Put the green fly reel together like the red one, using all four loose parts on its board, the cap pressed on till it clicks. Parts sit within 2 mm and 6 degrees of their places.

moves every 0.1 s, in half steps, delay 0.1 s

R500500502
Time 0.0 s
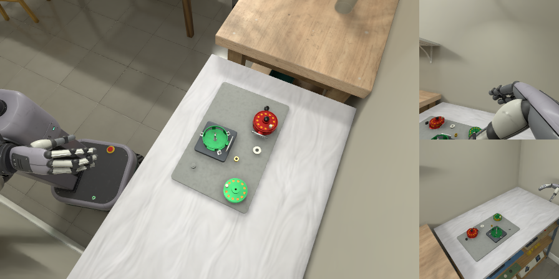C567 R433616294564557552577461449080t513490603i518589604m503590605r489590602e342644241

hold
Re498498498
Re496494496
R500500502e494488492
Re494484490
Re493480488
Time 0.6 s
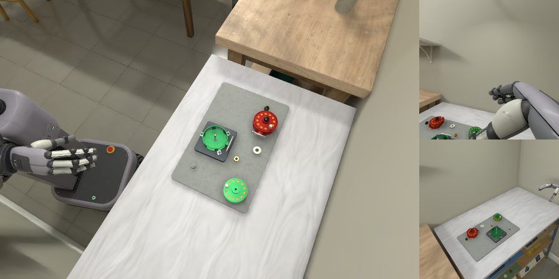C567 R433616294564557552577462448080t513490603i518589604m503590605r489590602e341643241

Re491478488
Re491476488
Re491474488
Re491474488
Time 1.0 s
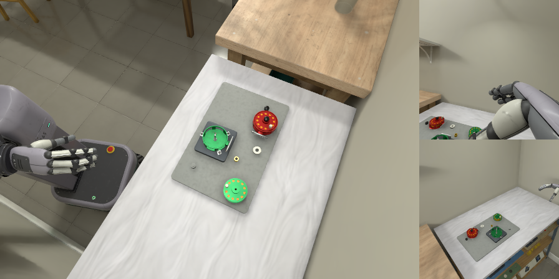C567 R433616294564557552576461448080t513490603i518589604m503590605r489590602e340640239

Re491474488
Re491474488
Re491472488
Re490470490
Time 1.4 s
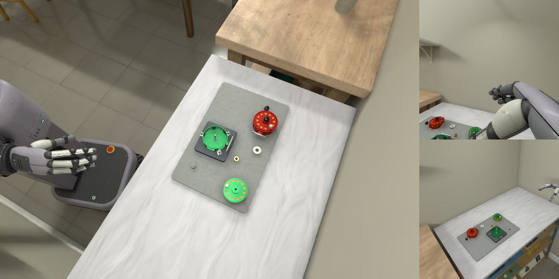C567 R433616294564557552576461448080t513490603i518589604m503590605r489590602e339636237

Re492472492
R500498504e492478494
Re496484496
hold
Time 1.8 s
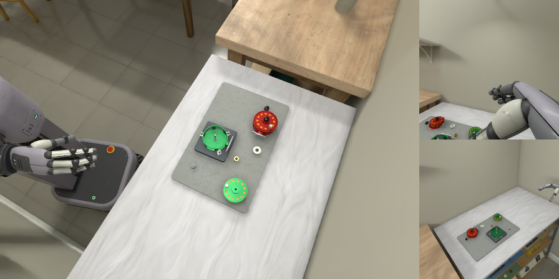C567 R433616294564557552577461448080t513490603i518589604m503590605r489590602e338632235

hold
hold
hold
hold
B502503500
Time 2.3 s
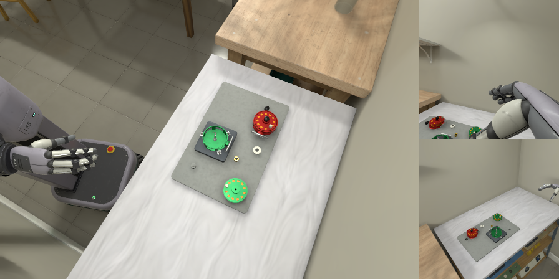C567 R433616294564557552577462448080t513490603i518589604m503590605r489590602e337630235

B508510500
B515519500
B522528500
B528536500
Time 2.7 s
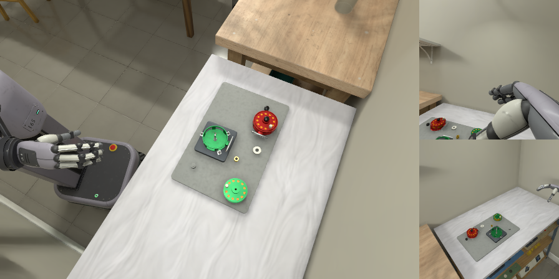C567 R436616297564556552576461448080t513490603i518589604m503590605r489590602e341630238

B534544500
B539549500
R504500502 B542553500
B543555500
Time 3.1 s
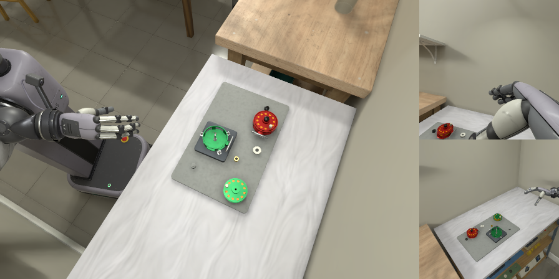C567 R455616314564557552577461449080t513490603i518589604m503590605r489590602e357630253

B543555500
B542554500
B540551500
B537547500
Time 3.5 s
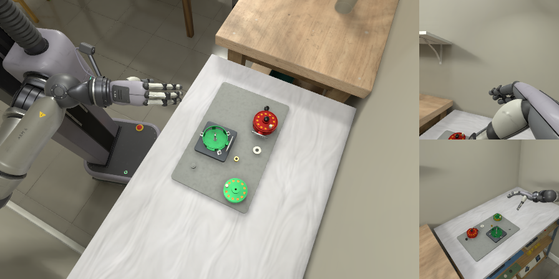C567 R474616331564557552577462448080t513490603i518589604m503590605r489590602e378630272

B532541500
B526534500
B520525500
B513516500
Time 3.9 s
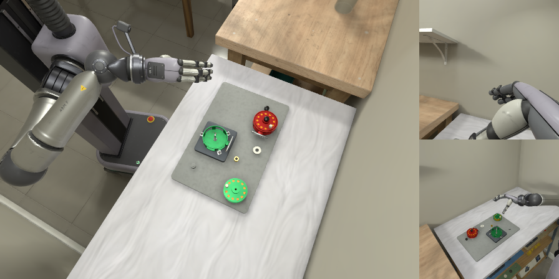C567 R491616347564557552577462448080t513490603i518589604m503590605r489590602e394630287

hold
hold
hold
hold
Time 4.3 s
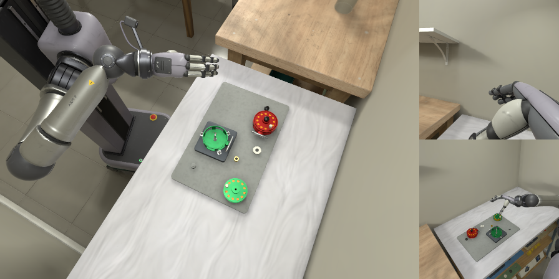C567 R493616349564557552577462448080t513490603i518589604m503590605r489590602e398630291

hold
hold
hold
hold
Rm500499500
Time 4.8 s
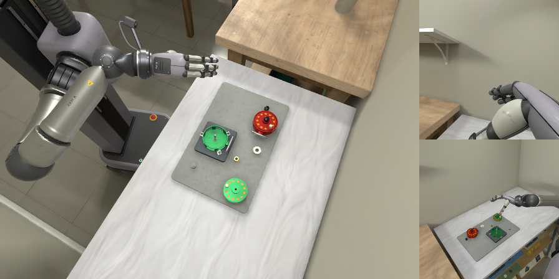C567 R493616349564557552577462448080t513490603i518589604m503590605r489590602e398630290

Ri498500500m500487500r500493501
Ri497500500m500460488r500468497
Ri496500500m501454471r501447475
Ri497500500m502465461r502455458
Rm502485470r501478462
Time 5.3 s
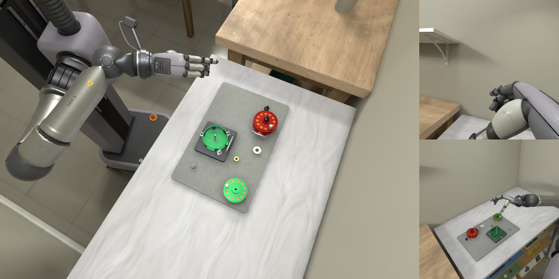C567 R494616349564557552577462448068t513490603i515589604m504551593r490555597e398630290

hold
Rm500499495r501499493
Rm500500498r501500495
R506504498500502502500t500508501i500492501
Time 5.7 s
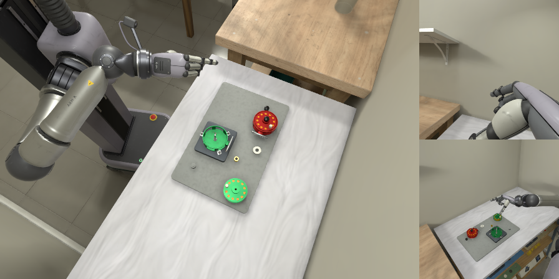C567 R494616349564557552577462448060t513489603i513589604m505536563r491533559e398630290

R514514493500504504500t500512501i500489501r500501498
R531532481502508510500t500513501i500487501
R551550470501512516500t500512500i500487500
R568568457503516522500t500509500i500493500
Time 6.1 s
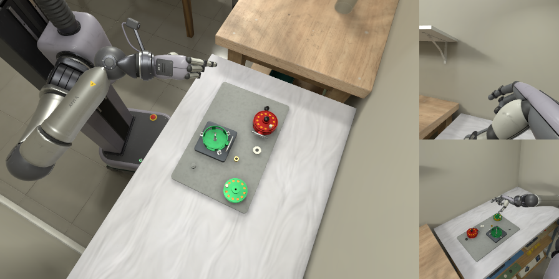C567 R495617348564558551576463447044t513501605i513578605m505537562r492534556e398630291

R582582450503518526500t500509500i500491500m500500499r500500499
R589590444503520528500t500503500i500497500m500499500
R591592442503522528500t500503500i500497500m500500501
R593594440503522528500t500510499i500489499m500500499r500500499
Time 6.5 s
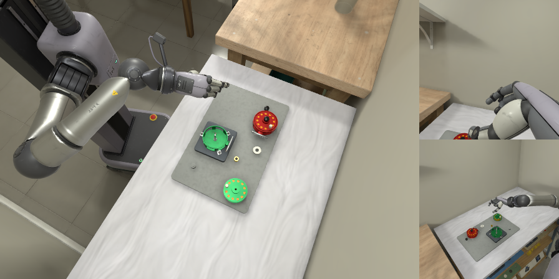C567 R505627342561564548576472441029t513510605i513568605m505537562r492534555e404629292

R593594440503522528500t500501500i499500500m500501500r500500501
R593594440503522530500r500500501
R593594440503522530500m500500501
R589594444503522528500i500502500e581504534
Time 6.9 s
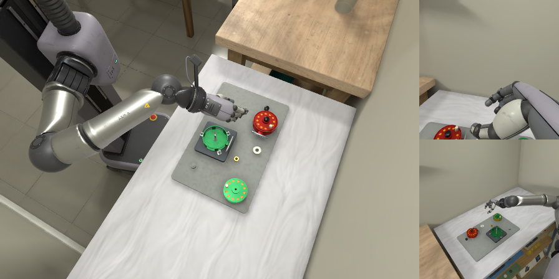C567 R519642333555572543572485433022t513515604i513563605m505537562r492534555e413627295

R581592448503520526500
R568586459497516526500
R551576472489508528500
R535568486481500529500
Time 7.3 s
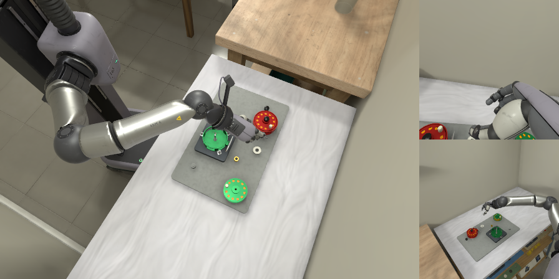C567 R533658323547580538565498424027t513512605i512567605m505537563r492534556e425627300

R522564495475494531500
R516562501470490533500
R512564505466488536500
R510560508468488535500
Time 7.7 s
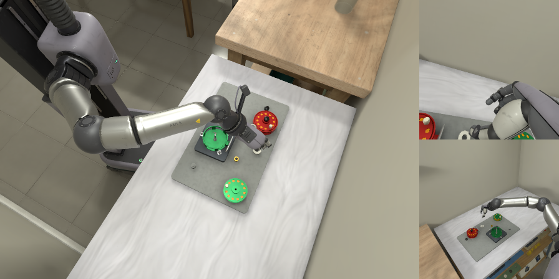C567 R538670320532590529566500425027t513512605i512567605m505537563r492534556e434627307

R506554508470490533500
R504542508477492525500
hold
R500512504
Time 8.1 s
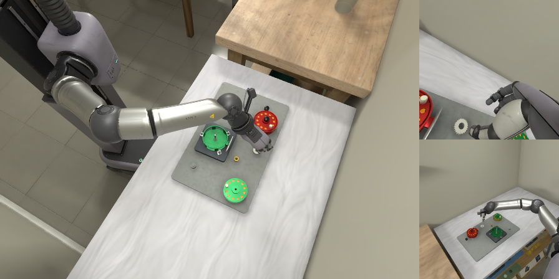C567 R539679321515598515571500429027t513512605i512567605m505537563r492534556e441628313

hold
hold
hold
hold
hold
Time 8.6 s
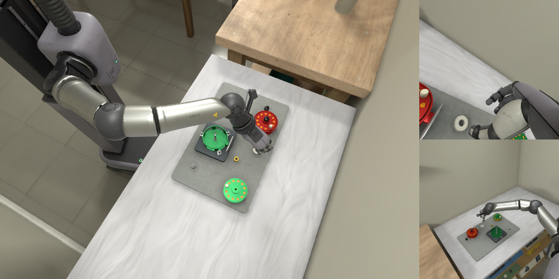C567 R539681321511599512571500430027t513512605i512567605m505537563r492534556e443629315

R498496504
hold
R498494504
hold
R498496502
hold
R498498502
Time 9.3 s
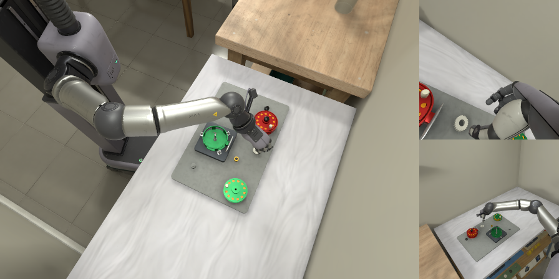C567 R539680321512599512571500430027t513512605i512567605m505537563r492534556e443628315

hold
R500508504t500503500i500497500
R502526506t501509499i501492499m500500498r500500498e504516498
R504550508t500504500i500497500m500500499r500500499e510526500
R506572508t500499500i500501500r500500501e516534503
R504582508m500500501r500500501e514536503
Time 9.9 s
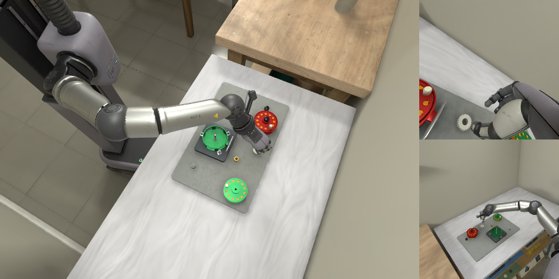C567 R539685322511599512571500430019t513518604i513562605m505537561r492534555e443630315

R502576506
R500558504
hold
hold
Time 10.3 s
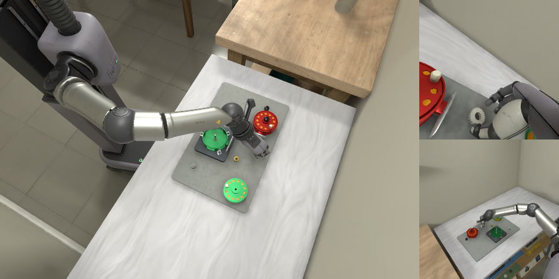C567 R540696322511599512571500430023t513514604i513564605m505537562r492534556e445635315

hold
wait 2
R500500502
R500504502
R500508502
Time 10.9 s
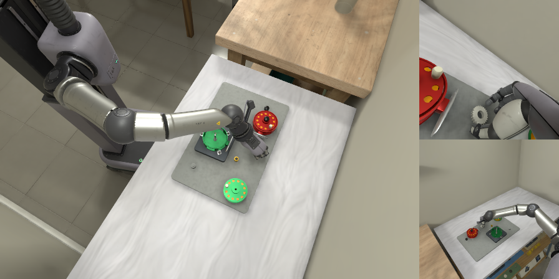C567 R540697322512599512571500430023t513514604i513564605m505537562r492534556e446636315

R498510502
R498510502
R498510504
R500498502
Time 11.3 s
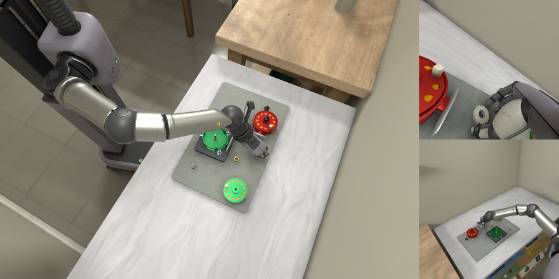C567 R540698322512599512571500430023t513514604i513564605m505537562r492534556e446636316

R500498502
hold
Rt499500500
hold
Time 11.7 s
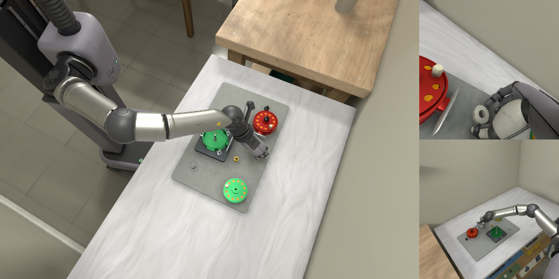C567 R540698322511599512571500430023t513515604i513564605m505537562r492534556e446636316

hold
Rt500505500i500495500
hold
Ri500495500
Rt500504500i500496500
Rt500504500i500496500
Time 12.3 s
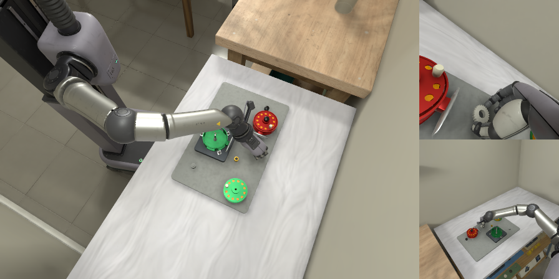C567 R540698322511599512571500430018t513518605i513559605m505537562r492534556e446636316

Rt500505500i500498500
Rt500504499i500497499m500500499r500500499
Rm500500498r500500498
Rt500505499i500495499m500500497r500500498
Rr500500498
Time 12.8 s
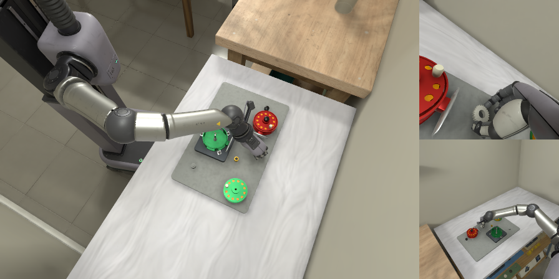C567 R540698322511599512571500430016t513519605i513558605m505537561r492534555e446636316

R498496502m500500498r500500498
R498488502
R496474504
R488456505
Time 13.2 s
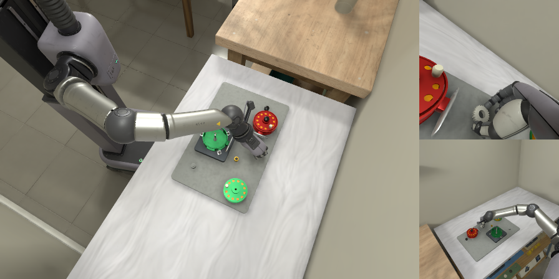C567 R540698322511599512571500430016t513519605i512558605m505537559r492534552e446636316

R472442509
R443438515
R415440522e436456451
R393442529e422458444
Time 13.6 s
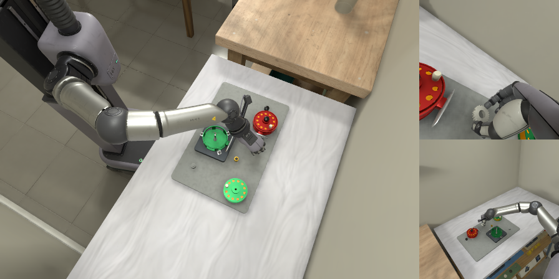C567 R535690323512599512571500430015t513519605i512558605m505537559r492534552e443631313

R380446531e415466442
R374450532e412472446
R376460532e416482450
R389474529
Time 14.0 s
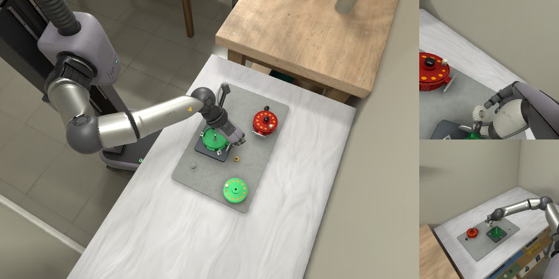C567 R518682328512599512571500430015t513519605i512558605m505537559r492534552e430625305

R409490526
R439506517
R465516512
hold
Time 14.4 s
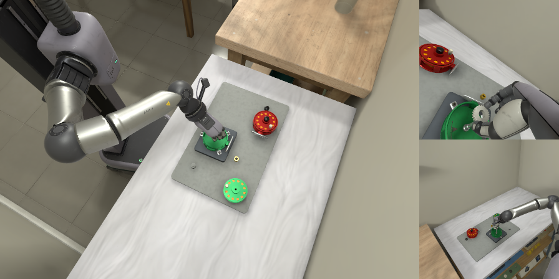C567 R505680331512599512571500430015t513519605i512558605m505537559r492534552e421624299

hold
hold
R498500502
hold
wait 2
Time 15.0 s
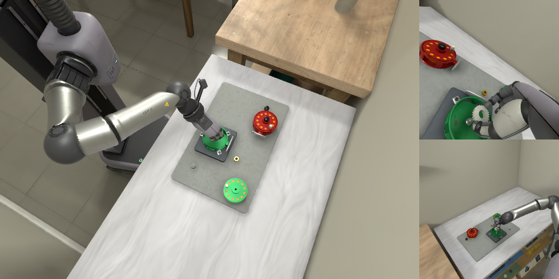C567 R503682331512599512571500430015t513519605i512558605m505537559r492534552e420625299

hold
R500502502
R502506502
R502512502
R500514502
R500514502
R500514502
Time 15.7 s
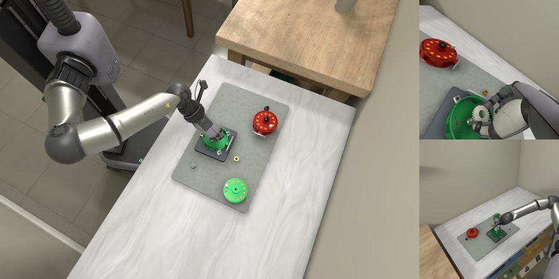C567 R503683331512599512571500430015t513519605i512558605m505537559r492534552e420625299

R500514502
R500514502
R500514502
R498514502
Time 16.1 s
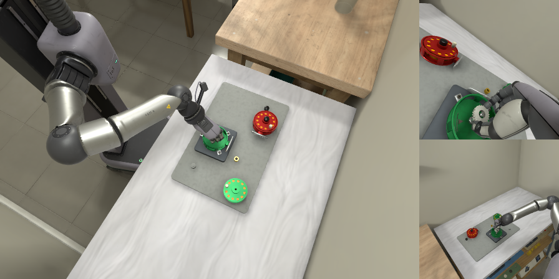C567 R503686331512599512571500430015t513519605i512558605m505537559r492534552e421626299

R498514502
R498514502
R500514502
R500514502
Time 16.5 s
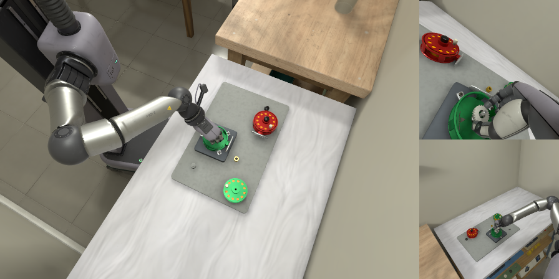C567 R503688331512599512571500430015t513519605i512558605m505537559r492534552e421626299

R500514502t499504499
R500514502
R500514502
R500514502
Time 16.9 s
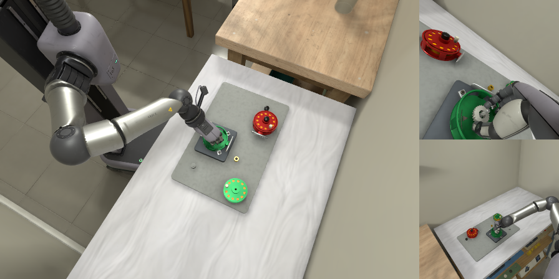C567 R503690331512599512571500430016t512519604i512558605m505537559r492534552e422627299

R500514502
R500514502
R498510502
hold
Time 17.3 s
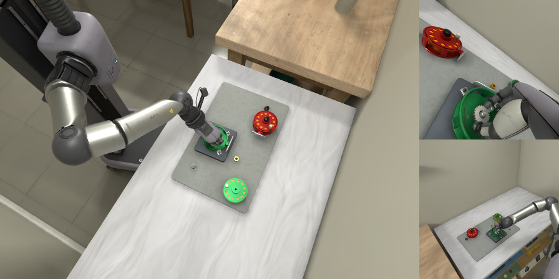C567 R503693331512599512572500430016t511519604i512558605m505537559r492534552e423628299

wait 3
R500500500
R500502500
hold
hold
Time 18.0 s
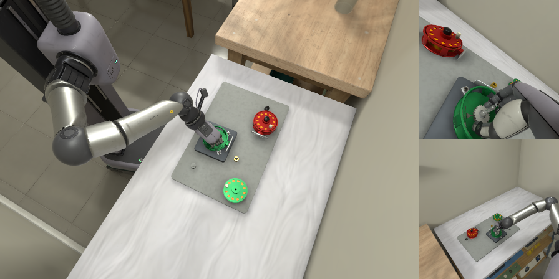C567 R503694331512599512571500430016t512519604i512558605m505537559r492534552e423628299

Rt501503500i501497500
Rt500501500i500499500
Rt500499500i500501500
Rt500498500i500502500
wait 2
R500500502
R500490502i499501500
R500474502t499498500
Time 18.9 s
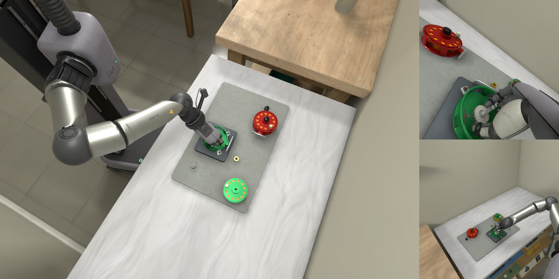C567 R503694331512599512571500430017t512518604i513559605m505537559r492534552e423628299

R500448502e486490497
R500428500t500501500i500501500m500500502r500500502
R502422496498500498500t501501500
R508428490500506498500m500500503r500500503
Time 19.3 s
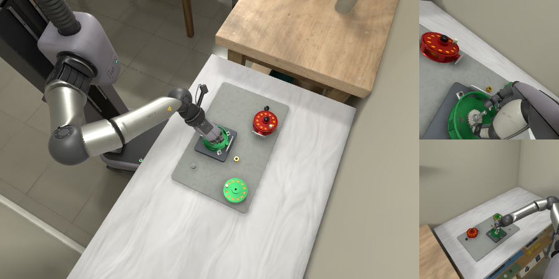C567 R503687331512599512571500430019t512517604i512560605m505537559r492534553e421627299

R513448483500518494500
R515464479502532490500
R515482475505542488500
R517490473505548486500
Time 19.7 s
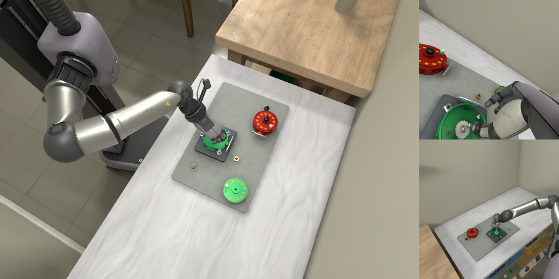C567 R505679328516598511564498424019t512517604i512561605m505537562r492534555e420624299

R517496473505548488500m500500501
R519498471503548488500e525500513
R519500473505548488500
R519502473505550486500
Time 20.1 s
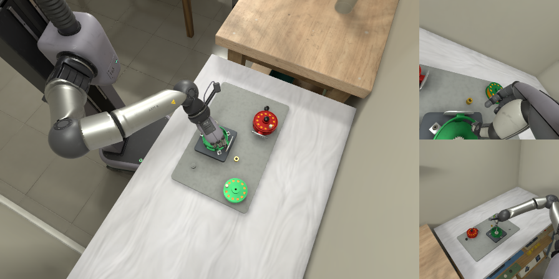C567 R508678324525597509543497410019t512517604i512561605m506536562r492534555e423623301

R517506473505550486500
R517512475503550486500
R515516477503548486500
R515520477503548486500
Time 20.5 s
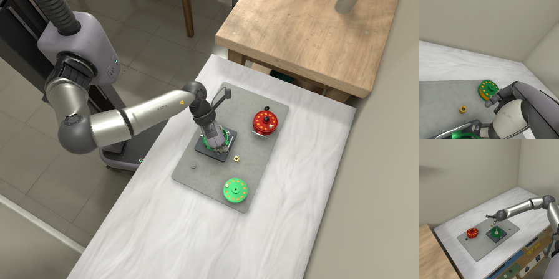C567 R511679319533594504518498402019t512517604i512561605m506536562r492534555e428623304

R513520479505546488500
R513518483505542488500
R508512490502528492500
R504506496500516496500
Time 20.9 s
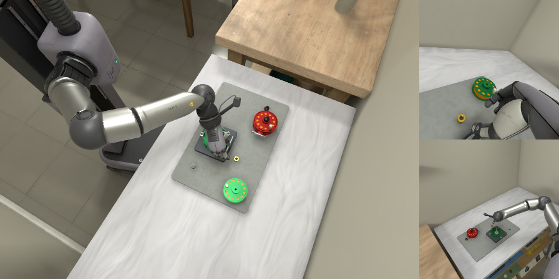C567 R514682315539592497494500400019t512517604i512561605m506536562r492534555e432624307

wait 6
R500496502
hold
hold
hold
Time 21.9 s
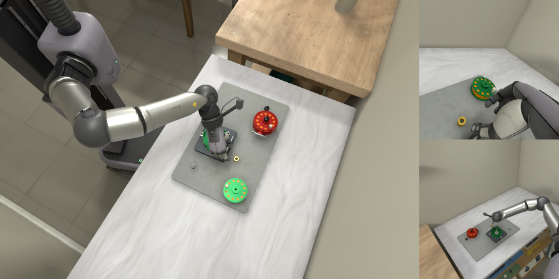C567 R514683315540592495489500401019t512517604i512561605m506536562r492534555e434624308

R506508502t500501500i500498500
R514522501t501502500i501497500e514518503
R526544499t501504500i501496500m500500498r500500499
R536558498t500501500i500499500m499500500r500500501
R532566497t500503499i500496499m500500499r500500499
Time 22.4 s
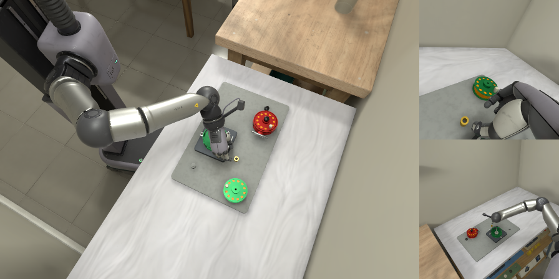C567 R516685315540592495489500401016t513519604i513558605m506537562r492534555e436626309

R524562499t500502500i500499500m500500501r500500501
R510550500t500503500i500497500m501500500r500500499
R504536502i500498500m500500499r500500498
R500522502t500500501i500501500m500500501r500500501
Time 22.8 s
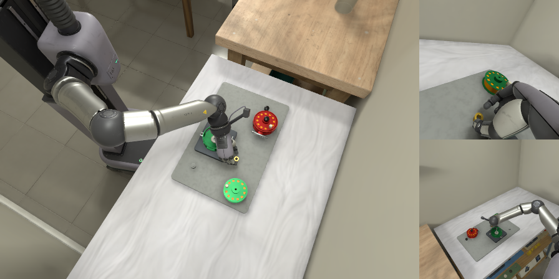C567 R521695314540592495489500401012t513522604i513556605m506536562r492534555e441631311

Rt500499500r500500501
hold
hold
hold
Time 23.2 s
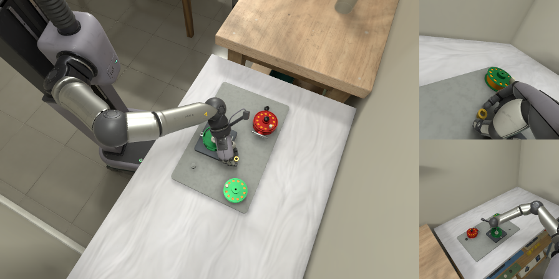C567 R521698314540592495489500401012t513522604i513557605m506536563r492534555e441632312

hold
Rt499500501
Rt500504500i500496500
hold
Rt500505500i500495500
Rt499505500i500495500
Ri500495500
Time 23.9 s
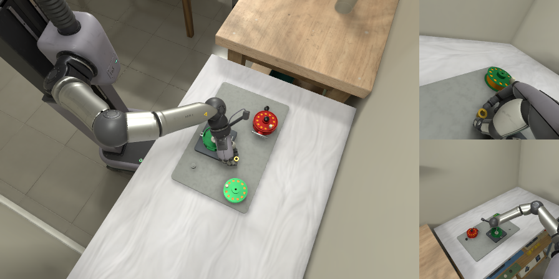C567 R521698314540592496489500401008t513524605i513553605m506536563r492534555e441632312

Rt499506500i500495500
Rt500505499i501497499m500500499
Rt500507498i501495498m500500498r500500498
Rm500500497
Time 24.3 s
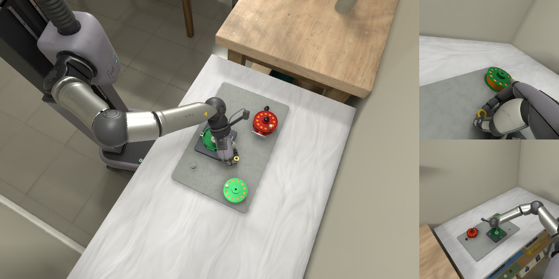C567 R521698314540592496489500401006t513525606i513551606m506536563r492534555e441632312

Rt500509498i501493499m500500497r500500497
R500496500m500500497
R500486500500498500500
R498470502500492500500i501493498m500500498r500501498
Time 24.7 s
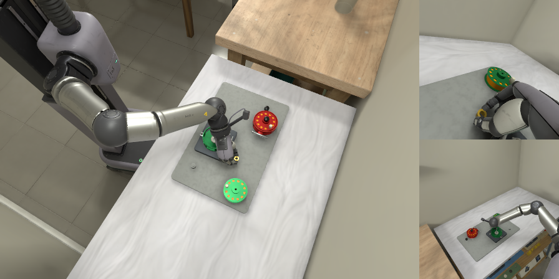C567 R521698314540592495489500401005t514526605i513550606m506537559r492534552e441632312

R492448508500484500500
R479428521500474500500e457470472
R460416538500464500500t501507498e442466463
R441418555500458500500e430468457
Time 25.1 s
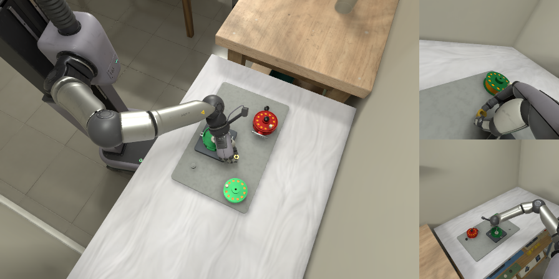C567 R520692315540592498496500400004t513526605i513550606m506537557r492535551e438629310

R427428569500454500500
R422448575500456500500
R429470569500462500500
R443492555500472500500
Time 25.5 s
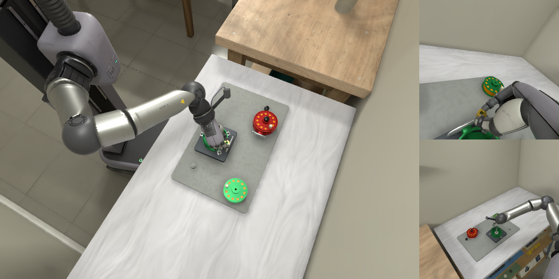C567 R510681324540592507518500402004t513526605i513550606m506537557r492535550e428624303

R462510536500482500500t501508498
R479518521
hold
hold
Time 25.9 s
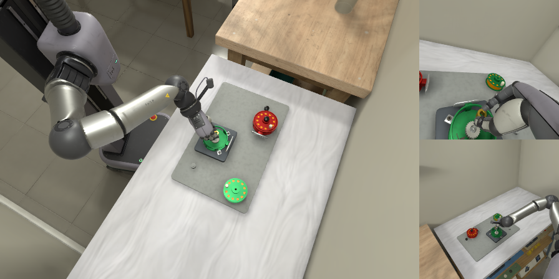C567 R503681331539592512530500405004t513526605i513550606m506537557r492535550e423624301

hold
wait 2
R500500500
R498504500500500502500
R498510500
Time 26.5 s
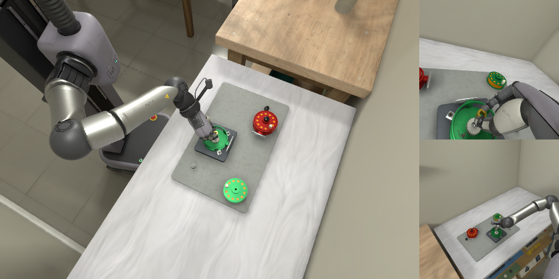C567 R503682331538592512531500405004t513526605i513550606m506537557r492535550e423624301

R498512500
R498514500
R500514502
R500514502
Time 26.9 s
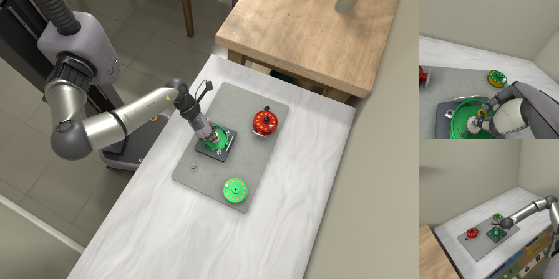C567 R503684331538592512531500405004t513526605i513550606m506537557r492535550e423624301

R500514502
R500512502
R498512502
R498514502
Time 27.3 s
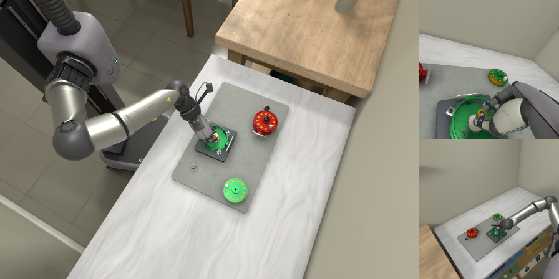C567 R503686331538592512531500405004t513526605i513550606m506537557r492535550e424625301

R498514502
R500514502
R500514502
R500512502
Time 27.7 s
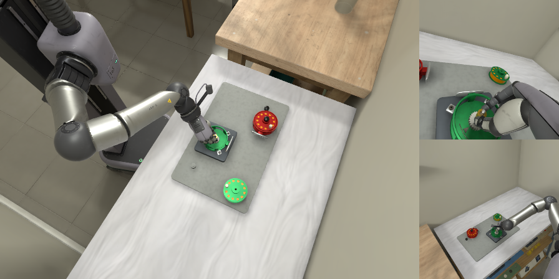C567 R503689331537592512531500405004t513526605i513550606m506537557r492535550e425626301

R500512502
R500512502
R500514502
R500512502
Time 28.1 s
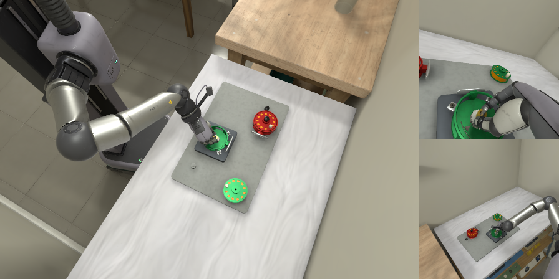C567 R503691331538592512531500405004t513526605i513550606m506537557r492535550e425626301

hold
hold
hold
Rt501504499i500497499
Rt499500500i500499500
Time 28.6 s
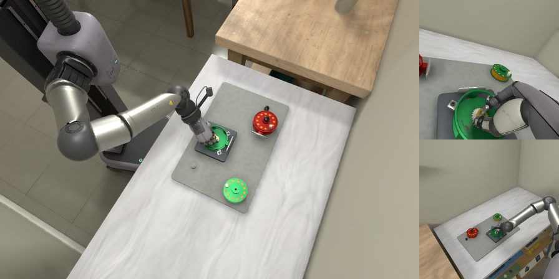C567 R503692331538592512531500405004t513526605i513550606m506537557r492535550e426627301

Rt500498500i500501500
Rt500497500i500503500
Rt500497500i500505500
Rt500493499i499510499m500500501r500500501
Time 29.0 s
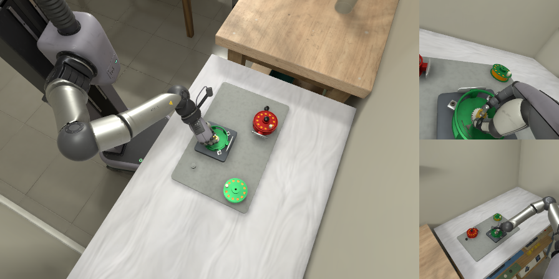C567 R503692331538592512531500405007t513524605i513551606m506537557r492535550e426627301

Rt500493499i499515499m500499503r500499503
Rt500495499i499511499m500500504r500499504
Rt500498500i500503500
Rm500501502r500500502
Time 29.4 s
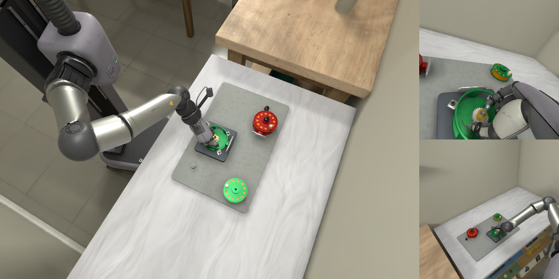C567 R503692331537592512531500405021t513516604i513564605m506536561r492534554e426627301

R498492502i500498500
R498484502t500501500e494502496
R498464502i500499500
R500442500
R500428492500500498500
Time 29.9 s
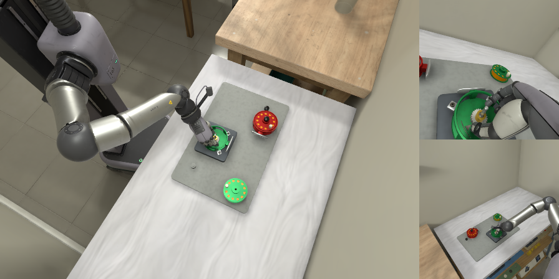C567 R503690331537592512531500405020t513517605i513562605m506537562r492534555e425627301

R501426478500500496500
R504442450502500490500
R508462420505500484500
R509482392507498476500
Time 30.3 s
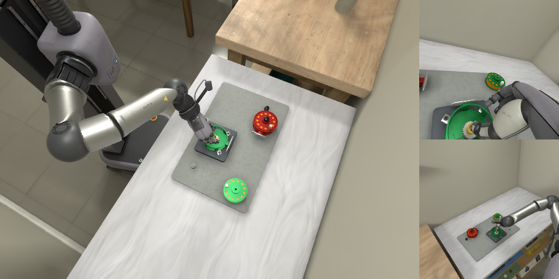C567 R503681329539591512531500405020t513517604i513562605m506537562r492534555e421624299

R510494372509498472500
R510498362509498470500
R511500358509498468500
R510504360509498468500
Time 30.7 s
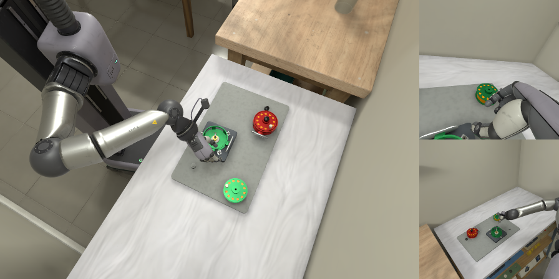C567 R505678313549586517532500405020t513517604i513562605m506537562r492534555e408632292

R508514368509498470500
R507520388507498474500
R504522414505500480500
R503518444503500486500
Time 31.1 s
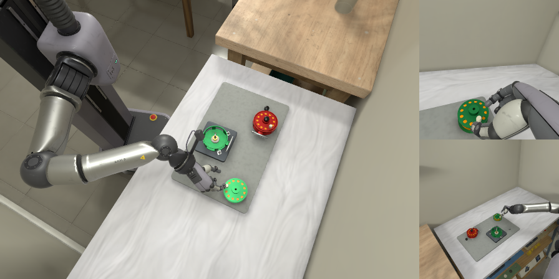C567 R507679290562575522533501406020t513517604i513562605m506537562r492534555e398641288

R501510470
hold
hold
hold
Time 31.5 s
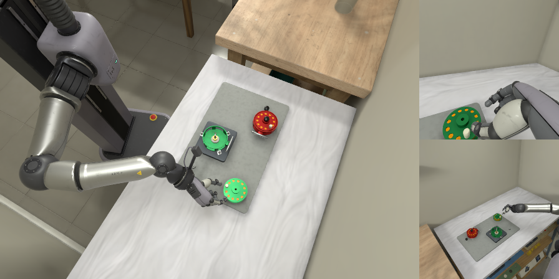C567 R508681283567571523533500406020t513517604i513562605m506537562r492534555e396643288

hold
R512506507
R528514511
R547524518e556482509
R559534523
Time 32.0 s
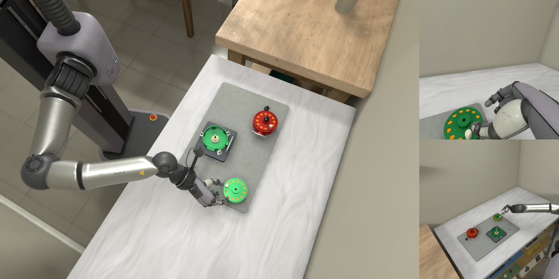C567 R509682283567571523533500406020t513517604i513562605m506537562r492534555e398643288

R555542521
R539546516
R522542511
R508534506
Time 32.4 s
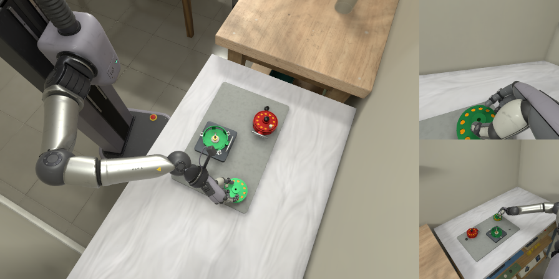C567 R518689286567571523533500406020t513517604i513562605m506537562r492534555e407640290

hold
R500510502
hold
R500500502
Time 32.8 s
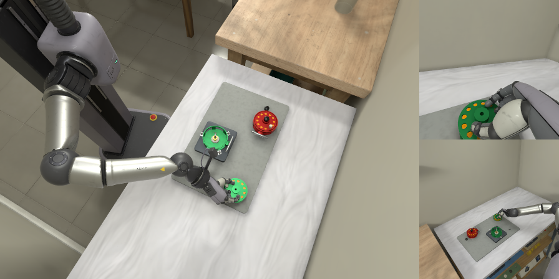C567 R518692286567571523533500406020t513517604i513562605m506537562r492534555e410641290

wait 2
Rt500505500i500495500
R500500502
Ri500495500
Rt499504500i500495500
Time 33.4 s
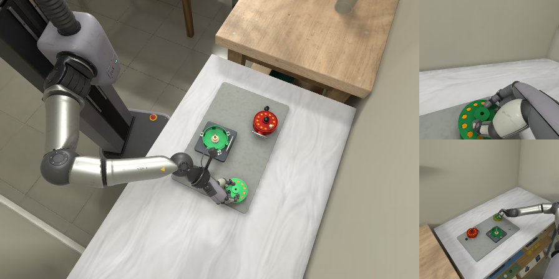C567 R518693286567571523533500406014t514520605i513558605m506537562r492534555e410641290

Rt499500500i500495500
Rt499501500i500499500
Rt500505499i501496499
Rt500510497i501492497m500500498r500500498
Rt500513497i501489497m500500497
Rt500508498i501493498r500500498
Rt499505499i500496499m500500497r500500498
Rr500500498
Rm500500497r500500498
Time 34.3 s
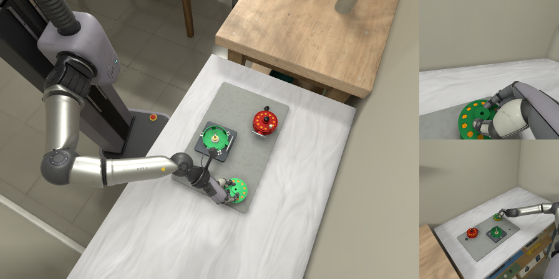C567 R519693286567571523533500406011t513522604i513555605m506537558r492534552e410641290

Rt500506499i501495499r500501498
Rt500507498i501493498
Rt500508498i501492498m500500498r500501498
R500494502t500505499i501496499
R500486502m499500500
R498470506500496500500
R495452514500494500500r500500501
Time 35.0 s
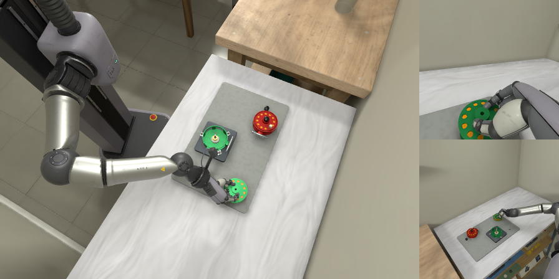C567 R518692286567571523533500406012t513522604i513555605m506537554r492535549e410641290

R488442534500490500500i500495499m500500501
R477442559500486500500
R468446587500482500500t500506499i500493499
R461452606500480500500t501507498i501492498m500500499r500500499
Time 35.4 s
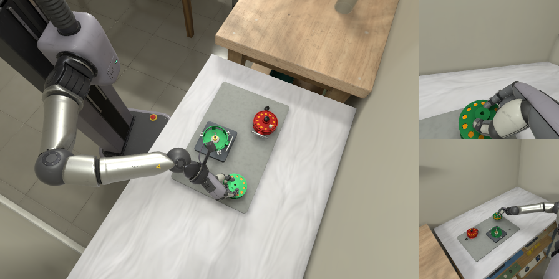C567 R517685290566571526537500407012t513522604i513556605m505537555r492535550e407639290

R458454618500478500500t501508498i502491497m500501498r500500498
R456456622500478500500t501510498i502490497
R456460624500478500500t501511497i501490497r500501498
R456466624500478500500m500500499
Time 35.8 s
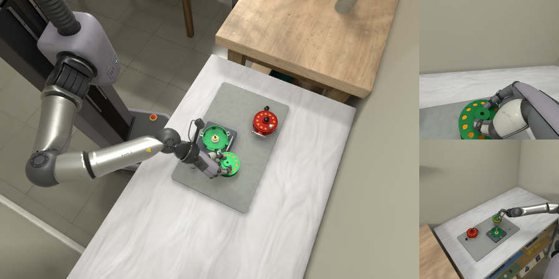C567 R511678307562571533547500412011t513522604i513555605m505538554r492535548e402639289

R459476616500480500500
R465486601500482500500
R472498577500486500500
R482512549
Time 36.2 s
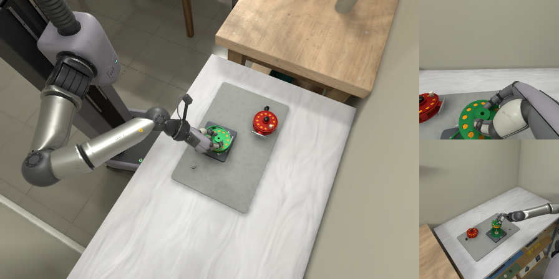C567 R505674325559571539556500417011t513522604i513555605m505538553r492536547e401638289

R491516528
R495514514
hold
hold
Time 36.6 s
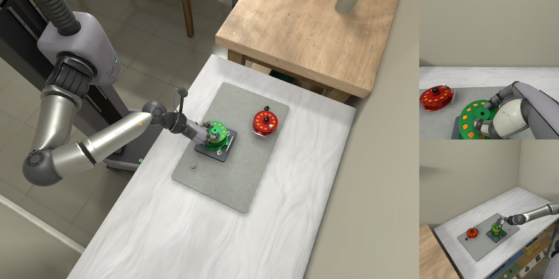C567 R502676331557571541559500419011t513522604i513555605m505538553r492536547e402638289

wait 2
R500500502
R502504502
R504510502
R502512500
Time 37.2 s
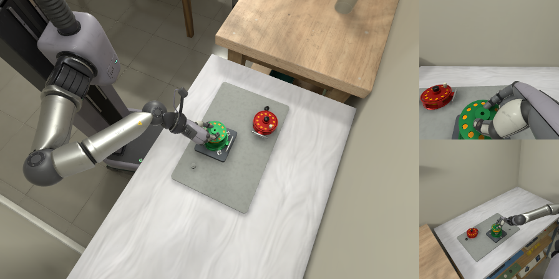C567 R502677331557571542559500419011t513522604i513555605m505538553r492536547e402638289

R502514502
R500514502
R500514502
R500514502
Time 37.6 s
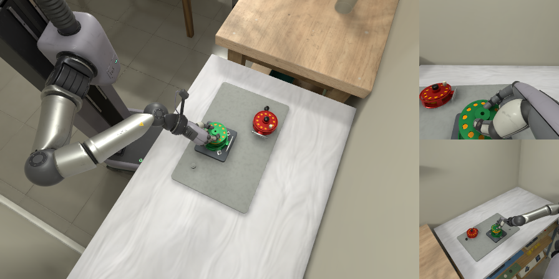C567 R503679331557571542559500419011t513522604i513555605m505538553r492536547e403638289

R500514502
R500514502
R500514502
R498514502
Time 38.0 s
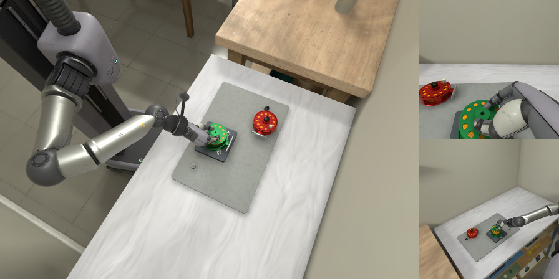C567 R503681331557571541559500419011t513522604i513555605m505538553r492536547e403639289

R498514502
R498514502
R500514502
R500514502
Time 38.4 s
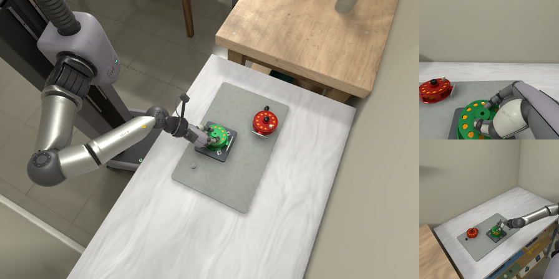C567 R503683331557571541559500419011t513522604i513555605m505538553r492536547e403639289

R500514502
R500514502
R500514502
R500514502
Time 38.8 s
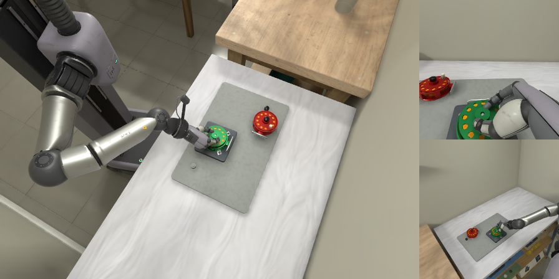C567 R503686331557571542559500419011t513522604i513555605m505538553r492536547e404640289

R500512502
hold
hold
hold
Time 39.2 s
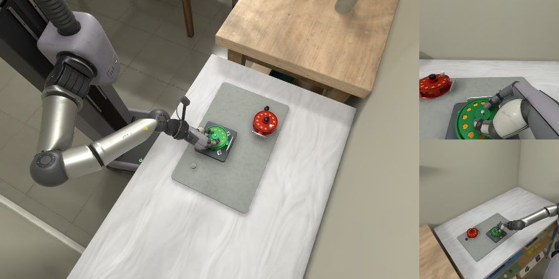C567 R503688331557571541559500419011t513523604i513555605m505538553r492536547e404640289

Rt501508498i501492498
Rt500503500i500497500
Rt500499500i500501500
Rt500498500i500502500
Rt500497500i500504500
Rt500497500
hold
Rt499498500
R500500502t499498500i499503500
R500490502
R502476502t499498500
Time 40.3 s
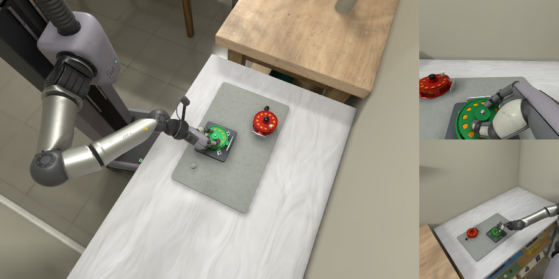C567 R503688331557571541559500419016t514519604i513558605m505538553r492536547e404640289

R508454506t499499500i500502500
R517438513498498502500t499500500m500499503r500499503
R541444528490490510500m500499506r500499504
R564458543479484517500m500499506r500499504
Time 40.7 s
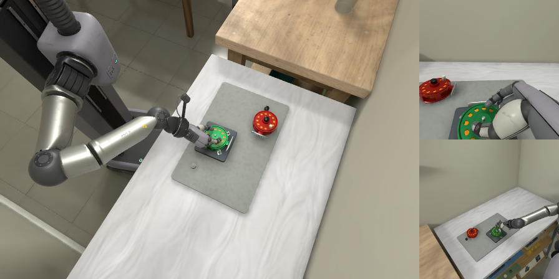C567 R503684331557571541559500419019t513517604i512561605m505538553r492536547e404638290

R585476558471478525500m500500505r500499505
R597484567467474528500m500500504
R603490573465472530500m500500502r500499503
R603492573465472528500m500500502r500499502
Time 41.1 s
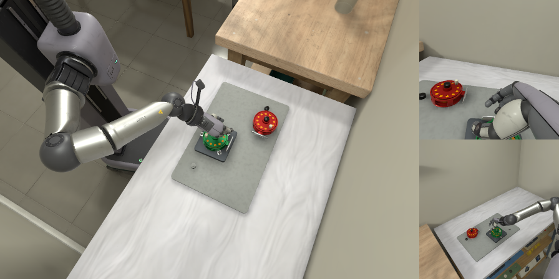C567 R514678338545581537567497425019t512517604i512561605m505536561r492534553e419627297

R605494575463472528500e619468610
R605494575463472528500e613486615
R605496577463472528500e608506623
R603498577465472528500
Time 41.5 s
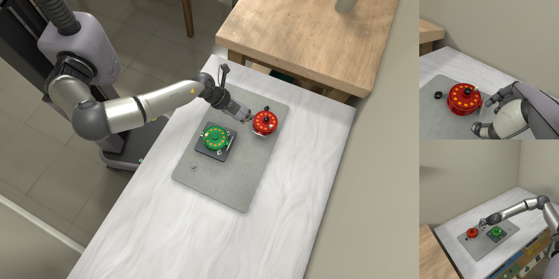C567 R530678348526593525577495437019t512517604i512561605m505536562r492533555e437620313

R601506577465472528500
R595516572467474528500
R577524562471476525500
R558528547477482519500
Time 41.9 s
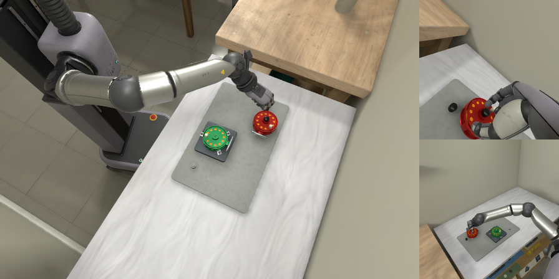C567 R545679359508599510586498450019t512517604i512561605m505536562r492533555e453625334

R533520530485488511500
R515510515492494504500
hold
hold
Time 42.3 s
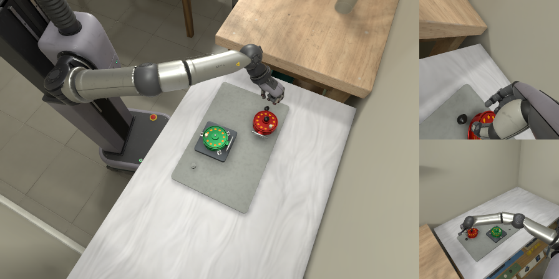C567 R552683364499600501590501457019t512517604i512561605m505536562r492533555e459634349

R500500500
hold
hold
R498512500496492502500t500503500i500497500
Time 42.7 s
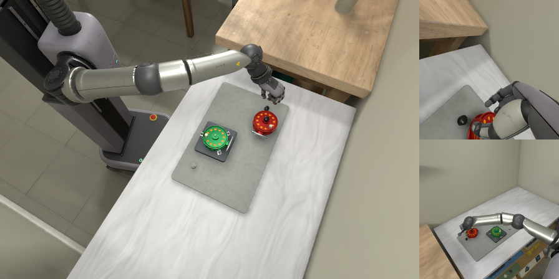C567 R552683365500600500590500457019t512517604i512561605m505536562r492533555e459634350

R498526502492484502500
R498544502488472503500i500498500
R498556504486466505500t500502500i500498500
R498560502488470505500t501506499i501493499m500500498r500501498
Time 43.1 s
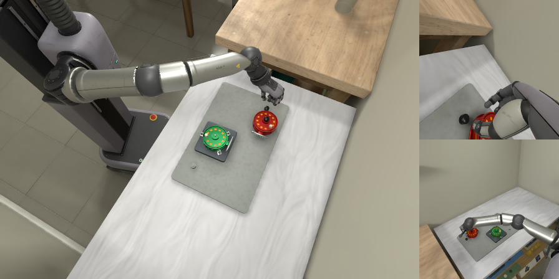C567 R552686365499600497593500463015t513520604i513559605m505536562r492533555e460635349

R498558502492478504500t500501500i500499500m500501500r500501500
R498550502t500505499i500496499m500500499r500500499
R498536502t499497501i499503501m500500501r500500501
R498522502
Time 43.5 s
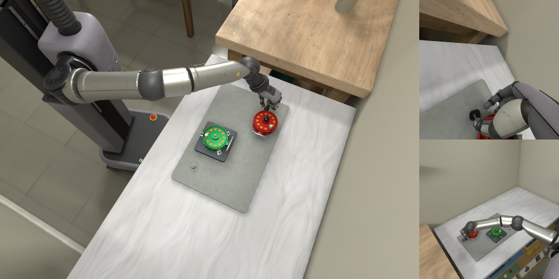C567 R552695365497600491597501476010t513523604i513556605m505537561r492534555e460639348

hold
hold
hold
hold
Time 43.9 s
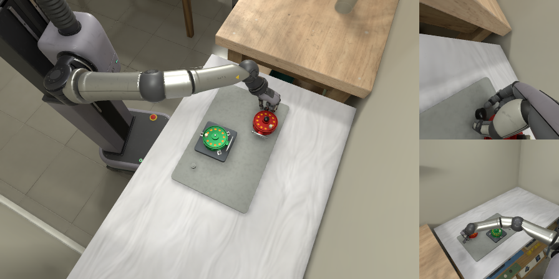C567 R552698365497600491597500477014t512521605i512558606m505536562r492534555e460640349

hold
R498500500
hold
Ri501500500
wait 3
R500502502t501505500i500496500
Rt501506500i500495500
Rt500506500i500494500
Rt500505500i500493500
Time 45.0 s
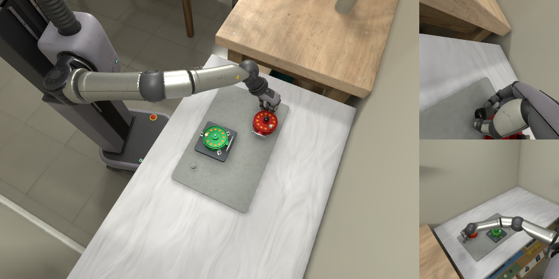C567 R552698364498600491597500477012t513522605i513557606m505536562r492534555e460640349

Rt500505500i501492500
Rt500505500i501490499
Rt500503499i501492498
Rt501507497i502488496m500500498r500500498
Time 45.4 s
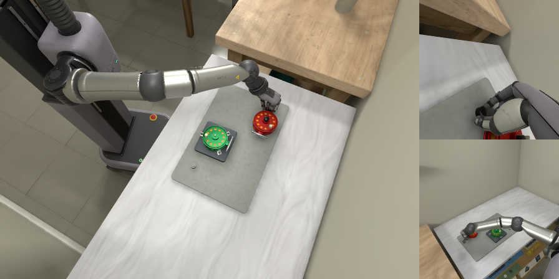C567 R552698365498600491597500477005t513528605i513555607m505536562r492534555e460640349

Rm500500497
Rt501509498i502488497r500500498
R496502502m500500497r500500498
R496494502
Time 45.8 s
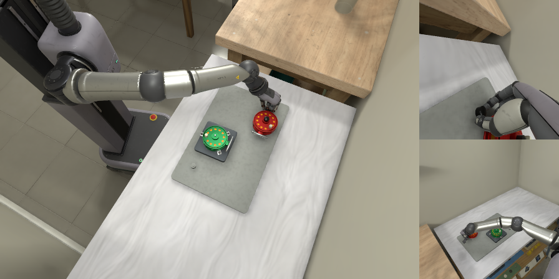C567 R552698364498600491597500477004t513528604i513553606m505536560r492534553e460640349

R496482502498502500500m500500497r500500498
R492458498498504500500e495480488
R484436491500506500500m500500498r500500498
R461428476500510500500
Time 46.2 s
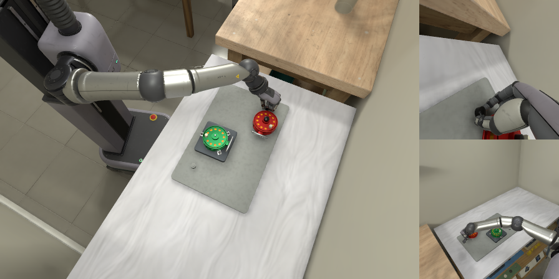C567 R552696365498599490597500476004t513528605i513553606m505537556r492534551e460639348

R438432459500512500500
R413444442500514500500i501490497m500501499r500501499
R397456431500514500500
R385464425500514502500e423432392
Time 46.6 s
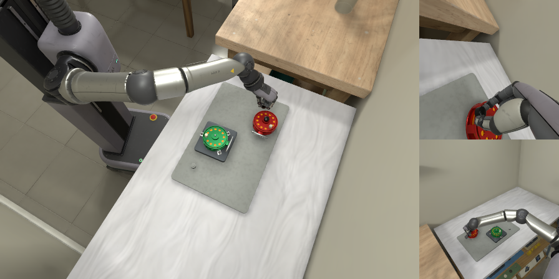C567 R545686360497599490596500471004t513527605i513552606m505537555r492534550e456629339

R381470424500514502500
R381476424500514502500
R381480424500514502500
R383486425500516502500
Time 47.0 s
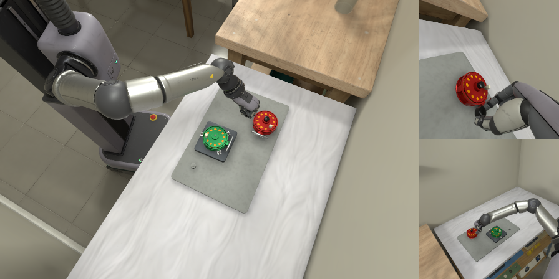C567 R528681348497599490593500464005t513527605i513552606m505538555r492535549e444619323

R387492427500516502500e408488418
R399496435500514500500
R414500446500510500500
R440510463
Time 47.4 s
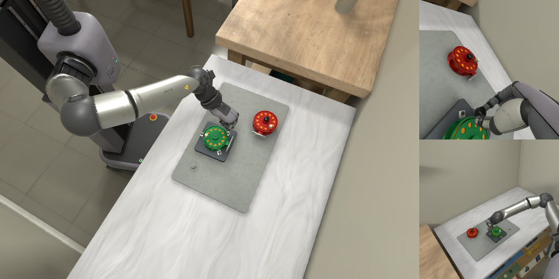C567 R511679336496600491590500457005t513527605i513552606m505538555r492535549e430616310

R463518478500504502500
hold
hold
R498504500
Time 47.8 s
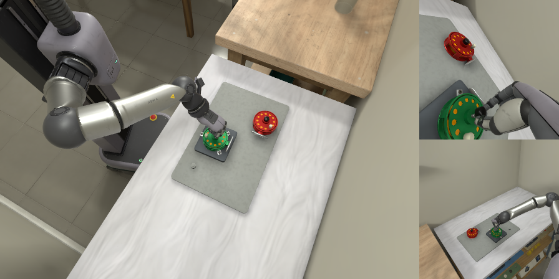C567 R503681331496600491589500454005t513527605i513552606m505538555r492535549e423617305

hold
hold
hold
R500500502500502500500
R498502502500516500500
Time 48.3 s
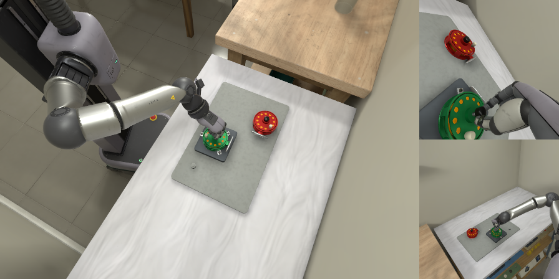C567 R503682331495600491589500454005t513527605i513552606m505538555r492535549e423617305

R498504500500528500500
R498508500500528500500
R500510502
R498512502
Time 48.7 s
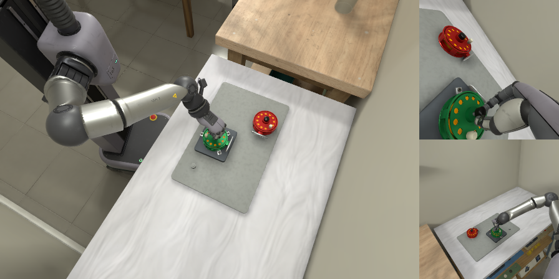C567 R503683331495600492584500445005t513527605i513552606m505538555r492535549e425616306

R500512502
R498510502
R500508502
hold
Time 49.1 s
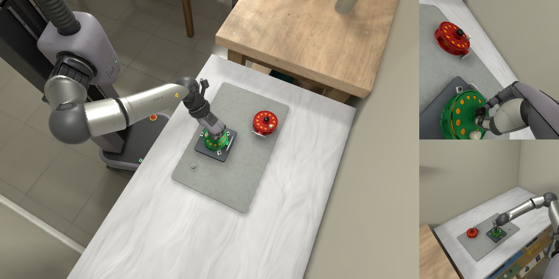C567 R503684331494600492582500442005t512527605i513552606m505538555r492535549e426616307

hold
Rt501508498i501494499
Rt500503499i500498499
Rt500499500i500501500
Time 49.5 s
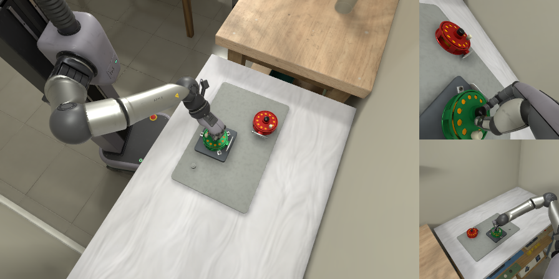C567 R503685331494600492582500442005t513527605i513552606m505538555r492535549e427616307

Rt500498500i500502500
Rt500497500i499503500
Rt500496500i499504500
Rt501495499i500505499m500499503r500499503
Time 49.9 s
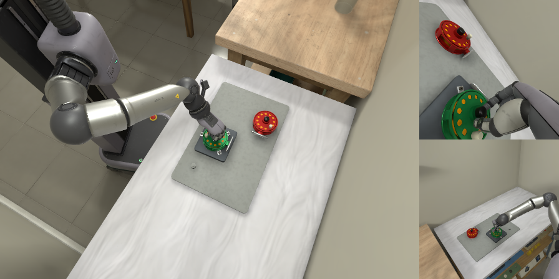C567 R503685331494600492582500442010t512524605i512554606m505538555r492535549e427616307

Rt500497499i500503499r500499504
Rt500499499m500500502r500499505
Rt500501500m500500502
R500496502i500499500
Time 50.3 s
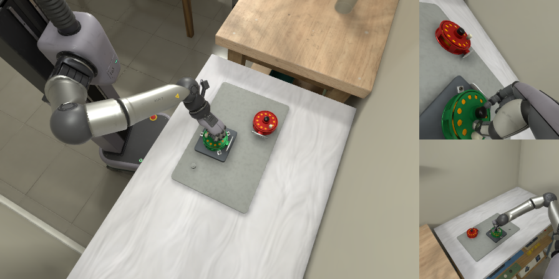C567 R503685331494600492582500442014t513520604i513558605m506537557r492534554e427616307

R500488502i500499500m500500502r500500501
R498480504m500500502
R494474508
R489476512m500500502
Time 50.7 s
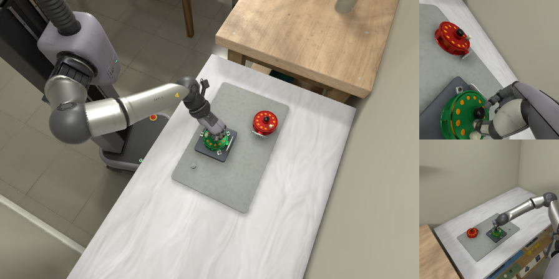C567 R503684331494600492582500442013t513521605i513557605m506537560r492534555e426616307

R483482517
R481492519m500500502
R485496515
R489498512
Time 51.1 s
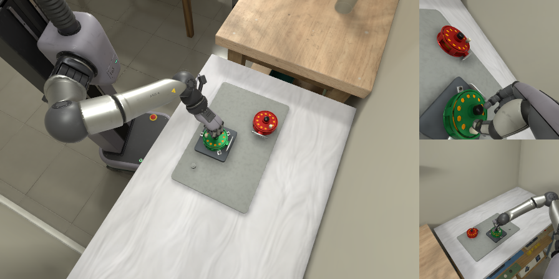C567 R501681333494600492582500442013t513521605i513557605m506536561r492534555e425614307

hold
hold
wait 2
R500502502
R500506502e502510496
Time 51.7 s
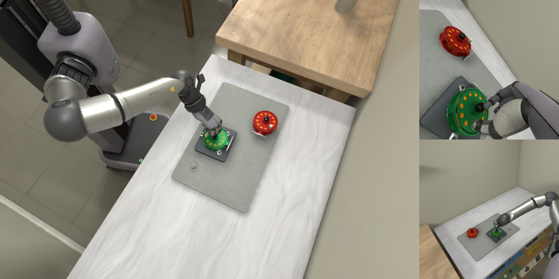C567 R500681334494600492582500442013t513521605i513557605m506536562r492534555e425614308

R500510502
R500512502
R500516502
R500520502
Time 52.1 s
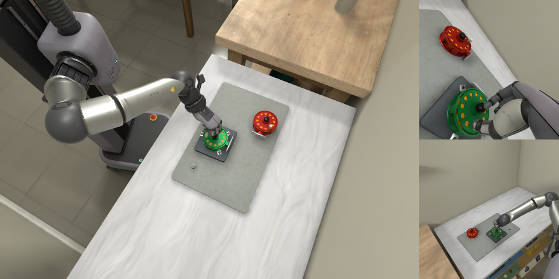C567 R500682334495600492582500442013t513521605i512557605m506536562r492534555e425615307

R500522502
hold
hold
Ri500501501
hold
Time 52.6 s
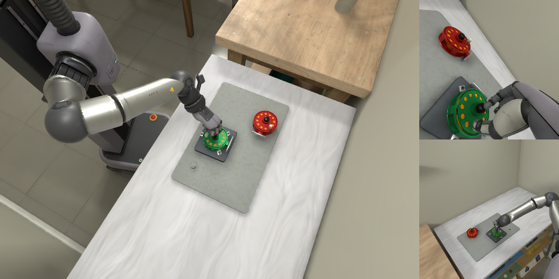C567 R500682334496600491582498442012t513521605i512556605m506536562r492534555e425615307

hold
R498524502i501502502
R498528502
hold
R500530500
Ri501502501
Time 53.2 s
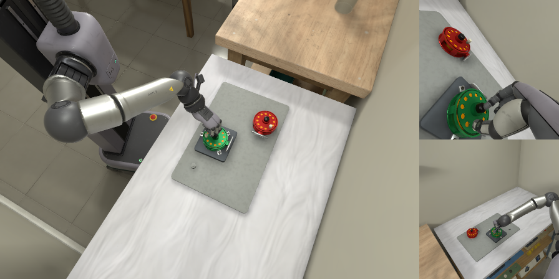C567 R500682334497600491582497442012t513521605i512556606m506536562r492534555e425615307

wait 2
R500518500t500498500i501506501
R500506500i501507500
R502496498
R508488496i501507500
R516486491
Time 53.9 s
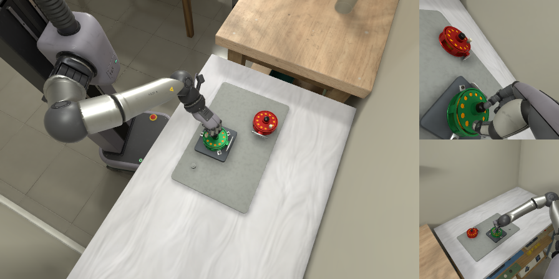C567 R500682334496600491582499442015t513520605i513557605m506537562r492534555e425615307

R523490487i500502500
R519502489i499497500
R512514493
R506522496
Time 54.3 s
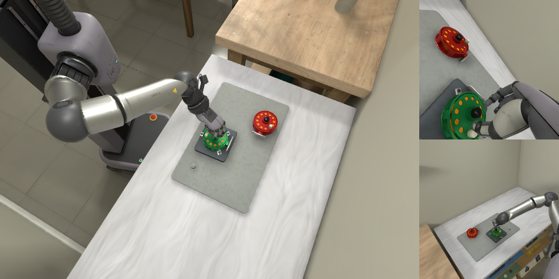C567 R503681332494600492582500442017t513519605i513562605m506537562r492534555e426615308

R502524500
R500520500i500499500
hold
hold
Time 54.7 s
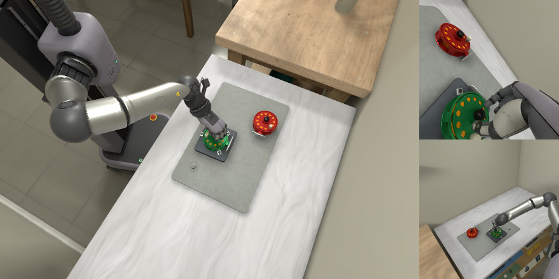C567 R504684331494600492582500442016t513519605i513560605m506537562r492534555e427616308

hold
hold
Rt500505500i500496500
Rt500506500i500495500
Rt500506500i500495500
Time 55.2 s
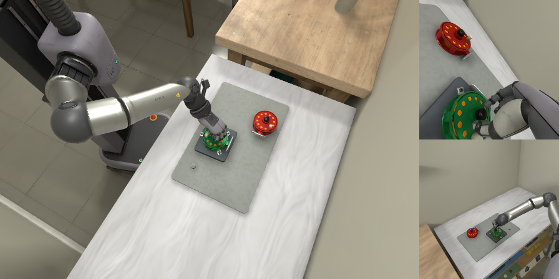C567 R504685331494600492582500442015t513520605i513559605m506537562r492534555e427616308

Rt500506500i500495500
Rt500500499i500495500
Rt500500499i500494500
hold
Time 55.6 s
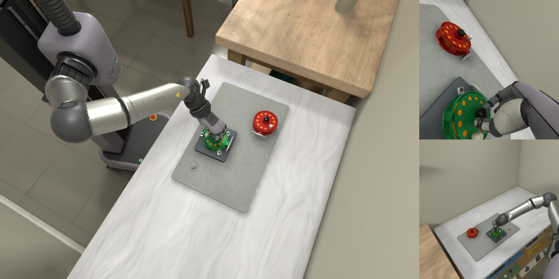C567 R503685331494600492582500442008t513524605i513553606m506537562r492534555e427616308

Rt501508499i501496499m500500499
Rm500500498r500500498
Rt501509498m500500497
Rt500507498i500496498r500500497
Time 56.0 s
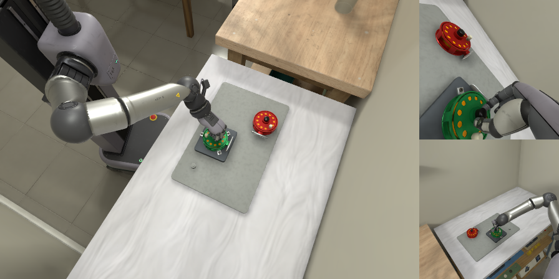C567 R503685331494600492582500442006t513525605i513551606m506537561r492534554e427616308

R500498502m500500497
R500496502r500501498
R500494502
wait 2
Rt501507499i501495499
Rm500500499
Rr500500499
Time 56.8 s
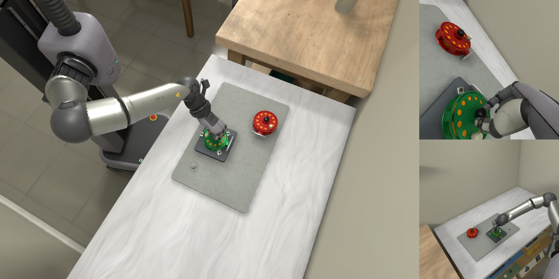C567 R503685331494600492582500442006t512525605i513552605m506537557r492535551e427616308

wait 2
R500494502t502510497i501492497m500500499
R500492502t502511497i501491497m500500498r499501498
Rm500500498
Rm500500498
Rm500501498r500500498
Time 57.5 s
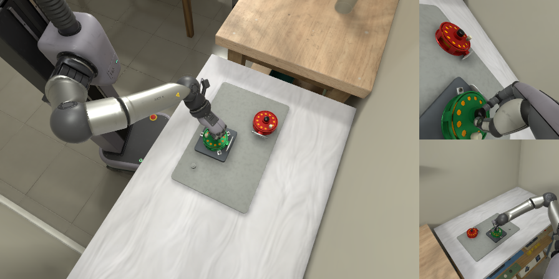C567 R503684331494600492582500442006t513525605i513551605m506537555r491536549e427616308

hold
hold
R498498502
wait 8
Rt500505499i500496499
R500494504t500499500i500499500
Rt500498500i500501500
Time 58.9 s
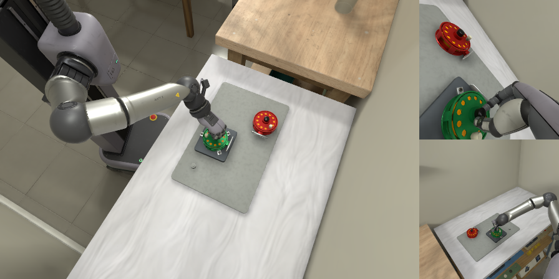C567 R503684331494600492582500442007t513525605i513551605m506538553r491536547e427616308

R500494502t500497500i500503500
R500496502t500497500i500504500
Rt500494500i500507500m500500502r500499502
Rt500496500i500505500m500499504r500499504
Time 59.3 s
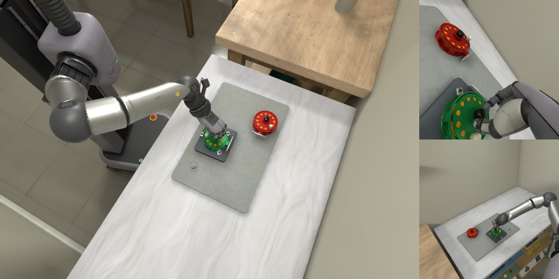C567 R503684331494600492582500442011t513522605i513554606m506538553r491536547e427616308

Rm500500505r500498505
Rt500500499m499500505r500499505
Rm499500505r500500505
Rm500500502
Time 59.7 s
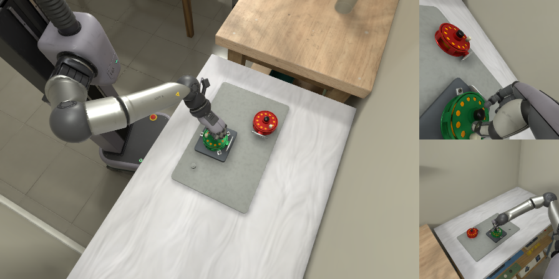C567 R504684331494600492582500442017t513518605i513559606m506537558r491534552e427616308

Rm500500502
R500492502
R500482502
R498470502504502494500
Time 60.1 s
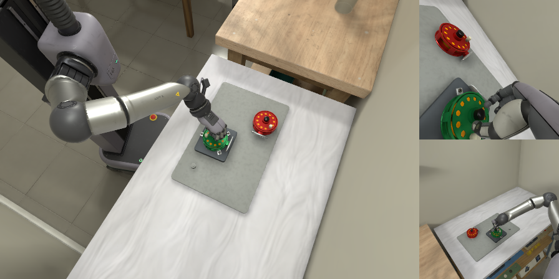C567 R504684331494600492582500442017t513519604i513559606m505537562r491534555e427616308

R496458500511508486500
R492450498519514479500
R488446495523520473500
R482446493527522471500
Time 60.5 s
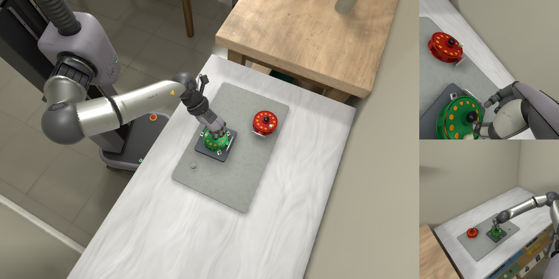C567 R503678331501600498579498439017t513519604i513559606m505537562r491534555e423615306

R478448489529524469500
R473450487529524469500
R469452483529522469500
R465454482527522469500
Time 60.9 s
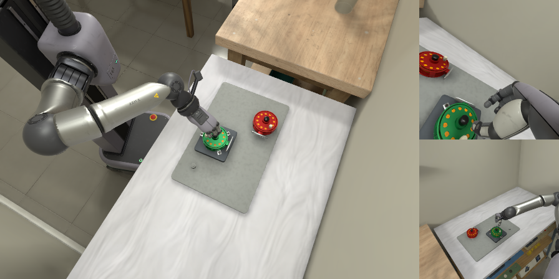C567 R501670330517598512570496429017t513519604i513559606m505537562r491534555e414616301

R465456482527522469500e432552457
R465458482527524469500
R465458482530524467500
R467460482527522469500
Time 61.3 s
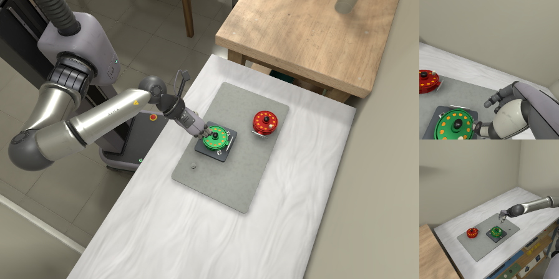C567 R496663327535591523561497421017t513519604i513559606m505537562r491534555e404623294

R469462485525520471500e449566474
R474470489519516479500e465556480
R484482493513510487500
hold
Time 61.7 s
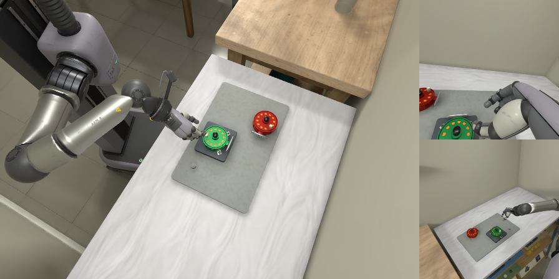C567 R492657324550581530552499415017t513519604i513559606m505537562r491534555e396632290

hold
R500498502
hold
hold
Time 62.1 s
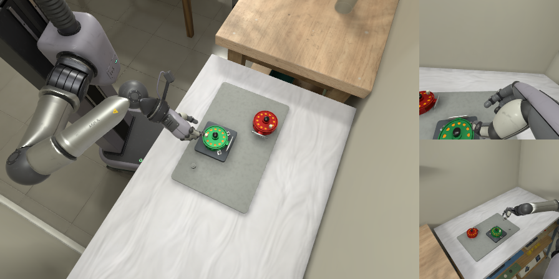C567 R491657324552580531551500414017t513519604i513559606m505537562r491534555e395635289

hold
hold
hold
R502498502
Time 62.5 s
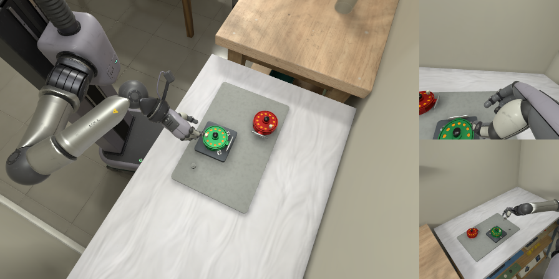C567 R491657324552580531551500414017t513519604i513559606m505537562r491534555e395635289

hold
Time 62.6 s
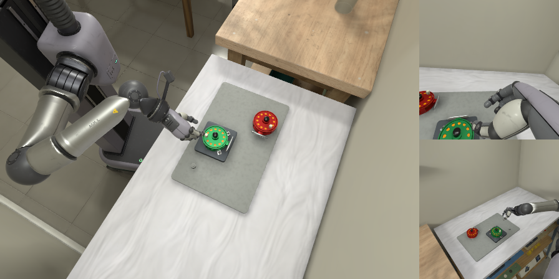C567 R491657324552580531551500414017t513519604i513559606m505537562r491534555e395635289

hold
hold
hold
hold
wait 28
done
